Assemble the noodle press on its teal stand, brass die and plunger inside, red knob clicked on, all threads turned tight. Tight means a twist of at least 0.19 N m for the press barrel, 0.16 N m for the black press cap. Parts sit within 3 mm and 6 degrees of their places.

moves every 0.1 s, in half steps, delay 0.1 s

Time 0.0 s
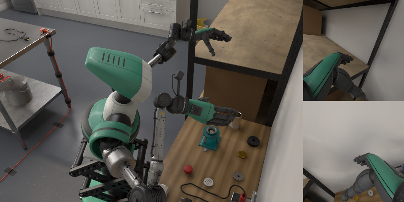C541 R556667427571545554564491424096t515488623i521606624m504606625r487607622l472604602e488705359 L574657517568553450429528435096t515512623i521394624m504394625r487393622l472396602e513700584

hold
L487506497501504502500
L465514493501512504500
L438526486500522508500
R498498501 L416534482501532512500
L405540479500538515500
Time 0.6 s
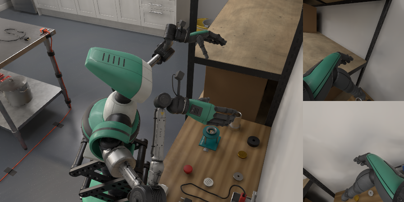C541 R556667427571545554564491424096t515488623i521606624m504606625r487607622l472604602e488705359 L563662514558557441420525445096t515512623i521394624m504394625r487393622l472396602e509703588

L402542478500542516500e445520542
L402544478500546516500
L402544478502548516500
L402544478503548518500
L402544478502550520500
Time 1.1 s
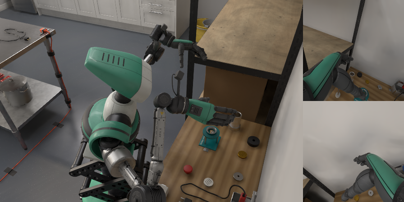C541 R556667427571545554564491424096t515488623i521606624m504606625r487607622l472604602e488705359 L537674508524563426403513480096t515512623i521394624m504394625r487393622l472396602e493708598

L413540479501546518500
L428532481502540514500e441508519
Re502500501 L446522486501532510500e498526499
L462518490500524508500e531536491
L478508496500514506500
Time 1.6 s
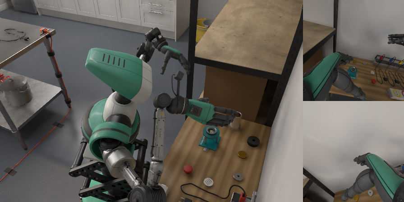C541 R556666427571545554564491424096t515488623i521606624m504606625r487607622l472604602e488705359 L519681504493564424401502510096t515512623i521394624m504394625r487393622l472396602e484713602

L487506497
hold
hold
hold
R498494501 L498494501
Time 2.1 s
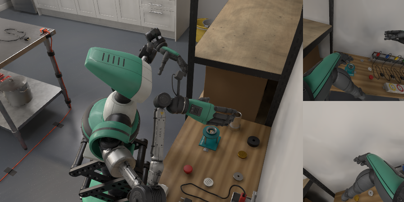C541 R556667427571545554564491424096t515488623i521606624m504606625r487607622l472604602e488705359 L517682504490565424401500513096t515512623i521394624m504394625r487393622l472396602e486714601

R494482502e511498509 L496484501e494486502
R492468500499500498500e513490515 L494468502e490472501
R494454500e507476517 L494454500499500498500e484456500
R496446501e505468517 L496446499e474440503
R498438501e506460521 L498438499e466426505
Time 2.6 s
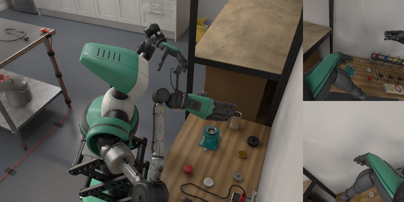C541 R554657427571544554564490424096t515488623i521606624m504606625r487607622l472604602e491701363 L516674504491565424401501513096t515512623i521394624m504394625r487393622l472396602e482705602

R500442500e503462518 L500442500e474432503
R502450499e498462515 L500448500500500500500e484442500
R502454499e495466512 L502454499e491452498
R502456499e493466510 L502454499e493454498
R500456500e495466512 L502454499e495454497
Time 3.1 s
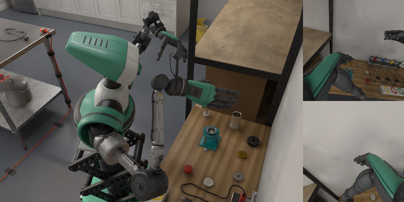C541 R555644427571545554564490424096t515488623i521606624m504606625r487607622l472604602e490691367 L516660504490564424401501514096t515512623i521394624m504394625r487393622l472396602e478690602

R502458499e495468512 L502456499e495456497
R502456499e498468515 L502454499e497456497
R504456499e499466517 L502454499e497454497
R504458499e500470516 L502456499e499456496
R504464499e503476520 L504462499501500502500e501462496
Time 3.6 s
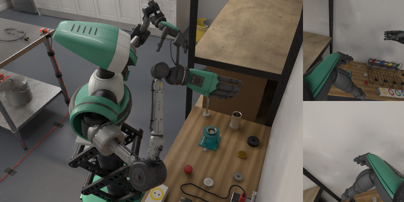C541 R555633427571545554564490424096t515488623i521606624m504606625r487607622l472604602e490682371 L516649504490565424401501514096t515512623i521394624m504394625r487393622l472396602e477679602

R504472499501500502500e503484520 L504470499e494466500
R504484501e503494520 L504482499e488474501
R502496499e504504515
Re505508509
hold
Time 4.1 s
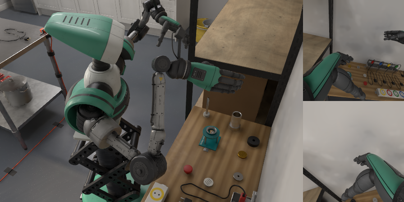C541 R556630427571545554564491424096t515488623i521606624m504606625r487607622l472604602e490682375 L517645503490565424401500514096t515512623i521394624m504394625r487393622l472396602e475673602

hold
hold
L498498501
B500500507
R500498500 B500500521
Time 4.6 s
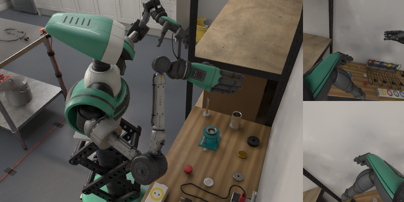C541 R556629428571545555565491424096t515488623i521606624m504606625r487607622l472604602e491681375 L517645504490565424401500513096t515512623i521394624m504394625r487393622l472396602e475674602

B500500539
B500500554
B500500565
B500500572
B500500575
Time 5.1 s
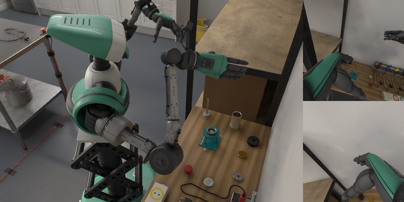C541 R564629452559545567578491438096t515488623i521606624m504606625r487607622l472604602e510681388 L511645519505565424400500494096t515512623i521394624m504394625r487393622l472396602e451673607

B500500573
B500500567
B500500557
B500500544
B500500527
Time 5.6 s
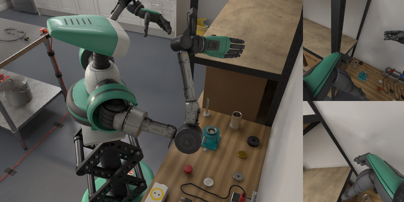C541 R567629481543545578589491456096t515488623i521606624m504606625r487607622l472604602e528681406 L500645535521564427404500473096t515512623i521394624m504394625r487393622l472396602e423673608

B500500511
hold
hold
hold
hold
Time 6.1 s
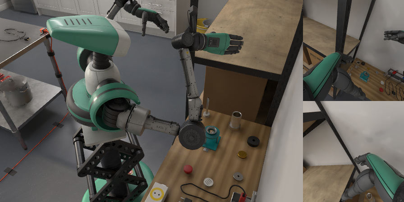C541 R566629483541545579590491458096t515488623i521606624m504606625r487607622l472604602e529681408 L499645536522565427404500471096t515512623i521394624m504394625r487393622l472396602e420673608

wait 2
Ri501500500r500487501l500497502
Ri502500500m501500500r500460494l502476507
Ri502500500m502500500r502439468l506444494
Rm502500500r503450451l507440465
Rr502476457l504463454
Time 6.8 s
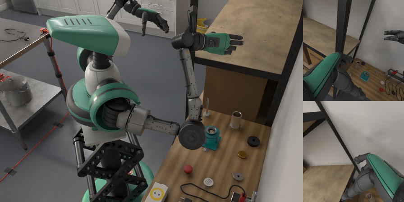C541 R567629483541545579590491458096t515488623i523605624m506606625r489544592l477548595e529681408 L499645536522565427404500471096t515512623i521394624m504394625r487393622l472396602e420673608

Rr501495479l501492467
Rl500501486
R500500500t500501500i500497501m500499500r500501494l501501494
R505514496492496500500t500506501i500490501m500493500r500501495
R512532490480488503500t500511501i500486501m500488500
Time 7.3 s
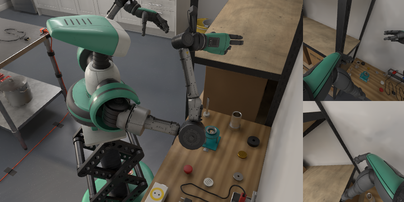C541 R567630483541546579591490459096t515490623i523601625m506604625r490540567l479539560e529682408 L499645536522565427404500471096t515512623i521394624m504394625r487393622l472396602e420673608

R524564481470484504500t500515501i501488500m500488500
R534592472466482505500t500513500i501489500m500488500
R538612466466482503500t500512500i500490500m500488500
R538614466468482505500t500506500i500496500m500490500
R536616467470484504500t500505500i500497500m500495500e454536440
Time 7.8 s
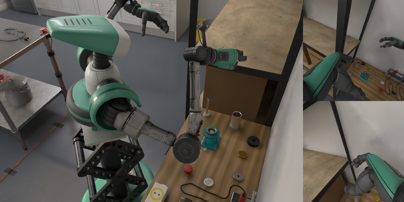C541 R574654476527568568596485477060t515509624i524583626m506584625r490540566l479539559e522691396 L499645536522565427404500471096t515512623i521394624m504394625r487393622l472396602e420673608

R537616469472486504500t500506500i500497500e455528444
R537616469474486503500t500499500i500499500
R537616469474486503500t500505500i500497500m500496500
R538616466474486503500t500499500i500501500m500499500
R539616468474486503500
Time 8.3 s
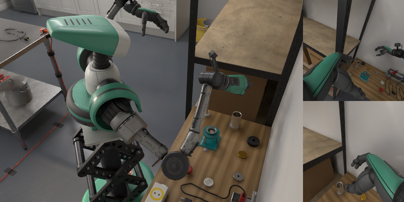C541 R583684467516583553599485493052t515514624i524581626m506581625r490540566l479539559e511697385 L499645536523565427404500471096t515512623i521394624m504394625r487393622l472396602e421674608

R537616469474486503500i500501500
R535616469474488503500
R537618469474488503500
R538618471474486503500
R536618471474486503500
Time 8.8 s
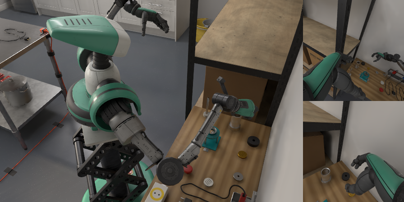C541 R592715459508594534599488509055t515512624i524582626m506582625r490540566l479539559e507701382 L499645536523565427404500471096t515512623i521394624m504394625r487393622l472396602e421674608

R535618469474486503500
R535618469472486504500
R536618471471486502500
R529604477473486501500
R524588481478488502500
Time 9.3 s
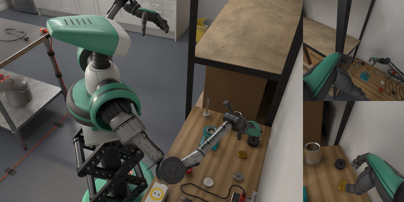C541 R601744451502599512597495524055t515512624i524582626m506582625r490540566l479539559e508706387 L499645536523565427404500471096t515512623i521394624m504394625r487393622l472396602e421674608

R517564487482490501500
R512548492484492500500e511502518
R505530496488496501500
R503516497
hold
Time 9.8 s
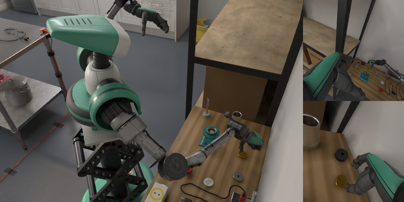C541 R603756448500600500596500529055t515512624i524582626m506582625r490540566l479539559e511707392 L499645536522565427404500471096t515512623i521394624m504394625r487393622l472396602e420673608

R500502500
R500500500
hold
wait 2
R486510502500498500500
R474522505
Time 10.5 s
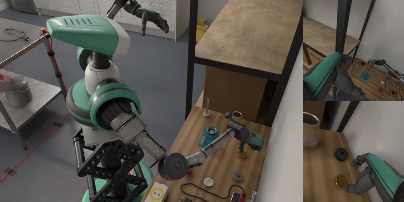C541 R603756448500600500596500529055t515512624i524582626m506582625r490540566l479539559e510708391 L499645536522565427404500471096t515512623i521394624m504394625r487393622l472396602e420673608

R474534505
R484538502
R492536500
R498528501
R500518500
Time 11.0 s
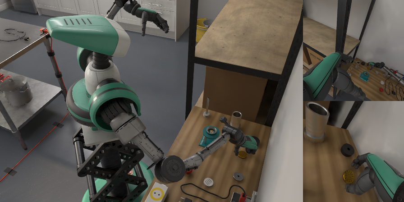C541 R599764449500600500595500530055t515512624i524582626m506582625r490540566l479539559e508710391 L499645536522565427404500471096t515512623i521394624m504394625r487393622l472396602e420673608

R500510500
hold
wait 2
R500500500
R500504500
R500506500
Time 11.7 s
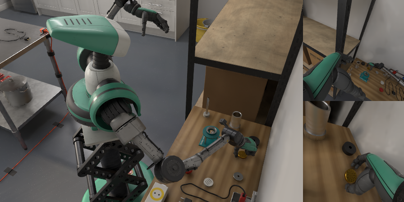C541 R599767449500600500595500530055t515512624i524582626m506582625r490540566l479539559e508711391 L499645536522565427404500471096t515512623i521394624m504394625r487393622l472396602e420673608

R500508500
R500500500
hold
hold
hold
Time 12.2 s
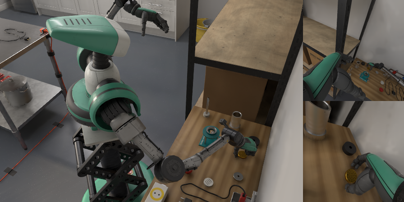C541 R599767449500600500595500530055t515511624i524582626m506581625r490540566l479539559e508711391 L499645536522565427404500471096t515512623i521394624m504394625r487393622l472396602e420673608

Rm501501500
hold
Rt500505500i500495500m500495500
hold
Rt500505500i500495500
R498500501t500504500i500494500m500495500
Rt500504500i500494500m500495500
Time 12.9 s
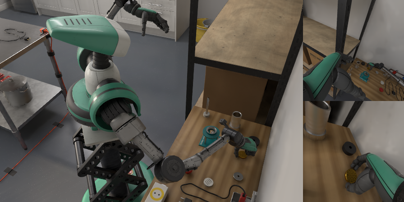C541 R599767449500600500595500530046t515516624i524577626m506577625r490540566l479539559e508711391 L499645536523565427404500471096t515512623i521394624m504394625r487393622l472396602e420673608

Rt500504500i500494500m500495500
Rt500504500i500494500m500495500
Rt500505500i500494500m500495500
Rt500501500i500498500m500499500
Rt500506499i499497499m500498499r500500499
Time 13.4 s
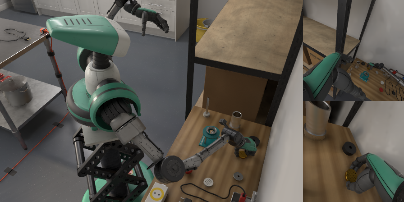C541 R599767449500600500595500530036t515519624i524569626m506570625r490540565l479539559e507711391 L499645536522565427404500471096t515512623i521394624m504394625r487393622l472396602e420673608

Rt501512497i499495498m500496498r500500497l500500498
Rt501516497i499493498m500494498
R500496500t501511498i500495499m500496499r500500497l501500497
R500486500t501510499r500500497
R498472501i499495499r500500497l501501498
R495454504r500500497l500500498
R481438514500498500500
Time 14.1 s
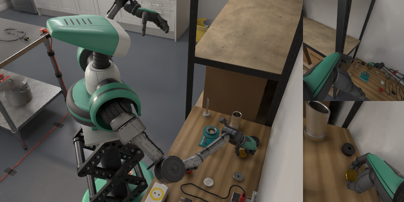C541 R598762449500600500595500530035t515520624i524569625m506571625r490540561l479540555e508710390 L499645536522565427404500471096t515512623i521394624m504394625r487393622l472396602e420673608

R458422528t501511498i499494499m500495498r500501497l500500498
R437418543500496500500t501513497i499493498m500494498l500501498
R421424551500496500500t501514497r500501498l500501498
R412438558500494500500r500501498
R407448561m500494498l500501499
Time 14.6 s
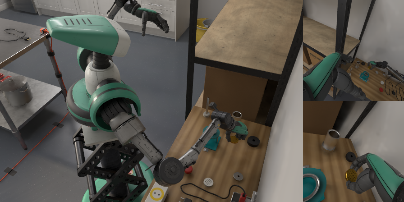C541 R583744460501600500594499533035t515520624i524569625m506570625r490541557l479541552e506706385 L499645536522565427404500471096t515512623i521394624m504394625r487393622l472396602e420673608

R413458560501496502500r499501499l500501499
R423470553499496502500
R440484540499496502500
R456496529501496502500r500502499
R472502518
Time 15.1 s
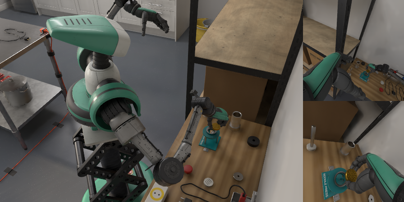C541 R565738471500600500593500536035t515520624i524569625m507570625r490542556l478542551e506708387 L499645536522565427404500471096t515512623i521394624m504394625r487393622l472396602e420673608

R484506511
R493506504
hold
hold
hold
R500512500
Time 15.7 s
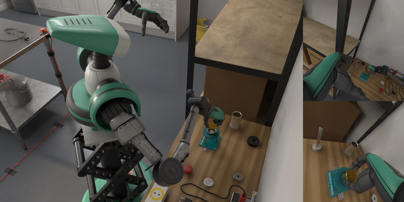C541 R563739473500600500593500536035t515520624i524569625m507570625r490543556l478542551e506709387 L499645536522565427404500471096t515512623i521394624m504394625r487393622l472396602e420673608

R498522501e497500497
R498526501
R500518500
R500514500
R500510500
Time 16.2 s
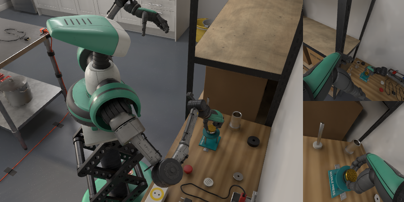C541 R563744473500600500593500536035t515520624i524569625m507570625r490543556l478542551e505709386 L499645536522565427404500471096t515512623i521394624m504394625r487393622l472396602e420673608

R499508498
R498506499
hold
R500502500
hold
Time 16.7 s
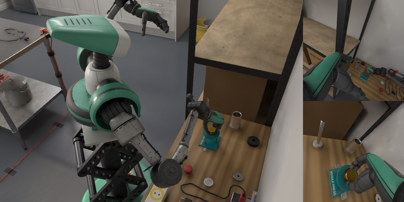C541 R563745473500600500593500536035t515520624i524569625m507570625r490543556l478542551e504710386 L499645536522565427404500471096t515512623i521394624m504394625r487393622l472396602e420673608

hold
hold
R500500500500498500500t500507499i500497499m500497499
R500500500500496500500t500501500i500499500m500499500
R500500500500496500500t500499500i500501500m500501500
Rt500499500i500502500m500502500
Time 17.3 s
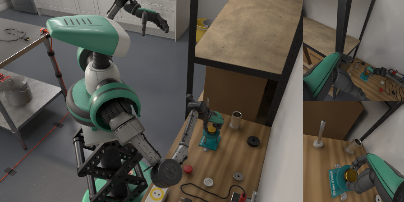C541 R563745473500600500592500538037t515518625i524569625m506570624r490543556l478542551e504709386 L499645536522565427404500471096t515512623i521394624m504394625r487393622l472396602e420673608

R500500500500498500500t500499500i500503500m500503500
Rt500498500i500503500m500504500
R500496500t500493500i500510500m500511501r500498503l500500502
R500490500t500488500i500515500m500517501r500499503l500499503
R500482500t500491500m500512500r500498506l501497504
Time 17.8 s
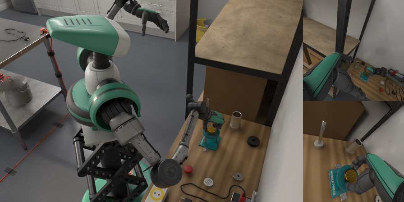C541 R563745473500600500592500539055t515511625i524580625m506582625r490542558l478541553e504709386 L499645536522565427404500471096t515512623i521394624m504394625r487393622l472396602e420673608

R502476501500496500500m500505500r500499503l501498505
R518466512500476500500l500500503
R540458524500454500500r500500502l500500503
R563458538500440500500
R576466547500436500500r500500502
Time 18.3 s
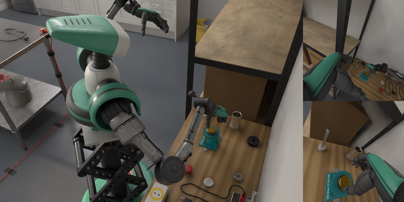C541 R570737477500600500579500562066t515506624i524587625m506587625r490541563l478539558e510706389 L499645536523565427404500471096t515512623i521394624m504394625r487393622l472396602e420673608

R583476552500436500500r500500502l501500501
R585482553502438499500r500500502
R585488553502438499500r500500502
R583492552502440499500
R566500544501448498500r500499501
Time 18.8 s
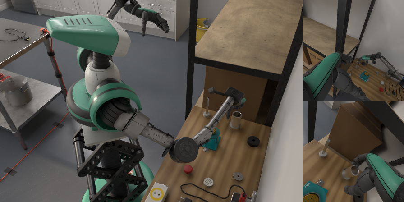C541 R592732490499600500535501594066t515506624i524587625m506587625r490541565l479539559e524701413 L499645536523565427404500471096t515512623i521394624m504394625r487393622l472396602e420673608

R548504532501458498500
R530510519499468498500
R518508512499478498500
R508508506499488498500
R503506503499494498500
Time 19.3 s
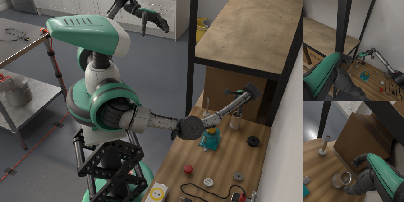C541 R599734495500600500510500600066t515506624i524587625m506587625r490540566l479539559e529695428 L499645536523565427404500471096t515512623i521394624m504394625r487393622l472396602e420673608

R500506500
R499504498500500500500
R499500498
hold
hold
R500500500
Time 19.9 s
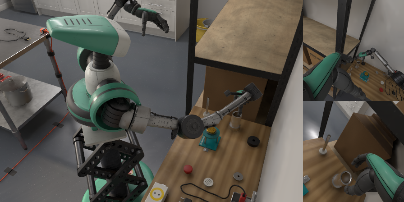C541 R600734495500600500509500600066t515506624i524587625m506587625r490540566l479539559e529695429 L499645536522565427404500471096t515512623i521394624m504394625r487393622l472396602e420673608

R500504500
R499522498
R499542498
R499554498
R500554500
R500546500
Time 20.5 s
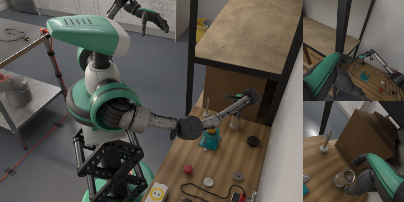C541 R600743494500600500509500600066t515506624i524587625m506587625r490540566l479539559e528698430 L499645536522565427404500471096t515512623i521394624m504394625r487393622l472396602e420673608

R500532500
R499520498
R500512500
hold
hold
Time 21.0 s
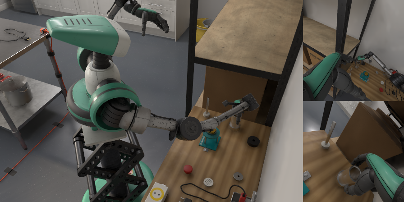C541 R600749495500600500509500600066t515506624i524587625m506587625r490540566l479539559e528699431 L499645536522565427404500471096t515512623i521394624m504394625r487393622l472396602e420673608

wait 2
Rt500503500i500497500m500497500
Rt500505500i500494500m500495500
Rm500495500
Rt500504500i500495500m500495500
Rt500504500i500495500m500495500
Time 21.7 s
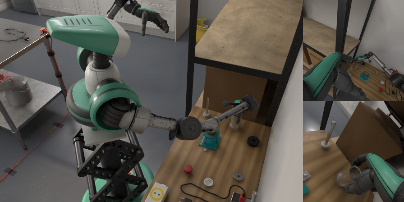C541 R600749495500600500509500600056t515511624i524581625m506582625r490540566l479539559e528699431 L499645536522565427404500471096t515512623i521394624m504394625r487393622l472396602e420673608

Rt500504500i500495500m500495500
Rt500504500i500495500m500495500
Rt500504500i500495500m500495500
Rt500504500i500495500m500495500
Rt500501500i499500500m500499500
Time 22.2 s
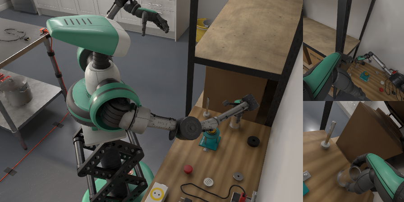C541 R600749495500600500509500600045t515515625i524575625m506576626r490540566l479539559e528699431 L499645536522565427404500471096t515512623i521394624m504394625r487393622l472396602e420673608

Rt501510499i499497500m500496499r500500499l500500499
Rt501520496i499492498m500492497r500500497l500500498
R499498498t502527494i499488498m499488496l501500497
R498490501t501525494i499488497r500500497
R498480501500498500500t502526494i499486497m499486496r500500497l501501497
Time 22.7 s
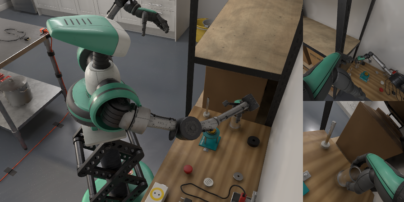C541 R600749494500600500509500600041t515518624i524574625m506575625r490540563l479539557e527699431 L499645536522565427404500471096t515512623i521394624m504394625r487393622l472396602e420673608

R498464499500486500500r500500497
R493452496500472500500m500486496r500500497l500500498
R481440491500454500500r500500497l500500498
R470434483500440500500
R462434477500432500500
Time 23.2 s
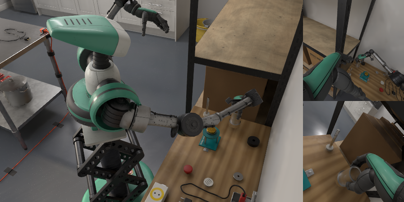C541 R597739493500600500486500599041t515518624i524573625m506574625r490540559l479540553e530692434 L499645536522565427404500471096t515512623i521394624m504394625r487393622l472396602e420673608

R455440473500430500500t502527493r500501498l500501499
R450446470500428500500
R448450469500430500500
R448454469501430502500r499501499l500501499
R447460467498430501500e504482493
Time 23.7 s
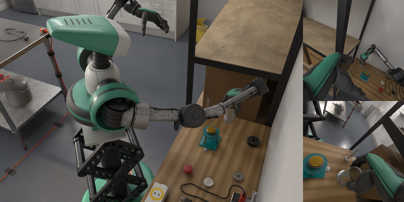C541 R586725486501600500432500573041t515518624i524573625m506574625r491541557l479541552e532686435 L499645536522565427404500471096t515512623i521394624m504394625r487393622l472396602e420673608

R448462469498430501500e508468475
R448466469498432501500r500502499e510450460
R448474469498432501500e508436456
R448478469500432500500e505430459
R450488468501432502500e502436468
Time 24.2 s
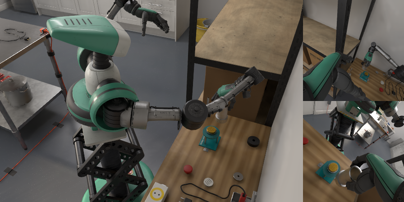C541 R573717479502600500402502521041t515518624i524573625m506574625r490543556l478542551e533674426 L499645536522565427404500471096t515512623i521394624m504394625r487393622l472396602e420673608

R452496470499432502500e500444479
R462508477499440502500e499460488
R472514483499450502500e498476494
R485520490500464500500e499490498
R490520493500476500500e500494500
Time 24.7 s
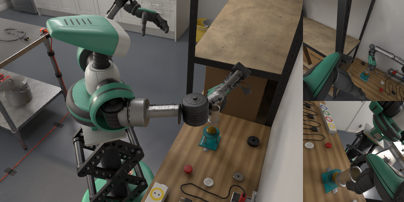C541 R564718473500600500404500471041t515518624i524573625m506574625r490543556l478542551e533665422 L499645536522565427404500471096t515512623i521394624m504394625r487393622l472396602e420673608

R493518498500488500500e501496504
R498512499e501496504
Re501494504
hold
hold
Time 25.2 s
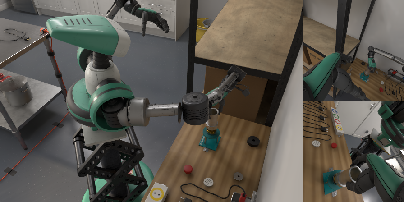C541 R563722472500600500407500464041t515518624i524573625m506574625r490543556l478542551e533664423 L499645536522565427404500471096t515512623i521394624m504394625r487393622l472396602e420673608

hold
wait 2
R502506493
R504512486
R503514487
R500510494
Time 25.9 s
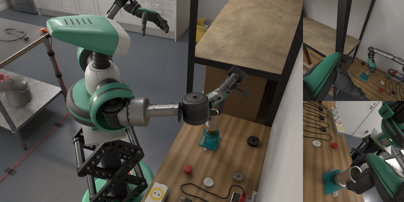C541 R564724471500600500407500464041t515518624i524573625m506574625r490543556l478542551e533665422 L499645536522565427404500471096t515512623i521394624m504394625r487393622l472396602e420673608

R500512500
R501514502
R501514502
R500510500
R499508498
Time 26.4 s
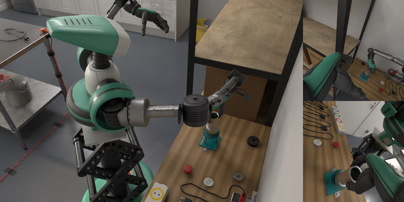C541 R564728470500600500407500464041t515518624i524573625m506574625r490543556l478542551e533666422 L499645536522565427404500471096t515512623i521394624m504394625r487393622l472396602e420673608

R498506499
R498506501
R500504500
hold
hold
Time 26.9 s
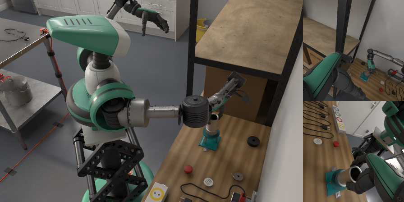C541 R564729471500600500407500464041t515518624i524573625m506574625r490543556l478542551e533667422 L499645536522565427404500471096t515512623i521394624m504394625r487393622l472396602e420673608

hold
hold
R499502498
R499504498
R500498500
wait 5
R501498498500516500500
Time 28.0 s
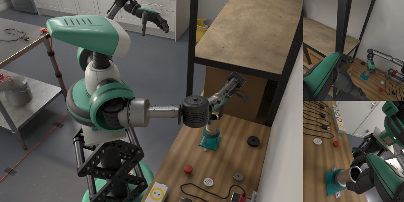C541 R564729471500600500407500464041t515518624i524573625m506574625r490543556l478542551e533667422 L499645536522565427404500471096t515512623i521394624m504394625r487393622l472396602e420673608

R501498498500536500500t504527493i498487497
R501500498500568500500
R502498499500594500500e490504441
R504498499500612500500
R504498499502616499500e477498409
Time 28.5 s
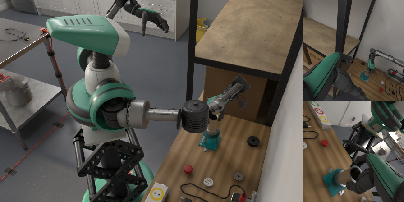C541 R563730471500600499401500514041t515518624i524573625m506575625r490543556l478542551e531669412 L499645536523564427404500471096t515512623i521394624m504394625r487393622l472396602e420673608

R506498498502616499500
R505498496502616499500t503525494i498485497
R504498499502616499500e450492402
R504498499502616499500
R504496499502612499500
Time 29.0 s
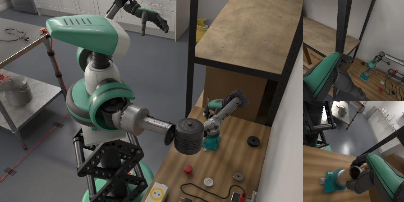C541 R563730471500600499457501591041t517519624i524575625m506575625r490543556l478542551e521667388 L499645536523564427404500471096t515512623i521394624m504394625r487393622l472396602e420673608

R504496499502608499500e452482439
R502498499501598498500t500524494i498484497
R502498499501590498500
R500498500502584499500
R500498500500584500500
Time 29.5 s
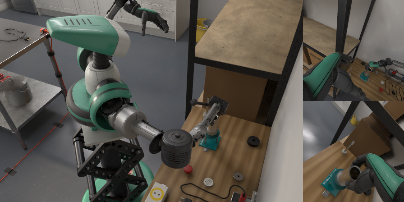C541 R563730471500600499541501591041t517519624i524574625m506575625r490543556l478542551e512664378 L499645536522564427404500471096t515512623i521394624m504394625r487393622l472396602e420673608

R500498500500584500500
R498498501500588500500
R498498501502596499500
R498498501502606499500t500525494
R496498501501612502500e554484574
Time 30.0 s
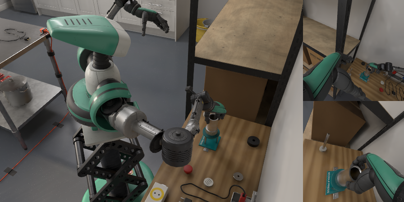C541 R563730471500600500593500536041t516519624i524574626m506575625r490543556l478542551e517663383 L499645536522565427404500471096t515512623i521394624m504394625r487393622l472396602e420673608

R496498501501614502500
R496498499501614502500
R493500498499614502500e548502597
R493500498499614502500
R493500498499614504500e530500591
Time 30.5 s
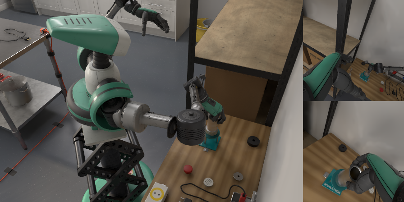C541 R563730471501600501582499442041t515519624i524574626m506575625r490543556l478542551e529662406 L500645536522565427404500471096t515512623i521394624m504394625r487393622l472396602e420674608

R493500498499614504500e520474592
R491500498499602504500e510458580
R492500500501562502500e503470549
R494500500501524504500
hold
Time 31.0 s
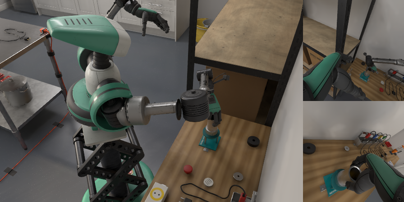C541 R564730471502600499519499402041t516518625i524574626m506574625r490543556l478542551e532657421 L500645536522565427404500471096t515512623i521394624m504394625r487393622l472396602e420673608

hold
R494500500502498501500t499524494i498487497m500488497
R496500499502494501500t499511498i499494499m500495499
R498500499t500499500i500501500m499500500
R498500501501496502500m500501500
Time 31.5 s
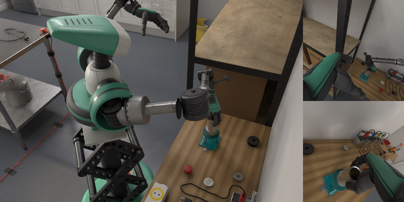C541 R564730471501600500520499402042t516517625i524573626m506574625r490543556l478542551e532657420 L500645536522565427404500471096t515512623i521394624m504394625r487393622l472396602e420673608

R500500500501496502500t500499500i500502500m500502500
R502500499501492502500t500499500i500502500m500503500
R502500499501482502500t499497500i500504500m500504500
R500500500500468500500t499494500i500507500m500506500r500498504l500498504
R499500502500436500500t498496500l500499503
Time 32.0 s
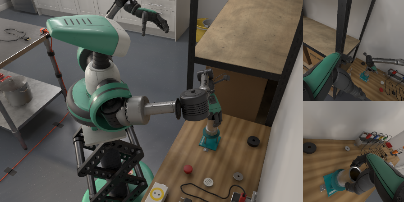C541 R564730471500600500529500404050t517513625i524578626m506578626r490543556l478542551e531656418 L499645536522565427404500471096t515512623i521394624m504394625r487393622l472396602e420673608

R499498502500408500500t499499500r500498507l501498506e485480446
R499498502499394498500
R497498503501390498500r500500504l500500503e471486419
R497500503500390500500r500500502l500500502
R499498502500390500500r500500502l500500502e458506404
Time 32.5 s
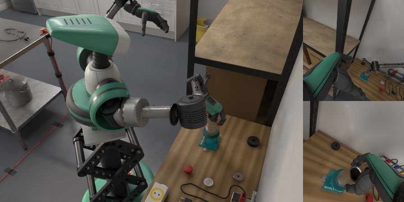C541 R564730472500600500590500456056t515511625i524582626m506582626r490541564l478539558e525653401 L499645536522565427404500471096t515512623i521394624m504394625r487393622l472396602e420673608

R499498502499390498500r500500502 Le502504501
R499498502501390498500
R498500501502396499500
R501496498502402499500
R501498498500410500500
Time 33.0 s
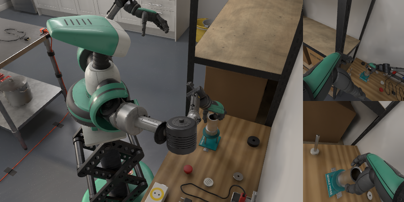C541 R563730472500600499588500547056t515511625i524582626m506582626r490541566l478539560e514658382 L499645536523564427404500471096t515512623i521394624m504394625r487393622l472396602e420673608

R501500498500416500500
R502500499502420499500
R503500497502422499500
R503498497502422499500
R501498498500418500500
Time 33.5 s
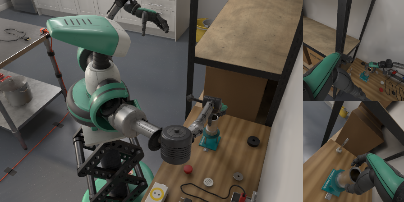C541 R563730472500600499536500593056t515511625i524582626m506582626r490541566l478539560e513661380 L499645536523565427404500471096t515512623i521394624m504394625r487393622l472396602e420673608

R501500498500408500500
R499500498500396500500
R499500498500390500500
R500500500500388500500e553508585
R499502498500388500500
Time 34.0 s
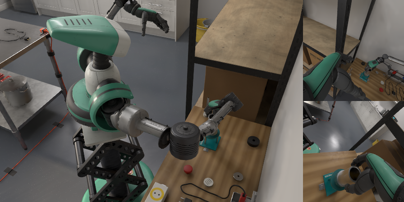C541 R563730471500600500453500588056t515511625i524582626m506582626r490541566l478539560e524666393 L499645536523565427404500471096t515512623i521394624m504394625r487393622l472396602e420673608

R499500498499388498500
R501502496498390499500e535502596
R501500498498390499500
R501500498497388497500e520492588
R501500498497398497500
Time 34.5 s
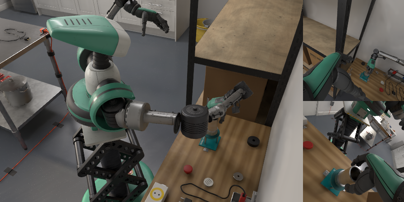C541 R563730471499600501401499512056t515511625i524582626m506582626r490541566l478539560e532667416 L499645536523565427404500471096t515512623i521394624m504394625r487393622l472396602e420673608

R501500498497436497500
R501500498498474499500
hold
hold
Rm500499500
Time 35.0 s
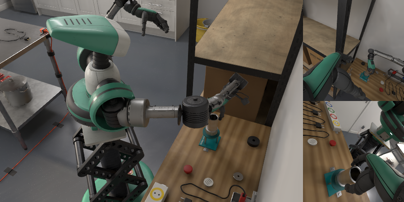C541 R564730470500600501404500473056t515511625i524582626m506582626r490541566l478539560e533666421 L499645536522565427404500471096t515512623i521394624m504394625r487393622l472396602e420673608

R500500500498504499500t500504500i500495500m500495500
hold
R500500500498504501500t500504500i500495500m500495500
R500498500500504500500t499504500i500494500m500494500
R500498500500508500500t499504500i500494500
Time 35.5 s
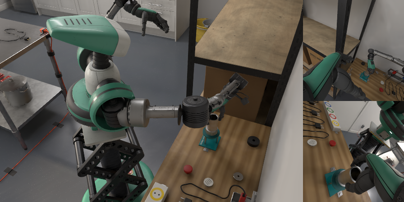C541 R564730470500600499403500476047t516515625i524577626m506577626r490541566l478539560e533667421 L499645536523565427404500471096t515512623i521394624m504394625r487393622l472396602e420673608

R500498500500512500500t500504500i500494500m500500499
R500500500500522500500t500505499i499497499m500496498
R500500500500536500500t502515497i499493498m500491497r500500498l501500498e496498478
R499500502502566499500t502524494i498489497m500486496r500500497
R499498502502594499500t503525494i498487497m500486496l501500497e487500431
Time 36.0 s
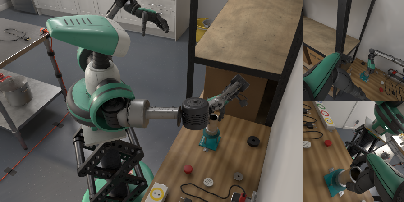C541 R563730470500600499400500496041t515518624i524573625m506575625r490541565l479539559e532667416 L499645536522565427404500471096t515512623i521394624m504394625r487393622l472396602e420673608

R499498502502608499500t502525494i498486497m499485496r500500497
R501498504502612499500t501525494r500500497l501500497e470492409
R501496504502612499500r500500497
R502496506502612499500r500500497l500500498
R504496505502612499500r500500497l500500498
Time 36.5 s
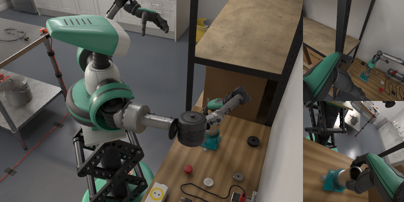C541 R563730471500600499438501579040t516518624i524573625m506574625r490540560l479539555e524666394 L499645536522565427404500471096t515512623i521394624m504394625r487393622l472396602e420673608

R504496505502610499500e450482427
R504496505501602498500r500501498l500501498
R504496505501592498500
R503496503501586498500
R503496503501582498500t499526493i498488497m500488496r499501499l500501499
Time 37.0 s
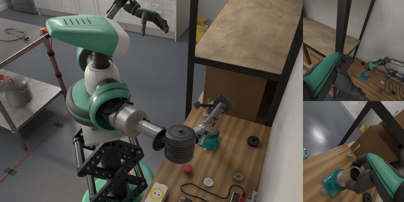C541 R562730472499600499522501598040t517518625i524572625m506573625r491541557l479540552e514662380 L499645536523565427404500471096t515512623i521394624m504394625r487393622l472396602e420673608

R501496504501580498500e490500488
R501498504500584500500e499518496 Le506504500
R502498501500590500500t502527493r500502499l500501500
R504496501499598498500
R504496501499606498500
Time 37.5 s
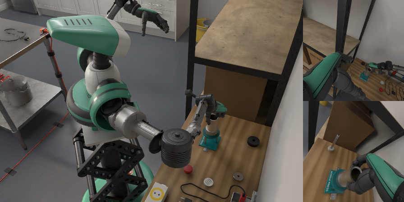C541 R563731472499600499582501557040t513518624i524572625m506574625r490543556l478542551e515663381 L500645536522565427404500471096t515512623i521394624m504394625r487393622l472396602e420673608

R504496499501612498500
R503498497502612499500e552486583
R501498498500612500500
R501498496498614501500
R501498496498614501500t504524495i499490498m500488497e540508593
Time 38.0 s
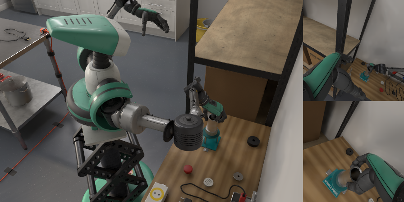C541 R564730472500600500594500466040t514518624i524572625m506574625r490543556l478542551e527662400 L499645536522565427404500471096t515512623i521394624m504394625r487393622l472396602e420673608

R500498494498612501500t504526494i499488498m500486497e531506587
R498500494501610502500m500486496e522486585
R498500494501612502500e512456586
R499500496500596500500e504450574
R498498499500556500500
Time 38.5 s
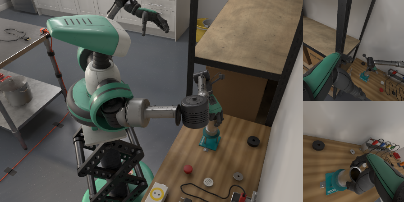C541 R564730471500600500525500403040t516517624i525572625m507574625r490543556l478542551e532657421 L499645536522565427404500471096t515512623i521394624m504394625r487393622l472396602e420673608

hold
Rt501521496i498491498m499490498
Rt501522495m499490497
Rt501520496i498492498m499491498
R498498499500498500500t500509499i499496499m500496499
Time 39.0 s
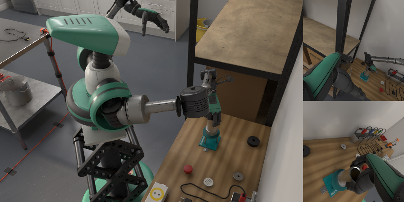C541 R564730471500600500509499400040t516517624i524572626m506574625r490543556l478542551e532656423 L500645536522565427404500471096t515512623i521394624m504394625r487393622l472396602e420673608

R498498499500494500500t500499500i501500500m501500500
Rt500499500i501501500m501501500
R498498501500496500500t500499500i500502500m500502500
R499498502500496500500t499499500i500502500m500502500
R501500502500492500500t499497500i500505500m500504500
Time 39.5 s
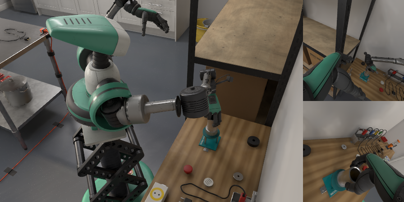C541 R564730471500600499512499401045t517515625i525574626m507576626r490543556l478542551e532656422 L499645536522565427404500471096t515512623i521394624m504394625r487393622l472396602e420673608

R500500500500484500500t499494500i499508500m500507500r500500503l500500503
R500500500500472500500t499497500m500505500r500498506l501498505
R501498502500442500500r500496505l501497504
R499498502500412500500r500498505l501498504e486478452
R497498503499394498500r500501503l500499504
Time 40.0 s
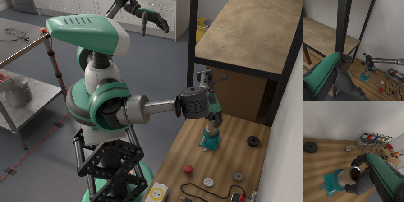C541 R564730471500600499541499409056t515511625i524582626m507582626r490540562l479539556e530653417 L499645536522565427404500471096t515512623i521394624m504394625r487393622l472396602e420673608

R497498503499388498500r500501503l500500503e475476424
R499496504500388500500r500500502
R499498502500388500500
R496500501500388500500r500499501e458528395
R498500501500388500500
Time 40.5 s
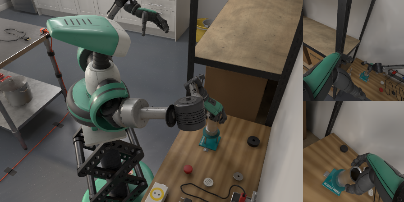C541 R563730472500600499599500483056t515511625i524582626m507582626r490541565l478539559e522652395 L499645536522564427404500471096t515512623i521394624m504394625r487393622l472396602e420673608

R500500500500390500500e452546412
R499500498500394500500
R501500496502402499500
R503498497502412499500
R504498499502418499500
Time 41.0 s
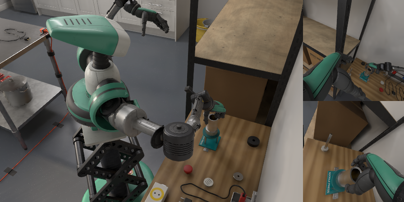C541 R563730472500600498573501568056t515511625i524582626m507582626r490540566l478539559e513660380 L499645536523565427404500471096t515512623i521394624m504394625r487393622l472396602e420673608

R504498499500422500500
R503500497500422500500
R501500498501418502500
R501500498501410502500
R499500498500402500500
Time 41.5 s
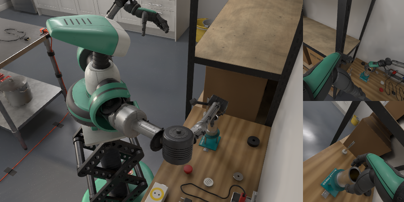C541 R563730472500600499512501599056t515511625i524582626m507582626r490540566l478539559e516664383 L499645536523565427404500471096t515512623i521394624m504394625r487393622l472396602e420673608

R499500498500394500500e546516562
R499500498500388500500
R502500499500386500500e551504592
R501500498500388500500
R501500498498388501500
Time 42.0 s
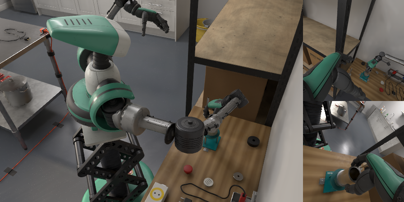C541 R563730471500600500427500568056t515511625i524582626m507582626r490540566l478539559e528666402 L499645536522565427404500471096t515512623i521394624m504394625r487393622l472396602e420673608

R499502496498386499500e531504597
R499502498498386499500
R501500498498392499500e513492577
R501500498496426499500
hold
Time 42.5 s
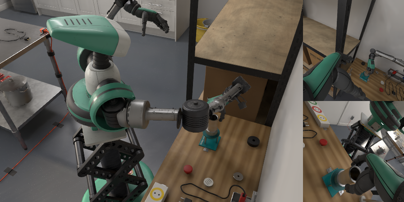C541 R563730471499600501402499481056t515511625i524582626m507582626r490540566l478539559e533667421 L499645536522565427404500471096t515512623i521394624m504394625r487393622l472396602e420673608

hold
R501500498499500498500
hold
Rt500505500i500495500m500495500
R500498500499504498500
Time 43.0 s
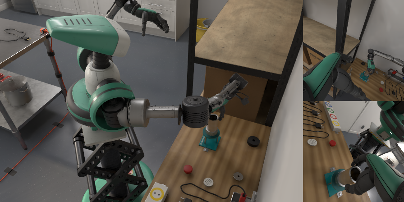C541 R564730470500600500403500474056t515511625i524582626m507582626r490540566l478539559e533666421 L499645536522565427404500471096t515512623i521394624m504394625r487393622l472396602e420673608

Ri500495500m500494500
R500500500500504500500t500504500i500495500m500494500
R500500500500506500500t500504500i500495500m500497500
R500500500500508500500t500499500i500494500m500500499
R500500500500516500500t500504499i499498499m500496498
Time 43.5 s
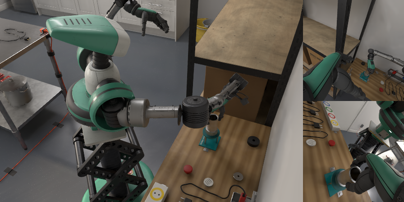C541 R563730471500600499402500478045t515516625i524575626m507576626r490540566l478539559e533667421 L499645536523565427404500471096t515512623i521394624m504394625r487393622l472396602e420673608

R500500500500526500500t501515498i499494499m499491498r500500498l501500498
R500500500500548500500t502525495i498490498m499487497r500500497
R501498502500578500500t503526494i499488498m499487497r500500497l501500497e489498447
R499500502502602499500t503527493i499486497m500485496r500500497
R499498502502610499500r500500497l501500498e475496409
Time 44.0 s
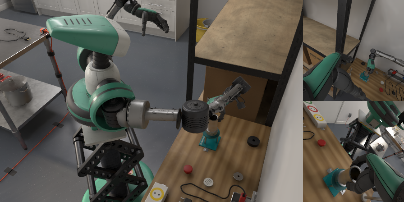C541 R563730471501600498402501521041t515518624i524574625m506575625r490540563l479539557e531667410 L499645536522565427404500471096t515512623i521394624m504394625r487393622l472396602e420673608

R499498502502612499500t502526494r500500497l500500498
R501498504502612499500t501519496i498489498m499488497r500500497l500500498e457490404
R501498504502612499500t501518496i498490498m499489497l500500498
R501498504502612499500r500501497l500501498
R501498504502608499500t500521496l500501498e452482432
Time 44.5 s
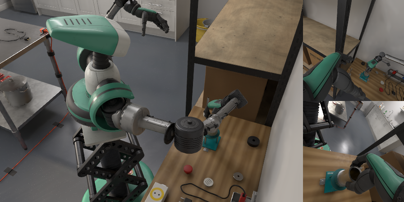C541 R563730471500600498462502593042t516517624i524573625m506574625r491540559l479539553e520665388 L499645536522565427404500471096t515512623i521394624m504394625r487393622l472396602e420673608

R502496506504598499500
R502496506502590499500t501525495i498488498m500488497r499501499l500501499
R502498506502584499500t501528493i498487497m500487496
R501498504502580499500t502528493r499502499l500501499e486494485
R501498504502580499500i499489497e493514490 Le504504501
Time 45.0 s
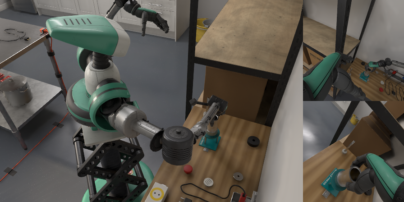C541 R563731472500600499541501591041t514516624i524572625m507573625r490541557l478541551e513661379 L499645536522565427404500471096t515512623i521394624m504394625r487393622l472396602e420673608

R501498504500588500500
R502498501500596500500
R502498501500602500500
R502498501500608500500t506528493
R502498501500612500500
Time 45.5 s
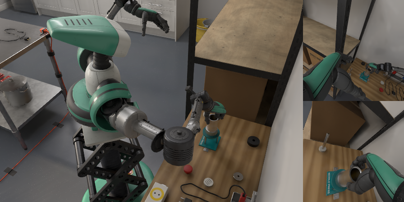C541 R563731472500600499594501534041t513518624i524572625m507574625r490543556l478542551e518663385 L499645536522565427404500471096t515512623i521394624m504394625r487393622l472396602e420673608

R502498501500614500500
R502498499500614500500e552496596
R501498498498614501500
R501498498498614501500
R501500498499614502500e529504589
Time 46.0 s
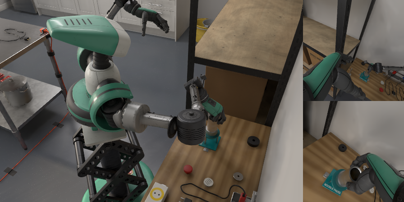C541 R564730471501600501581500442041t514518624i524573625m507574625r490543556l478542551e529664406 L499645536522565427404500471096t515512623i521394624m504394625r487393622l472396602e420673608

R499500498499612502500e520472592
R499500498497612503500e510452587
R499498498499582502500e503460563
R499498498499542502500
Rt506527493i498488497m499486496
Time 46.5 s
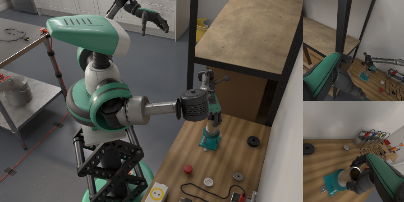C541 R564730471501600500511500401041t514518624i524573625m507574625r490543556l478542551e532657422 L499645536522565427404500471096t515512623i521394624m504394625r487393622l472396602e420673608

hold
hold
R500498500499498502500t503518497i499492499m500491498
R500498500499496502500t500504500i500498500m500498500
R500498500500496500500t499499500i500501500m500501500
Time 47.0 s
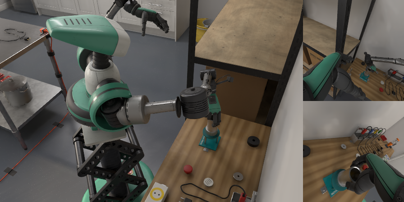C541 R564730471501600499510499401042t516517624i524573625m506574626r490543556l478542551e532657422 L499645536523565427404500471096t515512623i521394624m504394625r487393622l472396602e420673608

R498500499500496500500t499499500i500501500m500502500
R498500499501496502500t500499500i500502500
R498500499499492502500t500499500i500502500m500502500
R498498501498482501500t500495500i500507500m500506500r500499502l500499501
R498498501500466500500r501497503l501497503
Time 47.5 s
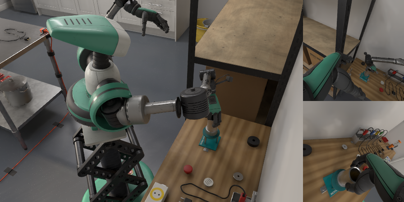C541 R564730471500600499515499401048t515514625i524576625m506577626r490543556l478541551e532656421 L499645536522565427404500471096t515512623i521394624m504394625r487393622l472396602e420673608

R499500502500436500500t500497500r500498506l501498505e493482469
R499500502500406500500t500500499i500502500r500499504
R499498502500390500500t500501500r500500503l500500502e479474433
R497498503500386500500r500500502l500500502
R497498503499386498500r500500502e467490412
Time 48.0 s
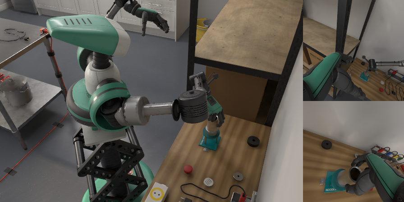C541 R564730471500600500575500434056t515511624i524582625m506582626r490540562l478539556e528651408 L499645536522564427404500471096t515512623i521394624m504394625r487393622l472396602e420673608

R497498503499384498500r500500502
R499498502500384500500r500500502l501500502e454530395
R498498501500386500500r500500502
R499500498499392498500r500500502e452546416
R499500498499398498500l500500501
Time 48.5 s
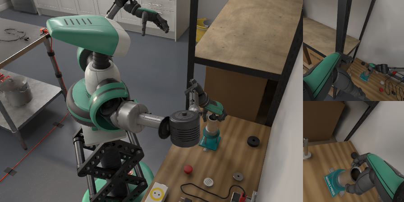C541 R563730472500600499596500528056t515511625i524582625m506582626r490540565l479539559e517657385 L499645536522564427404500471096t515512623i521394624m504394625r487393622l472396602e420673608

R501500498500406500500
R504498499501414502500
R504498499501420502500
R503498497502422501500
R503500497502420499500
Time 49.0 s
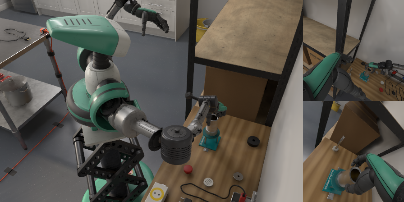C541 R563730472500600498548502588056t515511625i524582625m506582626r490540566l479539559e513661380 L499645536523565427404500471096t515512623i521394624m504394625r487393622l472396602e420673608

R501500498500416500500
R501500498500406500500
R500500500500396500500
R500500500500390500500e551514571
R500500500500386500500
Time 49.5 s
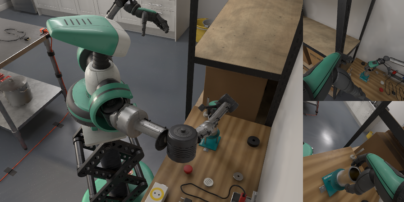C541 R563730472501600499470501595056t515511625i524582625m506582626r490540566l479539559e521666390 L499645536523565427404500471096t515512623i521394624m504394625r487393622l472396602e420673608

R501500498500384500500e549506594
R499502496498384501500
R499500496498384499500e536502600
R499502498498384499500
R501500498496384499500e519492590
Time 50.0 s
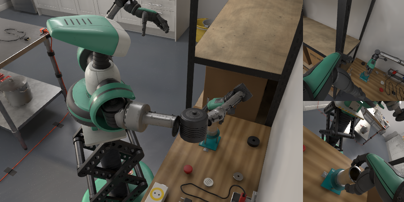C541 R563730471500600501404500526056t515511625i524582625m506582626r490540566l479539559e531668413 L499645536522565427404500471096t515512623i521394624m504394625r487393622l472396602e420673608

R501500498496390499500
R503498497498424499500
R501500498498466499500
hold
hold
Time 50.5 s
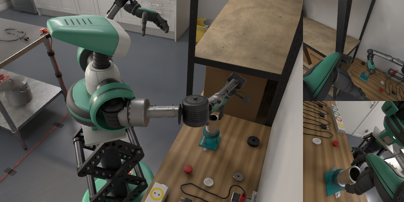C541 R563730471500600500407499464056t515511625i524582625m506582626r490540566l479539559e533667423 L499645536522565427404500471096t515512623i521394624m504394625r487393622l472396602e420673608

hold
R500500500499502498500t500505500i500495500m500494500
R500500500499504498500
R500498500500506500500i500495500m500494500
Rt500504500i500495500m500494500
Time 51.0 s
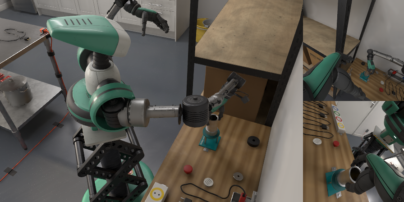C541 R563730471500600499406500466047t515515625i524577625m506576626r490540566l479539559e533667422 L499645536522565427404500471096t515512623i521394624m504394625r487393622l472396602e420673608

R499500498500506500500t500504500i500495500m500494500
R500500500500512500500t500499500i500495500m500499499
R500500500500524500500i500495500
R500500500500538500500t501506499i500498499m500495498e497498482
R501500502500566500500t501515498i499494499m500491498r500500498l500501498
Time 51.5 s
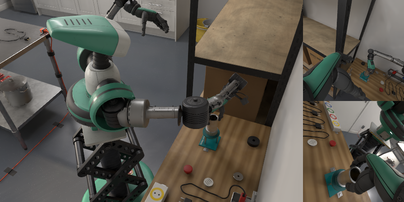C541 R563730470500600499402500482044t515515625i524572626m506575625r490540566l479539559e533667420 L499645536522565427404500471096t515512623i521394624m504394625r487393622l472396602e420673608

R501498502502594499500t501522496i498491498m500488497r500500497l501500497
R501498502502608499500t501522495i498489497m500487496r500500497l501501497e481500416
R501498502502612499500r500500497l501501497
R501498504502612499500r500500497
R501496504502614499500i498489498r500500497l500500498e456494402
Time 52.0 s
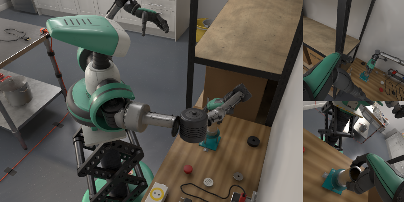C541 R563731471500600499424501565041t515518624i524573625m506575625r490540562l479540555e527668400 L499645536522565427404500471096t515512623i521394624m504394625r487393622l472396602e420673608

R501496504502612499500r500500497l500500498
R501496504501612498500e448482419
R503496503501606498500r500501497l500501498
R503496503502598499500
R501496504502590499500e471478464
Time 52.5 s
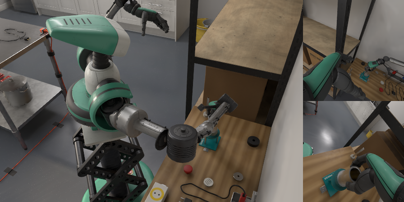C541 R563731472500600498507502600041t516517624i524572625m506574625r490541558l479541552e516664382 L499645536523565427404500471096t515512623i521394624m504394625r487393622l472396602e419673608

R501496504502584499500r499501499l500501499
R501496504502582499500e487490485
R501496502502582499500e493514491 Le502502499
R501496502500586500500m500488497r500501499
R500496500500590500500
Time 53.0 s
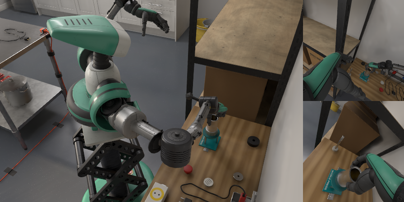C541 R563731472500600499571501570041t514517624i524572625m506574625r490542557l478542551e513663379 L500644536523564427404500471096t515512623i521394624m504394625r487393622l472396602e420673608

R500498500500600500500
R500498500500608500500
R500498500500614500500
R499498498500614500500
R499498498498614501500e553498593
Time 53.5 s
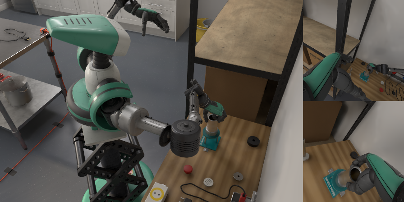C541 R564731472500600501599500486041t514517624i524572625m506575626r490542556l478542551e523663392 L500645536522565427404500471096t515512623i521394624m504394625r487393622l472396602e420673608

R499498496498610501500 Le502498499
R499498496497598503500
R497498497499582502500
R497498497499564502500e515500552
R497498497499552502500t506522496m499486496r500501499e509486541
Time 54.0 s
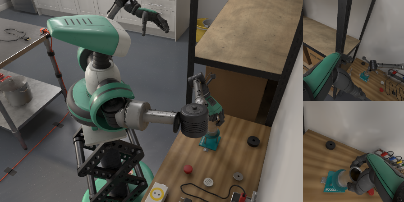C541 R564731471501600500561499421041t511517624i525572625m507575626r490542556l478542551e531664410 L500645536522565427404500471096t515512623i521394624m504394625r487393622l472396602e420673608

R495498497499544502500e506476536
R495498497500536500500e504480530
R495498497t509522496
R495498497501508502500
hold
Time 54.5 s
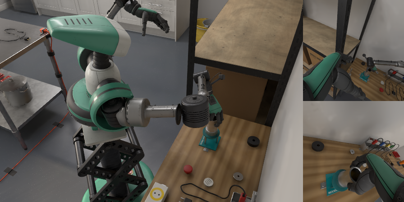C541 R564731471501600500541499409041t511517624i525571625m506574626r490543556l478542551e532661416 L500645536522565427404500471096t515512623i521394624m504394625r487393622l472396602e420673608

Rt511522496
R498498501500500500500
hold
hold
hold
Rt512523496
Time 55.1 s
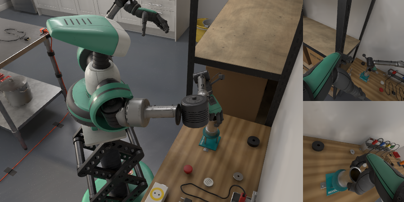C541 R564731471501600500542499409041t511517624i525572625m506574626r490543556l478542551e532661416 L499645536522565427404500471096t515512623i521394624m504394625r487393622l472396602e420673608

R498498499t506511499i498495499m500493498
R497498497501500502500t499500500i500499500m500499500
R495498497t500499500i500501500m500501500
R496498499498500501500t500499500i500501500m500502500
R498498501498500501500t500499500i500502500m500503500
Rt500498500i500502500m500503500
R500498500500498500500t501494500i499509500m500506500r500498504l501498502
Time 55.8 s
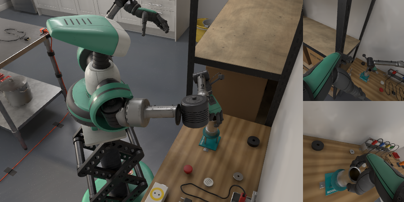C541 R564730471500600499542499409046t511514624i525575626m506577626r490543556l478542551e531661416 L499645536522565427404500471096t515512623i521394624m504394625r487393622l472396602e420673608

Rt503496500i499507500l500499502
Rt503498500r500498507l501498506
R500494500l500499504
R500476500t501501500r500500504e497482497
R498448501r500500502l500500502e492452500
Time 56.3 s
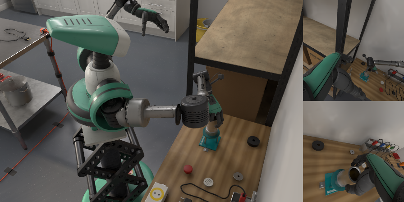C541 R564730471500600499543499410057t514511624i524582626m506582626r490540563l478540557e531659415 L499645536522565427404500471096t515512623i521394624m504394625r487393622l472396602e420673608

R498428515500484500500r500500502l501499502e485428506
R501420539500456500500r500500502l500500502e483430507
R502440566500436500500i499500500l500500502e490456515
R505470590500426500500e498480530
R506498609500424500500e504494543
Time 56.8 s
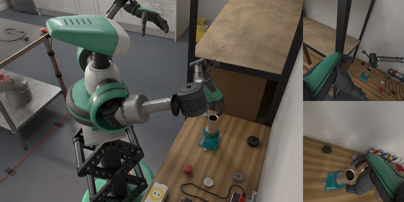C541 R564714480500600499569499428056t514511624i524582626m506582626r490540566l478539559e529646419 L499645536523565427404500471096t515512623i521394624m504394625r487393622l472396602e420673608

R506518617500424500500e511518547
R506528619500424500500e512526549
R506538617502424499500e511530547
R504540603502432499500e507526540
R504536580502442499500e503524526
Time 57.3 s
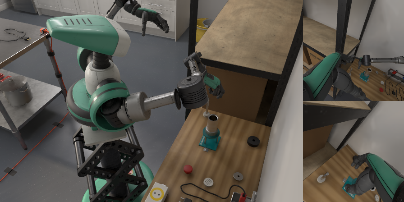C541 R566720509500600498599500485056t515511624i523582626m506582626r490541566l478539560e531651431 L499645536522565427404500471096t515512623i521394624m504394625r487393622l472396602e420673608

R502530553502456499500
R503524532504468499500
R503520518504480499500
R502514508502488499500
R501508504
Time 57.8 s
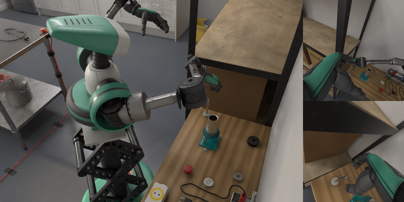C541 R567727520500600499599500516056t515511624i523582626m506582626r490541566l478539560e532655433 L499645536522565427404500471096t515512623i521394624m504394625r487393622l472396602e420673608

hold
hold
hold
R500524494t500503500i500497500m500497500
R501550489t500509500i500492500m500491500
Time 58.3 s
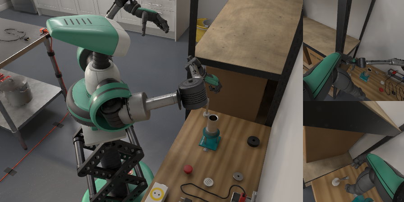C541 R567728520501600499598500518055t515512624i523581626m506582626r490541566l478539560e532656433 L499645536523565427404500471096t515512623i521394624m504394625r487393622l472396602e420673608

R501568489t501501500i500499500m500498499e505528503
R502564493t501507500i500497500m500497499r500500499l501500499e503522510
R501552498t500501500i500497500m501497500r500499500l501500500e503524510
R500538500t500504500i500495500e502522508
R498526501t500504500i500495500m500495500r500500501e502514506
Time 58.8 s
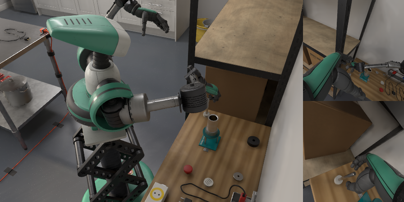C541 R567743518500600499598500518041t515518624i523575626m507574625r490540566l479539560e533663435 L499645536522565427404500471096t515512623i521394624m504394625r487393622l472396602e420673608

R500512500i500496500m500496500
R500504500t500503499m500498499
Rt500511498i500494499m500494499r500500498l500500498
Rt500501500i500498500m500499500r500500499l500500499
Rt500507499i500496499m500496499r500500498l500500499
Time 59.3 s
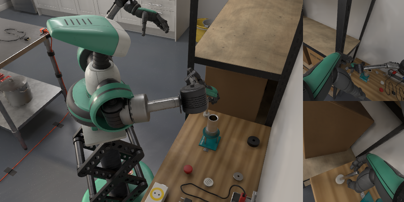C541 R567745518500600499598500518025t515527623i523568625m506568625r490540565l479539559e533663435 L499645536522565427404500471096t515512623i521394624m504394625r487393622l472396602e420673608

Rt500496501i500503500m500502500r500500501l500500501
Rt500502501i500496501m500496501
Rt500501501i500497501m500497501
Rt500504500i500495500m500496500
Rt500505500i500493500m500495500
Rt500505500i500494500m500495500
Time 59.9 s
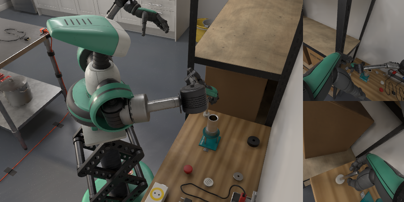C541 R567745518500600499598500518018t515530624i523563626m506564625r490540566l479539560e533663435 L499645536522565427404500471096t515512623i521394624m504394625r487393622l472396602e420673608

Ri500494500m500495500
Rt500504500i500493499m500495500
Rt500505500i500493500m500495500
Rt499500500i500494500m500495500
Ri500500499m500495500
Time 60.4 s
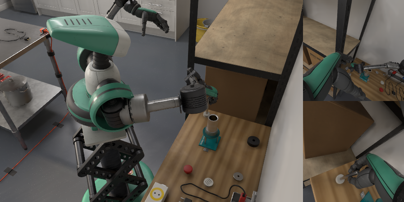C541 R567745518500600499598500518006t515534625i524555627m506555625r490540566l479539560e533663435 L499645536522565427404500471096t515512623i521394624m504394625r487393622l472396602e420673608

Rt500503499i499497499m500499500
Rt501510498i499495499m500499499r500500499l500500499
Rt502513497i499492498m499498498r500500497l500500497
Rm499496498l501500497
R499496498i498492497m500495498r500500497
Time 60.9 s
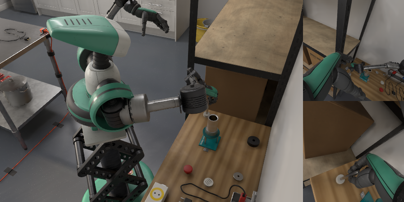C541 R567745518500600499598500518002t514536625i525553626m506554625r490540563l479539557e533663435 L499645536522565427404500471096t515512623i521394624m504394625r487393622l472396602e420673608

R500486500m500495498r500500497l501501498
R500470500l500500498
R500454500500498500500r500500497l500500498
R498430494500496500500r500500497l500500498
R497406488500494500500t503512496l500501498e493452469
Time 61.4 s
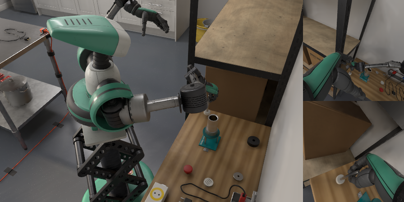C541 R567736518500600499598500519002t514536625i525553626m506554625r490540559l479540554e533660432 L499645536522565427404500471096t515512623i521394624m504394625r487393622l472396602e420673608

R498388480500492500500t503513496i497492497m500495497r500501498l500501498e489444460
R496386470500490500500t503514496i497491497m500494497l500501498e486446450
R495392454500490500500r500501499e484456434
R493400440500486500500i497490496r499501499l500501499e478460421
R495412423498484501500
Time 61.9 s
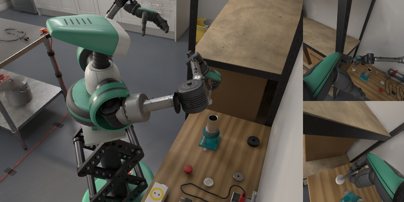C541 R566709509501600500596499527002t515536625i524553626m506554625r490541557l478541551e529647418 L499645536523564427404500471096t515512623i521394624m504394625r487393622l472396602e420673608

R494424410498482501500
R492440398498482501500t503514495r500501499
R490454391501480502500
R492470396501480502500
R494484410498482501500e453524415
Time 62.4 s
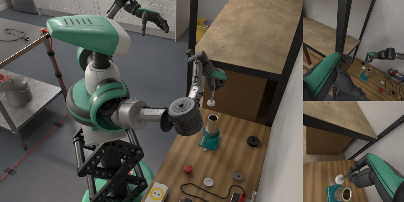C541 R564695484500600500590500543002t515537625i524553626m506554625r490542556l478542551e518649391 L499645536522564427404500471096t515512623i521394624m504394625r487393622l472396602e420673608

R496496433498484501500e459518437
R497504453498488501500
R498510469500492500500
R500508484500496500500
R500506494
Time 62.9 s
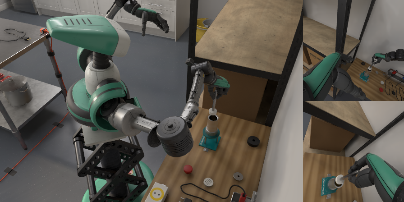C541 R563696473501600500586499551002t515537624i524553626m506554625r490542556l478542551e511653380 L499645536522565427404500471096t515512623i521394624m504394625r487393622l472396602e420673608

hold
hold
hold
R503504495
R506510490498500501500
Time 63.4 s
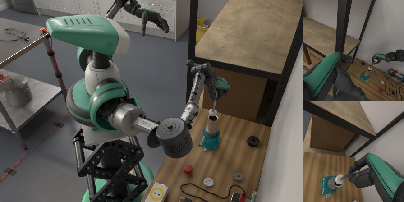C541 R563697473501600499586500551002t515537624i524553626m506554625r490542556l478542551e511653380 L499645536522565427404500471096t515512623i521394624m504394625r487393622l472396602e420673608

R506512490
R503510495
R500510500
R498512501
R500510500
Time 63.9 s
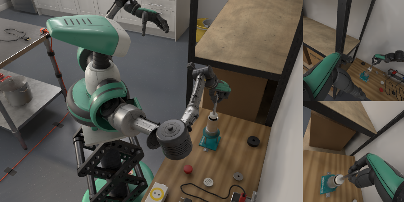C541 R564700471500600499586500551002t515537624i524553626m506554625r490542556l478542551e511654379 L499645536522565427404500471096t515512623i521394624m504394625r487393622l472396602e420673608

R500510500
R500510500
R500512500
hold
R500502500
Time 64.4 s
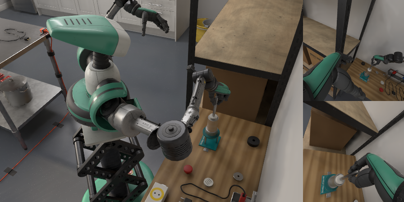C541 R564703471500600499586501551002t515537624i524553626m506554625r490542556l478542551e512655379 L499645536522565427404500471096t515512623i521394624m504394625r487393622l472396602e420673608

hold
hold
R500518500
R500540500
R499564498
R499570498
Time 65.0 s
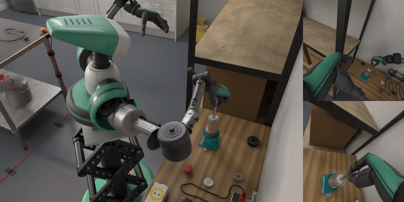C541 R564708471500600499586500551002t515537624i524553626m506554625r490542556l478542551e512658379 L499645536522565427404500471096t515512623i521394624m504394625r487393622l472396602e420673608

R500562500
R500544500e503506503
R500526500
R498514501
R500508500
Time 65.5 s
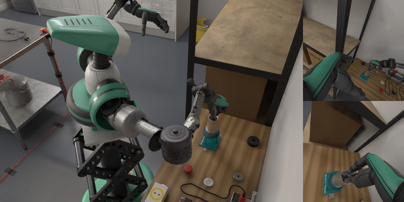C541 R564720471500600499586501551002t515537624i524553626m506554625r490542556l478542551e513660380 L499645536522565427404500471096t515512623i521394624m504394625r487393622l472396602e420673608

R500506500
hold
hold
R500498500499498498500t503510497i498492497m499495498r500501500
R500498500499496498500t501503499i499497499m500498499
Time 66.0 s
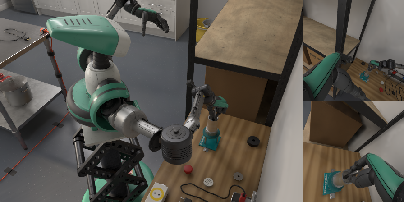C541 R564722471501600499586500552002t515537624i524553626m506554625r490542556l478542551e513660380 L499645536522565427404500471096t515512623i521394624m504394625r487393622l472396602e420673608

R499498498500496500500t500499500i500501500m500501500r500499500
Rt500499500i500501500m500502500r500499500
Rt500499500i500502500m500502500
R500498500500498500500t500498500i499502500m500503500
R500494500t500495500i500507500m500506500r500500501l500499501
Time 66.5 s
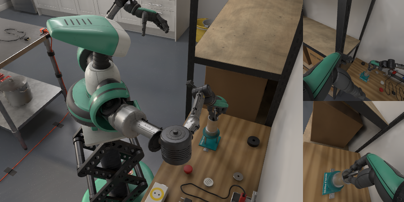C541 R564721471501600499584500554008t515534625i524556627m506557625r490542556l478542551e513660379 L499645536522565427404500471096t515512623i521394624m504394625r487393622l472396602e420673608

R500486500t500490500i499513499m500511500r500498503l500498504
R498468501t500486500i499516499m500514500r500499506l500499503
R498450501t500484500i499517499m500516500r500499504l501499505
R498440501t500483500i500517500m500517500r500500503l501499504
R506448498t500482500i500517500m500518500r500500502l501499504
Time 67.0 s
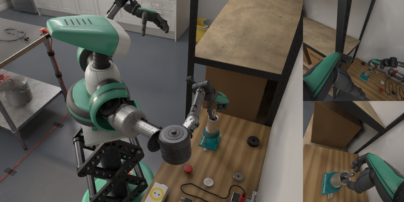C541 R564712471501600499584500554048t514514625i523578626m506577625r490540562l479539557e512659379 L499645536522565427404500471096t515512623i521394624m504394625r487393622l472396602e420673608

R534492482500504500500t501486500i500514500m500514500r500500502l500500502
R566536467500508500500t501493500m500509500r500500502l500500502
R586566459500510500500r500500502l500500501e511512509
R592570466500508500500r500500502
R593570476502508499500
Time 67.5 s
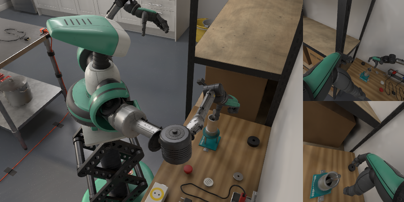C541 R579720464500600499587500549075t515502625i523592626m506592625r490540565l479539560e514660381 L499645536522565427404500471096t515512623i521394624m504394625r487393622l472396602e420673608

R591572485502508499500
R593572492499508498500
R594574501499506498500
R593574507501506498500e545522571
R589574513501508498500
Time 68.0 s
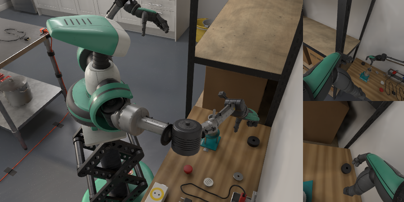C541 R603738463500600499590501544075t515502625i523592626m506592625r490540566l479539560e524665394 L499645536523565427404500471096t515512623i521394624m504394625r487393622l472396602e420673608

R575564516
R557554517500506500500
R540540516
R526530511501504498500
R514520506
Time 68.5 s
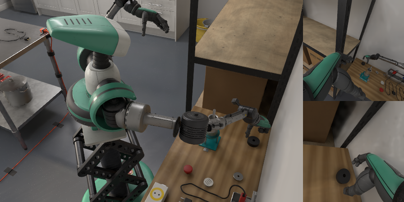C541 R616751466499600499592501540075t515502625i523592626m506592625r490540566l479539560e530673409 L499645536523565427404500471096t515512623i521394624m504394625r487393622l472396602e420673608

R507510502
R502506501
R501502502
hold
hold
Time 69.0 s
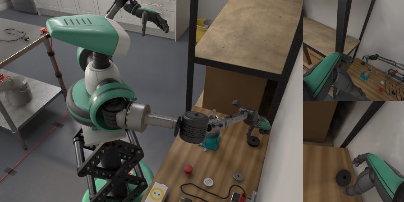C541 R617753467501600499592500540075t515502625i523592626m506592625r490540566l479539560e531675410 L499645536522565427404500471096t515512623i521394624m504394625r487393622l472396602e420673608

hold
R498518499
R497538497
R497550497
R501546498
R500538500
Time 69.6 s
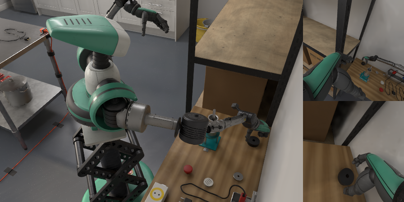C541 R617760466500600500592500540075t515502625i523592626m506592625r490540566l479539560e531679412 L499645536522565427404500471096t515512623i521394624m504394625r487393622l472396602e420673608

R500528500
R499518498
R500510500
R500504500
hold
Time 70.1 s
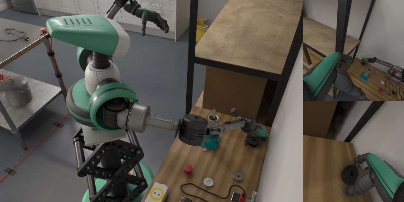C541 R617765466501600500592500540075t515502625i523592626m506592625r490540566l479539560e531682414 L499645536522565427404500471096t515512623i521394624m504394625r487393622l472396602e420673608

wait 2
Rt500502500i500496500m500495500
hold
Ri500496500m500495500
Rt500502500i500496500m500495500
Ri500496500m500495500
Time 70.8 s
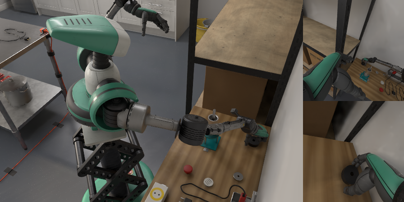C541 R617766466501600500592500540069t516503625i523588626m506587625r490540566l479539560e531682414 L499645536522565427404500471096t515512623i521394624m504394625r487393622l472396602e420673608

Ri500496500m500495500
Rt499502500i500496500m500495500
Ri500496500m500495500
Ri500495500m500495500
Rt500502500i500495500m500495500
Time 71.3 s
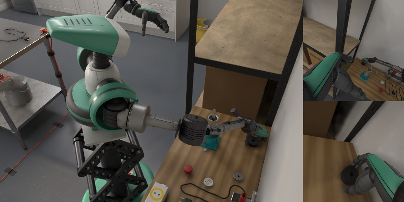C541 R617766466501600500592500540059t515506625i523581626m506579626r490540566l479539560e531682414 L499645536522565427404500471096t515512623i521394624m504394625r487393622l472396602e420673608

Ri500495500m500495500
Rt500502500i500495500m500494500
Rt500498500i500495500m500499500
Ri500494500
Rt501509499i500497499m500495498r500500499l500500499
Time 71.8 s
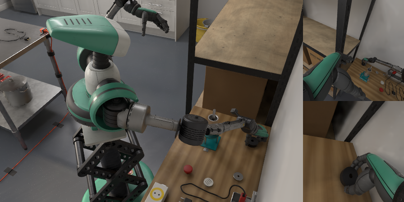C541 R617765466501600500592500540054t515505625i523574626m506574626r490540566l479539560e531682414 L499645536522565427404500471096t515512623i521394624m504394625r487393622l472396602e420673608

Rt501521498i500494498m500490497r500500497l501500497
Rt502529497i499490498m500487496
Rt501526497i499488497r500500497l501501497
R500496500t501528496i498485497m499485496r500500497l501500497e503490503
R500488500r500500497l500500498e502486499
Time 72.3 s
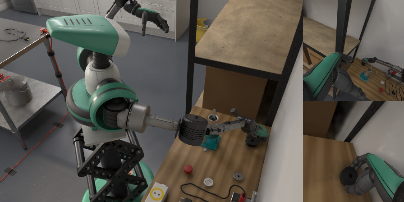C541 R617765466501600500592500540049t515508625i524574625m506572625r490540562l479540556e531681414 L499645536522565427404500471096t515512623i521394624m504394625r487393622l472396602e420673608

R498482501500494500500r500500497l500500498
R496482501500480500500
R487476499498462501500i499486497r500501497l500501498
R475462499498444501500
R463442502500432500500
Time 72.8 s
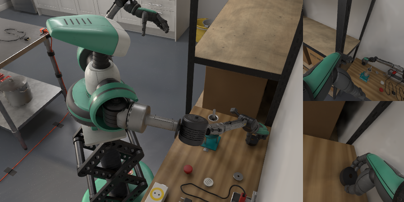C541 R615761466500600499583500555048t515509625i524573625m505570625r491540558l479540553e530681409 L499645536522565427404500471096t515512623i521394624m504394625r487393622l472396602e420673608

R455430502500428500500r499501499l500501499
R447420504500426500500
R443416505501426502500
R441412506501426502500r500501499l500501499e498476486
R440412507501426502500e500472494
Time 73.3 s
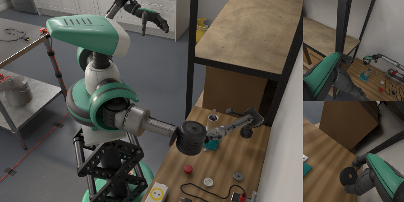C541 R603743467501600499535501594048t515509625i524573625m505570625r490541557l478541552e527678401 L499645536522565427404500471096t515512623i521394624m504394625r487393622l472396602e420673608

R438410507501426502500e502472499
R435410506499428502500e504474505
R435412506499428502500e506472513
R435414506499428502500e507470519
R435418506499426502500
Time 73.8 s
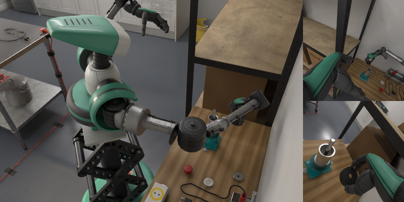C541 R588721469501600500473500596048t515509625i524573625m505570625r490542556l478542551e528671402 L499645536522565427404500471096t515512623i521394624m504394625r487393622l472396602e420673608

R437422505498426501500
R440430507498426501500
R440438507496428501500
R441450506497428503500e507476533
R445466505497428503500e507480533
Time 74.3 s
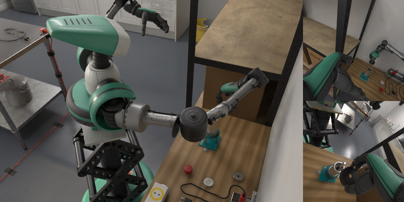C541 R572703470501600500421501562048t515509625i524573625m505570625r490542556l478542551e530665408 L499645536522565427404500471096t515512623i521394624m504394625r487393622l472396602e420673608

R455486502498434501500e508490529
R467508501498444501500e506502523
R480522502498460501500e505506517
R488532501498474501500e503506510
R494528502498486501500e502500508
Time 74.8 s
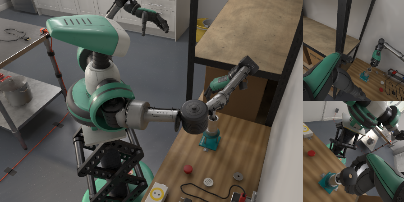C541 R564703471501600500402501518048t515509625i524573625m505570625r490542556l478542551e531665413 L499645536522565427404500471096t515512623i521394624m504394625r487393622l472396602e420673608

R498518501e498494501
R500508500e498492499
hold
hold
hold
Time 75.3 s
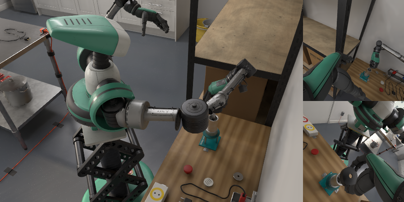C541 R563706471500600499401500514048t515509625i524573625m505570625r490542556l478542551e531664413 L499645536522565427404500471096t515512623i521394624m504394625r487393622l472396602e420673608

R495506504
R490512509
R490512509
R495510505499500498500
R498514501
R499516498
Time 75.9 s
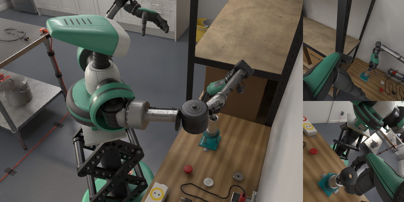C541 R562709473501600499401501514048t515509625i524573625m505570625r490542556l478542551e531665413 L499645536522565427404500471096t515512623i521394624m504394625r487393622l472396602e420673608

R500516500
R500512500
R500512500
R500512500
hold
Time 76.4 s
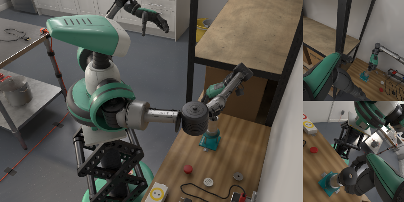C541 R562713472501600499401501514048t515509625i524573625m505570625r490542556l478542551e531667413 L499645536522565427404500471096t515512623i521394624m504394625r487393622l472396602e420673608

hold
hold
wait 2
R499516498
R499532498
R500538500
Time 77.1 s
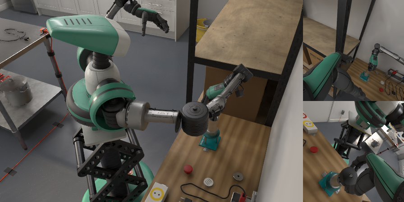C541 R562715472501600499401501514048t515509625i524573625m505570625r490542556l478542551e531668412 L499645536523565427404500471096t515512623i521394624m504394625r487393622l472396602e420673608

R500530500
R500522500
R500516500
R500510500
R500508500
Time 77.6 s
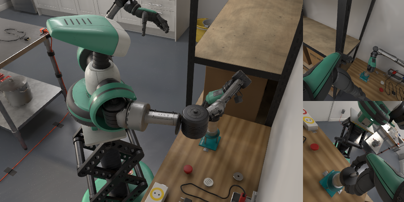C541 R562722472501600499401501514048t515509625i524573625m505570625r490542556l478542551e531671413 L499645536522565427404500471096t515512623i521394624m504394625r487393622l472396602e420673608

R500508500
R500510500
hold
hold
hold
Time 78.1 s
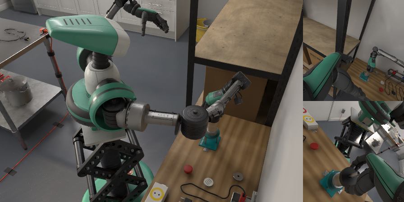C541 R562723472501600499401501514048t515508625i524571625m505569624r490542556l478542551e531671413 L499645536523565427404500471096t515512623i521394624m504394625r487393622l472396602e420673608

R500506500500516500500e499496490
R502504501500536500500
R503502503500570500500
R505500503499598498500e473500420
R507500502499612498500
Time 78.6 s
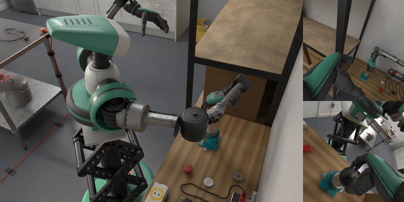C541 R562723473500600499411500545047t515508625i524571625m505569625r490542556l478542551e529671404 L499645536522565427404500471096t515512623i521394624m504394625r487393622l472396602e420673608

R507498502499616498500
R506498500501616498500e450490410
R506498500502616499500t503529496i497487497m501488496r500501500
R506498498502612499500
R506498498500608500500
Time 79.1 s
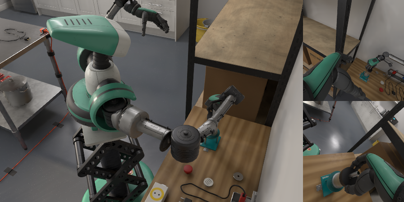C541 R564723473500600499489501599048t514508625i523571625m506569625r490543556l478542551e517669383 L499645536522565427404500471096t515512623i521394624m504394625r487393622l472396602e420673608

R503496497500602500500
R501496498500598500500e479484479
R499498496502598499500
R499498496500600500500
R499498496500602500500e521506523
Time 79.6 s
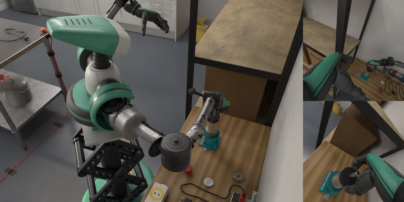C541 R565723472500600500569500572048t514508625i523572625m506570625r490543556l478542551e512667378 L500645536522565427404500471096t515512623i521394624m504394625r487393622l472396602e420673608

R497498497500608500500
R497498497500612500500
R497498497501616502500
R495500497501616502500e556486588
R495500497500616500500
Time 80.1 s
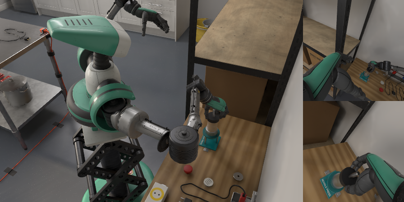C541 R565723470500600500599500486048t514508625i523572625m506570625r490543556l478542551e523667392 L499645536522565427404500471096t515512623i521394624m504394625r487393622l472396602e420673608

R493500498500616500500e544484598
R494500500501616502500e535472596 Le504504501
R494500500501606502500e524454585
R496500501501568502500
hold
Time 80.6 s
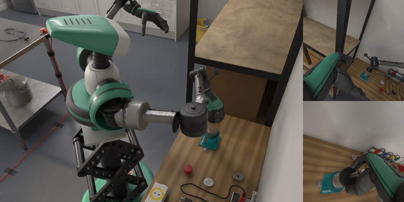C541 R563723469501600499547499412048t514508625i523572625m506570625r490543556l478542551e531661412 L499645536522565427404500471096t515512623i521394624m504394625r487393622l472396602e420673608

hold
Rt505528496
Rt504527496i499487497
Rt502513500i499494499m500494499e499488502
R502500506502498499500t499500500i499500500m500500501
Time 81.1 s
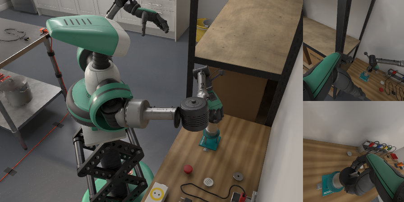C541 R563723469500600499543499410048t515508625i523572625m506570625r490543556l478542551e531660413 L499645536523565427404500471096t515512623i521394624m504394625r487393622l472396602e420673608

R502500508502496499500t499499500i500501500m500501500
R502500508t499498500i500501500m500502500
R502500508500496500500t500498500i500501500m500502500
R503500510500494500500t500496500i500502500m500502500
R501500510500486500500t501494500i500512500m501513500r500498504l500500502e498488501
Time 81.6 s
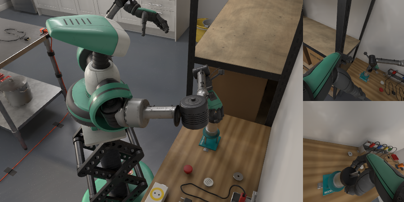C541 R564723470500600499545499411055t514506625i523576626m506575625r490543556l478542551e531659414 L499645536522565427404500471096t515512623i521394624m504394625r487393622l472396602e420673608

R500500508502476499500t501497499i500514499m501515499r500499504l501498505e496486493
R500498506502448499500t501501500i500510499m501514499r500497504l501497505
R499500502500416500500t500504500i500502500m500504500r500499505l501498505
R498498501500394500500t500504500i500498500m500498500r500499505l500500503
R498498499500388500500m500496501r500501503l500500502e460498407
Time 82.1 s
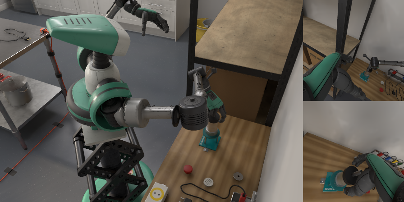C541 R564723472500600499579499439070t515504625i523589625m507590625r490540563l479539557e527657403 L499645536522564427404500471096t515512623i521394624m504394625r487393622l472396602e419673608

R498498499499388498500r500500502l500500502
R498498501499386498500
R498498499500388500500r500500501
R499498496500390500500e445518428
R499498496502396499500
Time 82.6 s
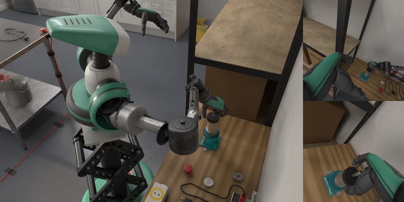C541 R563723472500600498595501532065t515507624i523587625m507587626r490540566l479539559e515660382 L499645536522564427404500471096t515512623i521394624m504394625r487393622l472396602e419673608

R501498498502404499500
R501498498502410499500
R504498499502414499500
R502500499500414500500
R502500499500410500500e525498524
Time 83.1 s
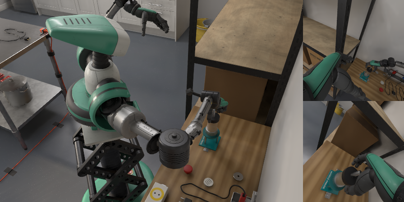C541 R563723472501600499542501591065t515507624i523587625m507587626r490540566l479539559e512663378 L499645536522565427404500471096t515512623i521394624m504394625r487393622l472396602e419673608

R500500500500402500500
R502498499500394500500
R500498500499388502500
R499500498499386502500e555506584
R499502498500386500500
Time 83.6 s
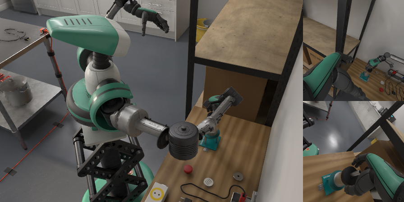C541 R563723471500600499456501590065t515507624i523587625m507587626r490540566l479539559e523665392 L499645536523565427404500471096t515512623i521394624m504394625r487393622l472396602e420673608

R500500500500386500500
R500502500498386501500e536502598
R499500498498386499500
R501502496498386499500e520492588
R501500498496398499500
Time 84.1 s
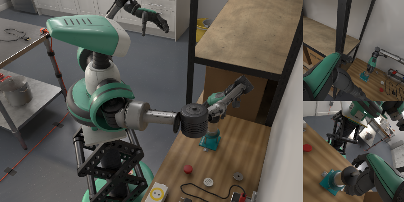C541 R563723471500600501401500512065t515507624i523587625m507587626r490540566l479539559e532665415 L499645536522565427404500471096t515512623i521394624m504394625r487393622l472396602e420673608

R501500498496438499500
R499500498498476499500
R501500496
hold
hold
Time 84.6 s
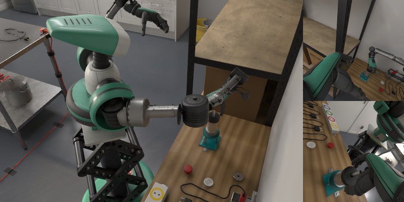C541 R563723471500600500403500475065t515507624i523587625m507587626r490540566l479539559e533665420 L499645536522565427404500471096t515512623i521394624m504394625r487393622l472396602e420673608

hold
R501500502500504500500t500504500i501496500m500496500
R500500500500506500500t500505500i501495500m500495500
Rt500505500i500495500m500495500
R499500498499504498500t500505500i500495500m500495500
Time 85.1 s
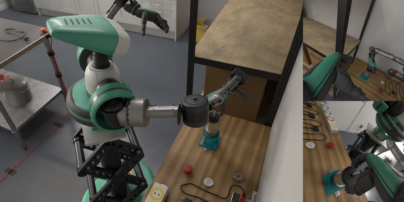C541 R563723471500600500403500477057t515511624i524582625m507582626r490540566l479539559e533665420 L499645536522565427404500471096t515512623i521394624m504394625r487393622l472396602e420673608

R500500500500506500500t500504500i500495500m500495500
R500498500500510500500t500499500i500495500m500495500
R498498501500522500500t501504500i500498500m500498499
R498500501500538500500t501514498i499494499m500494498r500500498l500500498
R501500502500568500500t502525496i499490499m499490497r500500497e492502457
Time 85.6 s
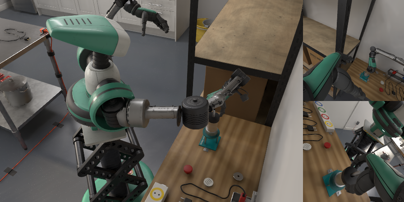C541 R563723471500600499400500493051t515513624i524578625m507578625r490540565l479539559e532665417 L499645536523565427404500471096t515512623i521394624m504394625r487393622l472396602e420673608

R501500502500594500500t502527495i499489498m499489497l501500497
R498498501502608499500t502527495i499487498m499486497r500500497e475496411
R498498501502612499500i498486498r500500497l501501498
R499498502502614499500l500500498
R501498502502614499500r500500497l500500498e451494406
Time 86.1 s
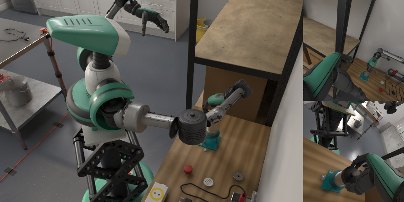C541 R563723471501600498433502574048t515514624i523578625m506578625r490540561l479540555e526665397 L499645536522565427404500471096t515512623i521394624m504394625r487393622l472396602e420673608

R501498502502612499500
R501498502502610499500t502527494i499487498r500501497l500501498
R501498502504604499500e454486440
R501498502504596499500
R501498502502590499500r499501499l500501498
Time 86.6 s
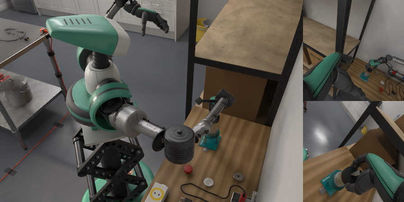C541 R563724472501600499518501598048t515515624i523578625m506578625r491541557l479541553e514662380 L499645536522565427404500471096t515512623i521394624m504394625r487393622l472396602e420673608

R501498502502588499500
R499498502501588502500
R501498502501592502500r500501499e505508505 Le502500499
R501498502500596500500
R501500502499602498500
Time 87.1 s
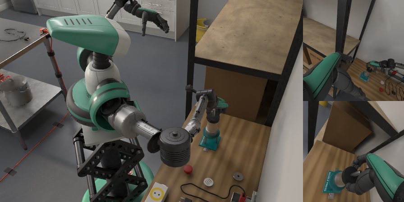C541 R563724472500600499582501557048t513515624i523578625m506578626r490542556l478542551e513662379 L500645536522565427404500471096t515512623i521394624m504394625r487393622l472396602e420673608

R501500502500608500500
R501500502500612500500
R501500502500614500500e558484594
R501500502498616501500e554476605
R500500500498616501500
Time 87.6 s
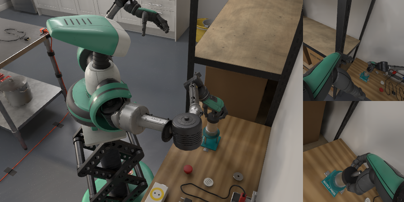C541 R564724472500600501594500466048t513515624i523578625m506578626r490542556l478542551e525658397 L499645536523565427404500471096t515512623i521394624m504394625r487393622l472396602e419673608

R500500500499614502500e538498597
R498502501499612502500t505526495e526480594
R498500501499586502500e513468577
R498500501498546501500
R498500501499514502500
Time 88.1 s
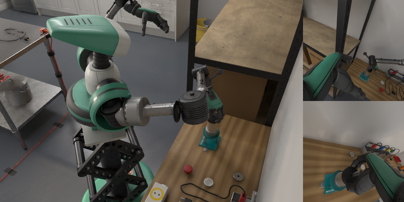C541 R564723471502600500543499410048t514515624i523578625m506578626r490542556l478542551e530654416 L499645536522565427404500471096t515512623i521394624m504394625r487393622l472396602e419673608

hold
R499500502
hold
Rt503525495
R499500502500498500500t501512499i500494500m500493499
R499500502500496500500t500499500i500501500m500500501
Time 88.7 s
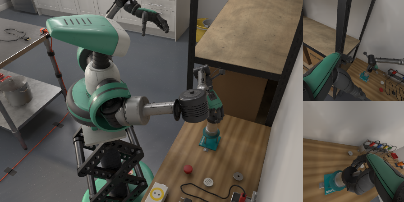C541 R564723471501600499542499409048t515515624i523578625m506578626r490542556l478542551e530654416 L499645536522565427404500471096t515512623i521394624m504394625r487393622l472396602e419673608

Rm500501500
R499500502501496502500t500498500i500501500m500501500
R501500502500496500500t500498500i500501500m500502499
R501500502500494500500t500497500i500502500m500503500
R500500500500486500500t500493500i500508500m500508500r500498503l500499501
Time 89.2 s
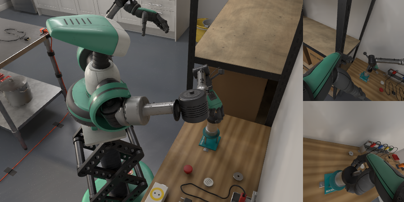C541 R564723471501600500545499411054t515512624i523581626m506582626r490542556l478542551e530654416 L499645536522565427404500471096t515512623i521394624m504394625r487393622l472396602e419673608

R500500500500476500500i500508500m500506500r500498506l500498505
R498498501500448500500t500497500i500504500m500503500r500498506l500499504e489488468
R498498501500414500500i500499500r500500503l500499503
R498498501498390501500r500500502l501498503e469490413
R498498501499384498500r500500502l501499503
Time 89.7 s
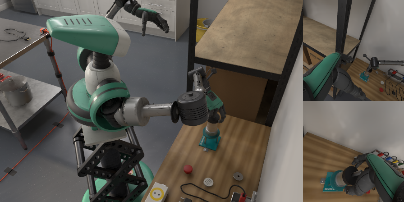C541 R564724472500600500580500440066t514507624i523588626m506587626r490540562l478540555e526652404 L499645536522564427404500471096t515512623i521394624m504394625r487393622l472396602e420673608

R498498499499382498500r500500502e452512395
R497500497500382500500r500500502l500500502 Le506504500
R499496498500386500500r500500502e444520410
R499500498500394500500l500500501
R500496500502402499500
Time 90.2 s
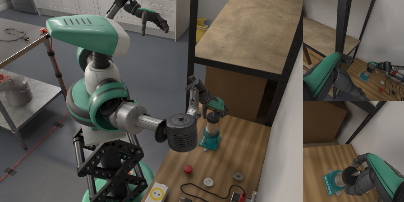C541 R563724472500600498593501536065t514507624i523587626m506587626r490540565l478538559e514656382 L499645536522565427404500471096t515512623i521394624m504394625r487393622l472396602e420673608

R499500498502408499500
R501498498502414499500
R503498497500416500500
R503500497500416500500
R501500498500412500500
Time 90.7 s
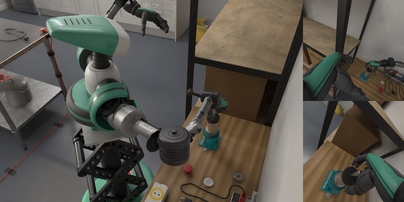C541 R563723472500600498541501591065t514507624i523587626m506587626r490540566l478539559e512660379 L499645536523565427404500471096t515512623i521394624m504394625r487393622l472396602e420673608

R501500498500402500500
R500500500500392500500
R500500500501384502500e553508572
R500500500501380502500
R500500500500380500500
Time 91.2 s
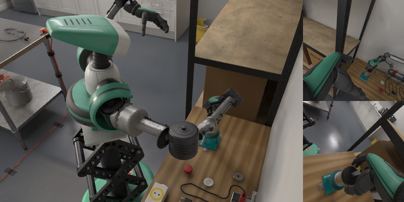C541 R563724471500600499454501589065t514507624i523587626m506587626r490540566l478539559e523664393 L499645536523565427404500471096t515512623i521394624m504394625r487393622l472396602e420673608

R500502500498382501500e548506605
R500500500498382499500
R501500498498380499500e528494600
R501500498498380499500
R501500498498382499500e510486574
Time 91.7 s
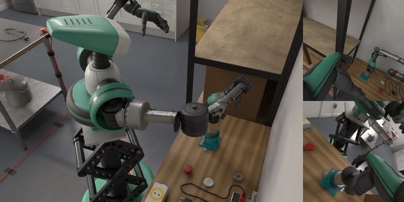C541 R563724471500600501400500506065t514507624i523587626m506587626r490540566l478539559e532664417 L499645536522565427404500471096t515512623i521394624m504394625r487393622l472396602e420673608

R501500498496414499500
R501500498495458497500
hold
R501500498
hold
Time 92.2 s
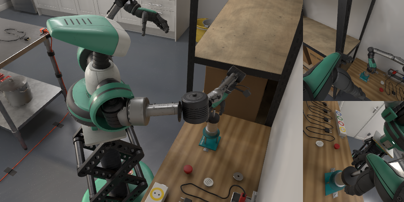C541 R564724471500600499409500458065t514507624i523587626m506587626r490540566l478539559e533663423 L499645536522565427404500471096t515512623i521394624m504394625r487393622l472396602e420673608

Rt501504500i500498500m500496500
R500500500500502500500t501505500i500496500m500495500
R500500500500504500500m500495500
R499500498500506500500t500504500i500496500m500494500
Rt500504500i500496500m500494500
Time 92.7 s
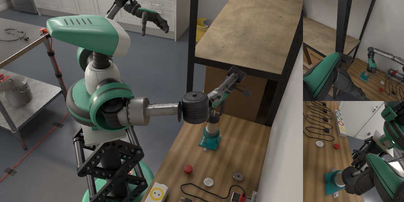C541 R564724471500600499408500460057t515511624i523583626m506582626r490540566l478539559e533663423 L499645536522565427404500471096t515512623i521394624m504394625r487393622l472396602e420673608

R500498500500506500500t500504500i500496500m500494499
R500498500500514500500t500499500i500495500m500499499
R500500500500526500500i500495500
R498500501500544500500t500501500i500499500
R499500502502572499500t501509499i500497499m500495499r500500499e494504458
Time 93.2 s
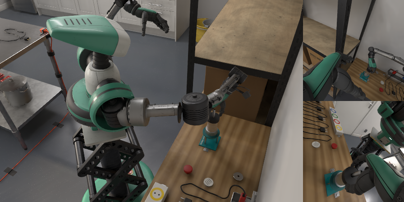C541 R563724470500600499404500473053t515511624i524578626m506580625r490540566l478539559e533664420 L499645536522565427404500471096t515512623i521394624m504394625r487393622l472396602e420673608

R499500502502598499500t501516498i499494499m500491498r500500497l501501498
R500498500502612499500t501520497i499491498m500489497e480500414
R500498500502614499500m500489498r500500497l501501497
R501498502502614499500i499490499m500488498r500500497e462496401
R501498502502614499500l500500498
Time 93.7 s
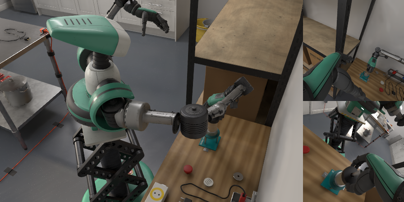C541 R563724471501600499417501556049t515514624i524578625m507579625r490540562l479540557e527664400 L499645536522565427404500471096t515512623i521394624m504394625r487393622l472396602e420673608

R501496502502614499500r500500497l500500498e449488408
R501496502502612499500
R500498500502608499500t500519497r500501497l500501498
R500498500501604498500
R501496502501596498500r500501498l500501498e463482463
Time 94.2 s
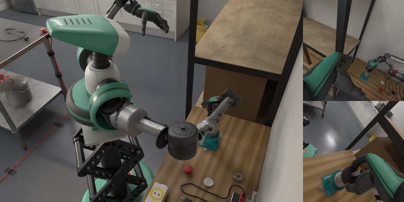C541 R563724471500600499499501600049t515514624i524577626m507579626r490541558l479540553e515662381 L499645536522565427404500471096t515512623i521394624m504394625r487393622l472396602e420673608

R501496502502588499500
R501498502502584499500
R500498500500586500500t501519497m499489497r499501499l500501499
R501498502500588500500
R501498502500594500500
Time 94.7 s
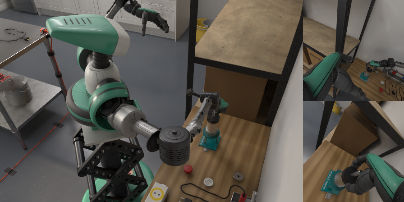C541 R563724472500600499569501572049t514514624i523577626m506579626r490542557l478542552e512659379 L499645536522565427404500471096t515512623i521394624m504394625r487393622l472396602e419673608

R501498502502602499500
R501498502500608500500e547478566
R501498502500612500500e553470587
R501498502498606501500
R500498500498592501500t504519497r500501499
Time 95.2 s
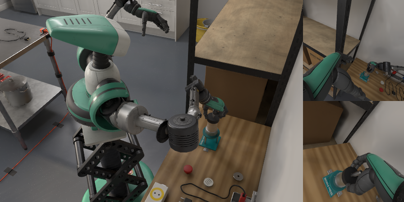C541 R564724472500600500600500491049t513514624i523577626m506579625r490542556l478542551e522654394 L499645536522565427404500471096t515512623i521394624m504394625r487393622l472396602e420673608

R498498501498574501500
R498498501498560501500e523492558
R498498501498550501500
R498498501499542502500
R498500501499528502500
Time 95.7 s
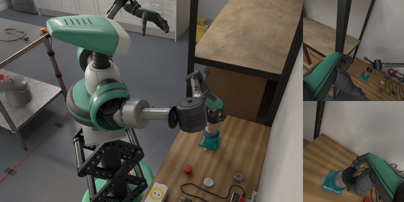C541 R564724471501600500580499439049t512514624i524577626m507580625r490543556l478542551e528653407 L499645536522565427404500471096t515512623i521394624m504394625r487393622l472396602e420673608

R498498501499514502500t507519498m499487497
hold
Rt509519498
R496498501500502500500
hold
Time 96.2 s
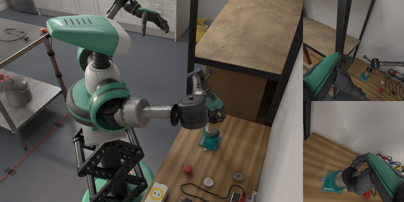C541 R564724471500600499574499433049t512514624i524577626m506580626r490543556l478542551e528654408 L499645536522565427404500471096t515512623i521394624m504394625r487393622l472396602e420673608

hold
Rt509519497
Li499500500m500508500r500502501
Li497500500m500530494r500525500l501510505
Li495500500m501553474r501555484l504540505
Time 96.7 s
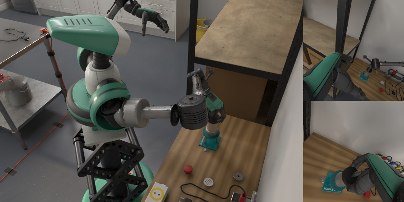C541 R564724471501600499574499433049t513514624i524577626m506580626r490543556l478542551e528654408 L499645536522565427404500471096t515512623i520394624m504406625r487400623l472398603e420673608

Li495500500m502551454r502559458l507562483
Lm502529458r502537446l506551456
Lr501512463l503523457
Rt509519497 Lm500501492r501501485l500502476
Lr501500496l500499492
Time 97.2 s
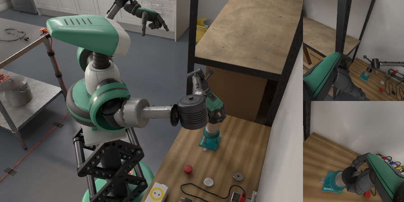C541 R564724471501600499574499433049t514514624i524577626m506580626r490543556l478542551e528654408 L499645536522565427404500471072t515512623i515395624m506456576r490460568l478461564e420673608

Lm500500499l500500496
Rt505511499i499495499m499493498 Lt500495502i500511502r500500499
R499498502500498500500t500501500i500499500m500499500 Lt500490502i500516502
Rt500499500i500501500m500501500 Lt500489501i500516501
R498498501500498500500t500498500i500501500m500501500 Lt500488500i500511500
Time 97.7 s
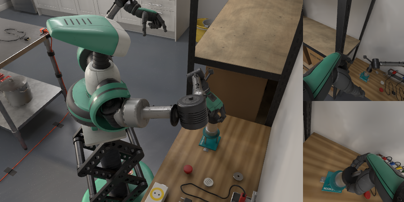C541 R564724471501600499575499434052t513513624i524579626m506582626r490543556l478542551e528654408 L499645536522565427404500471055t515503625i515410626m506456575r490460566l478461560e420673608

Rt500498500i500502500m500502500 Lt500490500i500504500
R500498500t500497500i500502500m500502500 Li500500499
R500498500500498500500t501494500i500508500m500507500r500499502l500499501 Lt500488500i501514499m500500498r500500499l501499499
Ri500507500m500505500r500498506l501498505 Lt500500499i500501500m500501500r499500500
R500498500t501497500i500504500m500502500r500500505l500499503 Lt500498499i500499500r499500500
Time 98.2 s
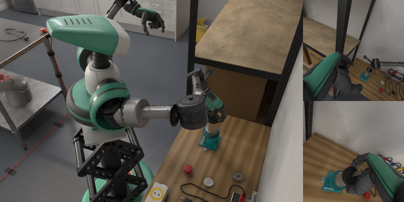C541 R564724472501600500576499435065t514507624i524586626m506588626r490541558l478541553e528654408 L499645536522565427404500471035t515489625i516422625m506456574r490460566l479461559e420673608

R500494500r500499503l501499505 Lt500501500m500500501r500500501
R500480500r500500502l501499504 L509502493
R499460498r500500502 L530508481
R500438500r500500502l500500502 L553518460
R500418500r500500502l500500501e488466493 L572532438500498500500l500501500
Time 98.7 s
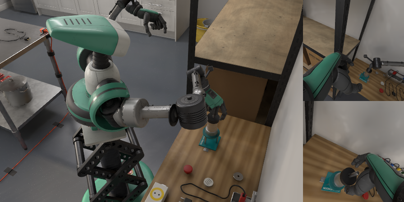C541 R564716472501600500576499435066t515507624i524587626m506588626r490541563l479539559e527651406 L505646532522565427404500471039t515490625i515416625m506456575r490460567l479460559e429674608

R505416482506508492500r500500502e480468474 L577544420
R515432442517524472500r500500502e468484436 L573552411500498500500
R522460402525538458500e457510404 L561560408500498500500
R524478377528542453500r500499501e444528389 L552566404
R523490367526540453500 L544572405499496498500
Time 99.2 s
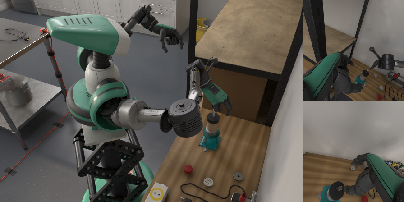C541 R569702456526596512559493420066t515507624i524587626m506587626r490541566l479539559e518650389 L522660511523565428405500470039t515490625i515416625m506456575r490460567l479461559e455678601

R519498366524536458500 L536576407
R515502367520532461500 L529582411500496500500
R508506367519530465500 L521586413
R501508365518528468500 L515588413
R493510365517526470500 L511590414500498500500
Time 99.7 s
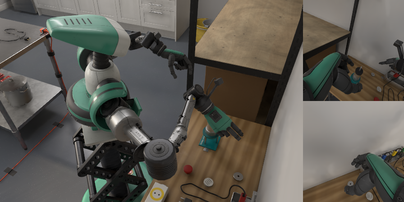C541 R573702423560578517533495406066t515507624i524587626m506587626r490540566l479539559e495667365 L529681488524565428405500468039t515490625i515416625m506456575r490460567l479461559e471687589

R490510374513522473500e381574454 L508594417e541546445
R487512394509518481500e396564471 L503596420500496500500e534546445
R486508421507512488500e419550485 L499598423e527548442
R488506443 L498600426e521552440
R492504465501502498500 L497602428500498500500e512554440
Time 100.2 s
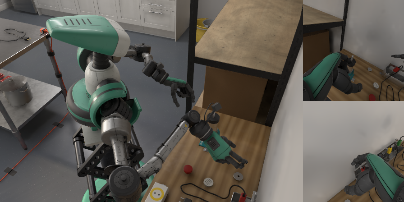C541 R570704398573567515520500402066t515507624i524587626m506587626r490540566l479539559e470682358 L529705468525565429406500467039t515490625i515416625m506456575r490460567l479461559e479699574

R495502483 L493602431e509552442
L491602432500498500500e502550441
L490604434e498550440
L488606437502498499500e492548442
L488608441e488548443
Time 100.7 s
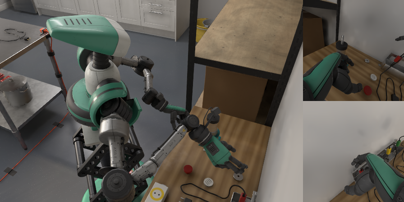C541 R570704396573567514520500402066t515507624i524587626m506587626r490540566l479539559e467683358 L527732450526566429406500465039t515490625i515416625m506456575r490460567l479461559e480712559

L489600447500498500500e487542446
L492586457e488534456
L497566468500498500500e490524463
L500548479
L500532485
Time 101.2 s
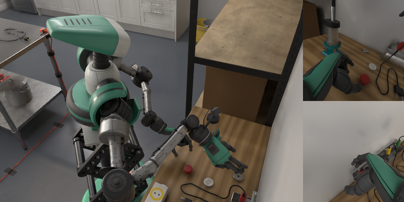C541 R570704396573567514520500402066t515507624i524587626m506587626r490540566l479539559e467683358 L526752440527566430407500464039t515490625i515416625m506456575r490460567l479461559e477720549

L500520492
L501510496
hold
hold
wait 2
L506512484
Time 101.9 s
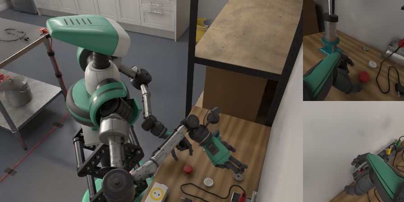C541 R570704396573567514520500402066t515507624i524587626m506587626r490540566l479539559e467683358 L526755439527566430407500464039t515490625i515416625m506456575r490460567l479461559e476721547

L513524465
L517532456
L516532460e485522452
L512528470e478524460
L506522478e479520469
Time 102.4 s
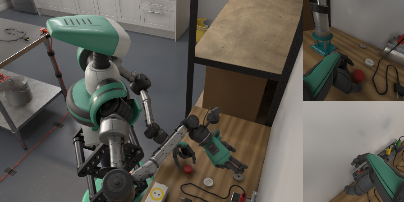C541 R570704396573567514520500402066t515507624i524587626m506587626r490540566l479539559e468683358 L529762430527566430407500464039t515490625i515416625m506456575r490460567l479461559e474725537

L504512486e484514480
L502508491e486512485
Le490508493
L502500499
hold
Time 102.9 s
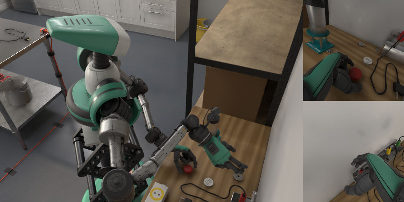C541 R570704396573567514520500402066t515507624i524587626m506587626r490540566l479539559e467683358 L530764427527566430407500464039t515490625i515416625m506456575r490460567l479461559e471728534

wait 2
Lt500496500i500506501
hold
Lt500496500i500505500
Lt500497500i500505500
Lt500497500i500506500
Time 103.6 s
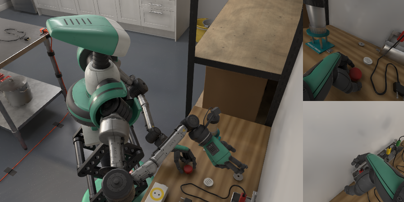C541 R570704396573567514520500402066t515507624i524587626m506587626r490540566l479539559e467683358 L530764427527566430407500464031t515486625i515423626m506456575r490460567l479461559e471728534

Lt500496500
Lt500496500i500506500
Lt500495500i500507500
Lt500495500
Lt500495499i500506498m500500499r500500499
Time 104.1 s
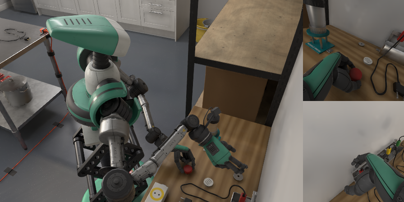C541 R570704396573567514520500402066t515507624i524587626m506587626r490540566l479539559e467683358 L530764427527566430407500464024t515482625i515429626m506456575r490460567l479461559e471728534

Lt500487497i501512496m500500497r500500497l500499498
Lt501480495i502519494l501500497
L500494500t502479495i503519494m500500497r500500497l501499497
L500486500t502479496i503520495m500500497r500500497l501499497e496504499
L500474506500498500500m500500497r500500497e488510503
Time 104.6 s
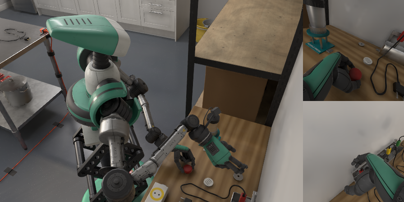C541 R570704396573567514520500402066t515507624i524587626m506587626r490540566l479539559e467683358 L530763427527566430407500464022t515481624i516431625m506456570r490460563l479460556e470728534

L499462517m500500497r500500497l500500498e486512510
L500444535500496500500m500500497r500500497l500500498e495504528
L504426557500494500500e503494547
L508418573500492500500m500500497r500499497l500499498e508486558
L512414580500494500500e509482562
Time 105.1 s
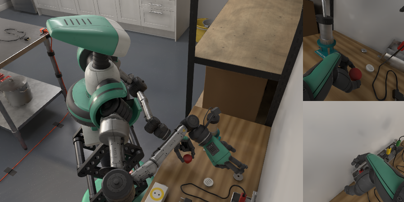C541 R570704396573567514520500402066t515507624i524587626m506587626r490540566l479539559e467683358 L531748438530566431408500460022t515480624i515430626m506456566r490460558l479460553e469728543

L516416581500494500500m500500497e511480561
L522416579500494500500m500499498r500499499l500499499e510476557
L526418578500494500500e511472553
L530418579500494500500e512470551
L534420578500494500500r499499499e514468548
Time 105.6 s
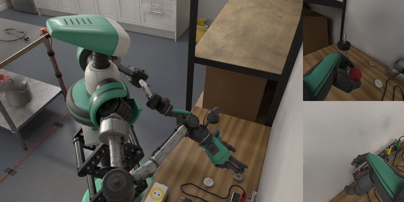C541 R570704396573567514520500402066t515507624i524587626m506587626r490540566l479539559e467683358 L537727458534566433411500455023t515480624i515430626m506455563r490459557l478458551e472722557

L540420576500494500500e512466544
L546420574500494500500e513464540
L547424572500494500500e514464536
L547432564500494500500e514466529
L544444554500494500500
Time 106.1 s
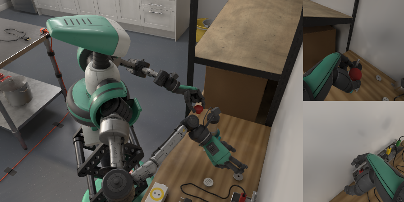C541 R570704396573567514520500402066t515507624i524587626m506587626r490540566l479539559e467683358 L548708476537566434413500451023t515480624i515430626m506455563r490458556l478458551e476713566

L539460541
L529474529499496498500
L520486519
L511496511
L505502505500498500500
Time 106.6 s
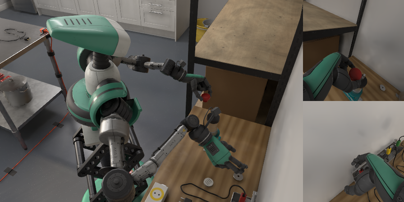C541 R570704396573567514520500402066t515507624i524587626m506587626r490540566l479539559e467683358 L555702483539566435414500449023t515480624i515430626m506455563r490458556l478458551e477710568

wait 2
L500500500
hold
L501500498
L514500482
L527500461
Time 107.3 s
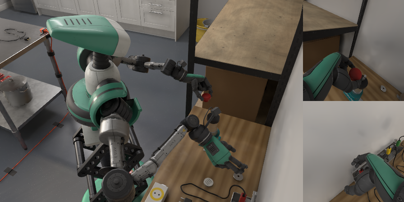C541 R570704396573567514520500402066t515507624i524587626m506587626r490540566l479539559e467683358 L555703483539566435415500448023t515480624i515430626m506455563r490458556l478458551e478710567

L534502451e532488458
L534504451
L525508464
L514510477
L506512492
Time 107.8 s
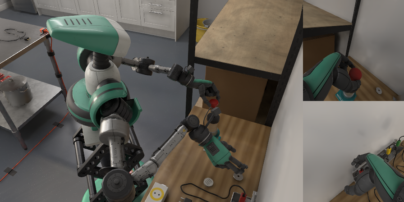C541 R570704396573567514520500402066t515507624i524587626m506587626r490540566l479539559e468683358 L563704473539566436414500448023t515480624i515430626m506455563r490458556l478458551e483708558

L501512498
L498510501
L498508501
L500508500
L500508500
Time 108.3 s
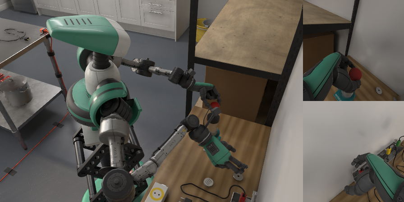C541 R570704396573567514520500402066t515507624i524587626m506587626r490540566l479539559e467683358 L563707472539566435415500448023t515480624i515430626m506455563r490458556l478458551e483710558

hold
hold
hold
L500502500t502470491i504529489r500499500
L500506500t503464488i505534486
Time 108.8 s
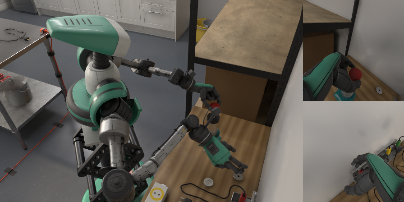C541 R570704396573567514520500402066t515507624i524587626m506587626r490540566l479539559e467683358 L563708472539566435415500448022t515480624i515431625m506455563r490458556l478458551e482710558

L498510501t504462487i506536485
L499512502
L498512501
L500512500
L500516500
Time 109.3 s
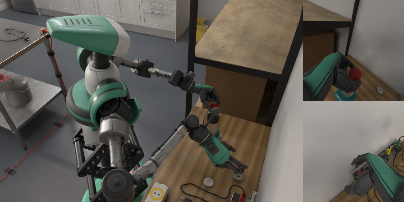C541 R570704396573567514520500402066t515507624i524587626m506587626r490540566l479539559e467683358 L563710472540565435415501448022t516480624i515431625m506455563r490457556l478458551e481711558

L500520500
L500524500
L499526498t500463486i506536484
L499528498
L499532498e495504504
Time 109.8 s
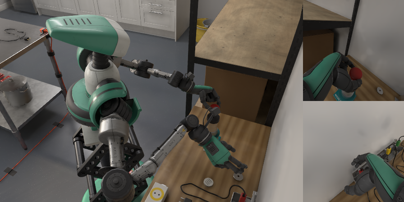C541 R570704396573567514520499402066t515507624i524587626m506587626r490540566l479539559e467683358 L563711472541564435415502448022t520479624i516431625m506455563r490457556l478458551e481712558

L502500499501500502500e502498499
L502498499501500504500
Lt500463487i505537484
hold
hold
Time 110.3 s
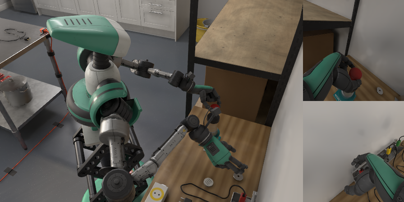C541 R570704396573567514520500402066t515507624i524587626m506587626r490540566l479539559e468683358 L564710472540565435415501448022t517480624i515431625m506455563r490457556l478458551e481712558

hold
L500500500500500500500
hold
hold
hold
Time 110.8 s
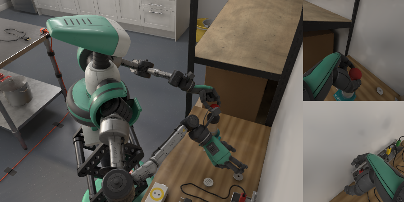C541 R570704396573567514520500402066t515507624i524587626m506587626r490540566l479539559e467683358 L564710472540565435414502448022t517480624i515431625m506455563r490457556l478458551e481712558

L500500500500500500500
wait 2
Lt504462487i507536485
Lt503466488i506533487
L498502501501498502500t501484497i502516496
L498504499501496504500t499500500i500499500
L498506499499494504500t500501500
L499506498t500501500i500498500
L500504500t500501500i500499500
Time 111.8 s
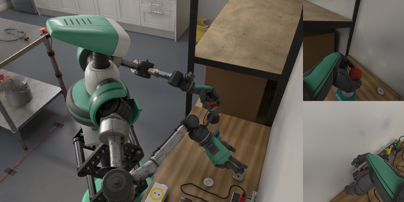C541 R570704396573567514520500402066t515507624i524587626m506587626r490540566l479539559e467683358 L563711472541565436416500446025t517482625i514428625m506455563r490457556l478458551e481712557

Lt500503500i500497500
L497498505t498508500i500491500m500501505r500501502l501502502
L494494510t498511500i500486500m500502507r500502506l500501503
L486488518t498511500i500486500m500502507r500501504l500502506
L479480529i501492500m500500506l500500504
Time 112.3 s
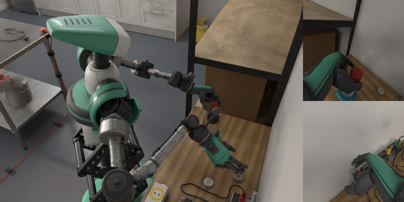C541 R570704396573567514520500402066t515507624i524587626m506587626r490540566l479539559e467683358 L563710473541565436416500446040t516491625i514416626m506457569r490459560l478460554e480712559

L466470549m500499504r500500502l500500502
L453458571m500499503l500500502e472492562
L445452584r500500502e466486572
L443448587r500500502e462484571
L450454574r500500502l501500501e462486558
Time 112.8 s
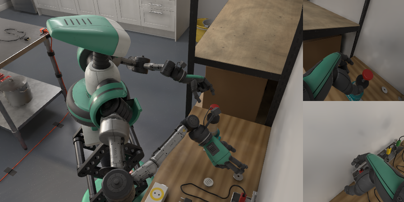C541 R570704396573567514520500402066t515507624i524587626m506587626r490540566l479539559e467683358 L552701489541565436416500445048t515496625i515411626m506456574r490459563l478460558e473710573

L462464556502500499500r500500502e469486544
L478478531t500499500
L491490513r500501501l500501501
L499498502r500501501
L500500500
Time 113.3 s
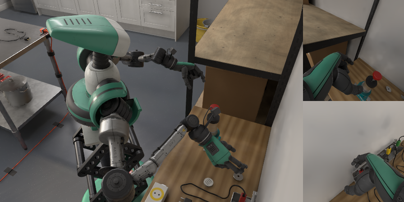C541 R570704396573567514520500402066t515507624i524587626m506587626r490540566l479539559e467683358 L545695499541566437416500445047t515496625i515411626m506456574r490459565l478461559e469708579

hold
hold
hold
hold
R500500500
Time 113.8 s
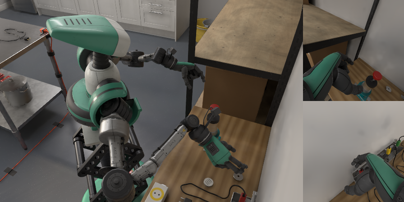C541 R570704396573567514520500402066t515507624i524587626m506587626r490540566l479539559e467683358 L545695499541566437416500445047t515496625i515411626m506456574r490460566l478461560e469708579

hold
hold
hold
hold
hold
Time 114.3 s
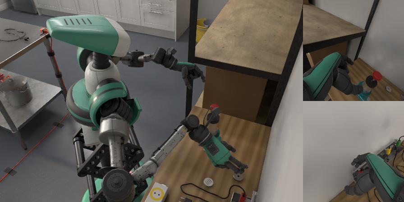C541 R570704396573567514520500402066t515507624i524587626m506587626r490540566l479539559e467683358 L546695499541566437416500445047t515496625i515411626m506456574r490460566l478461560e469708579

done
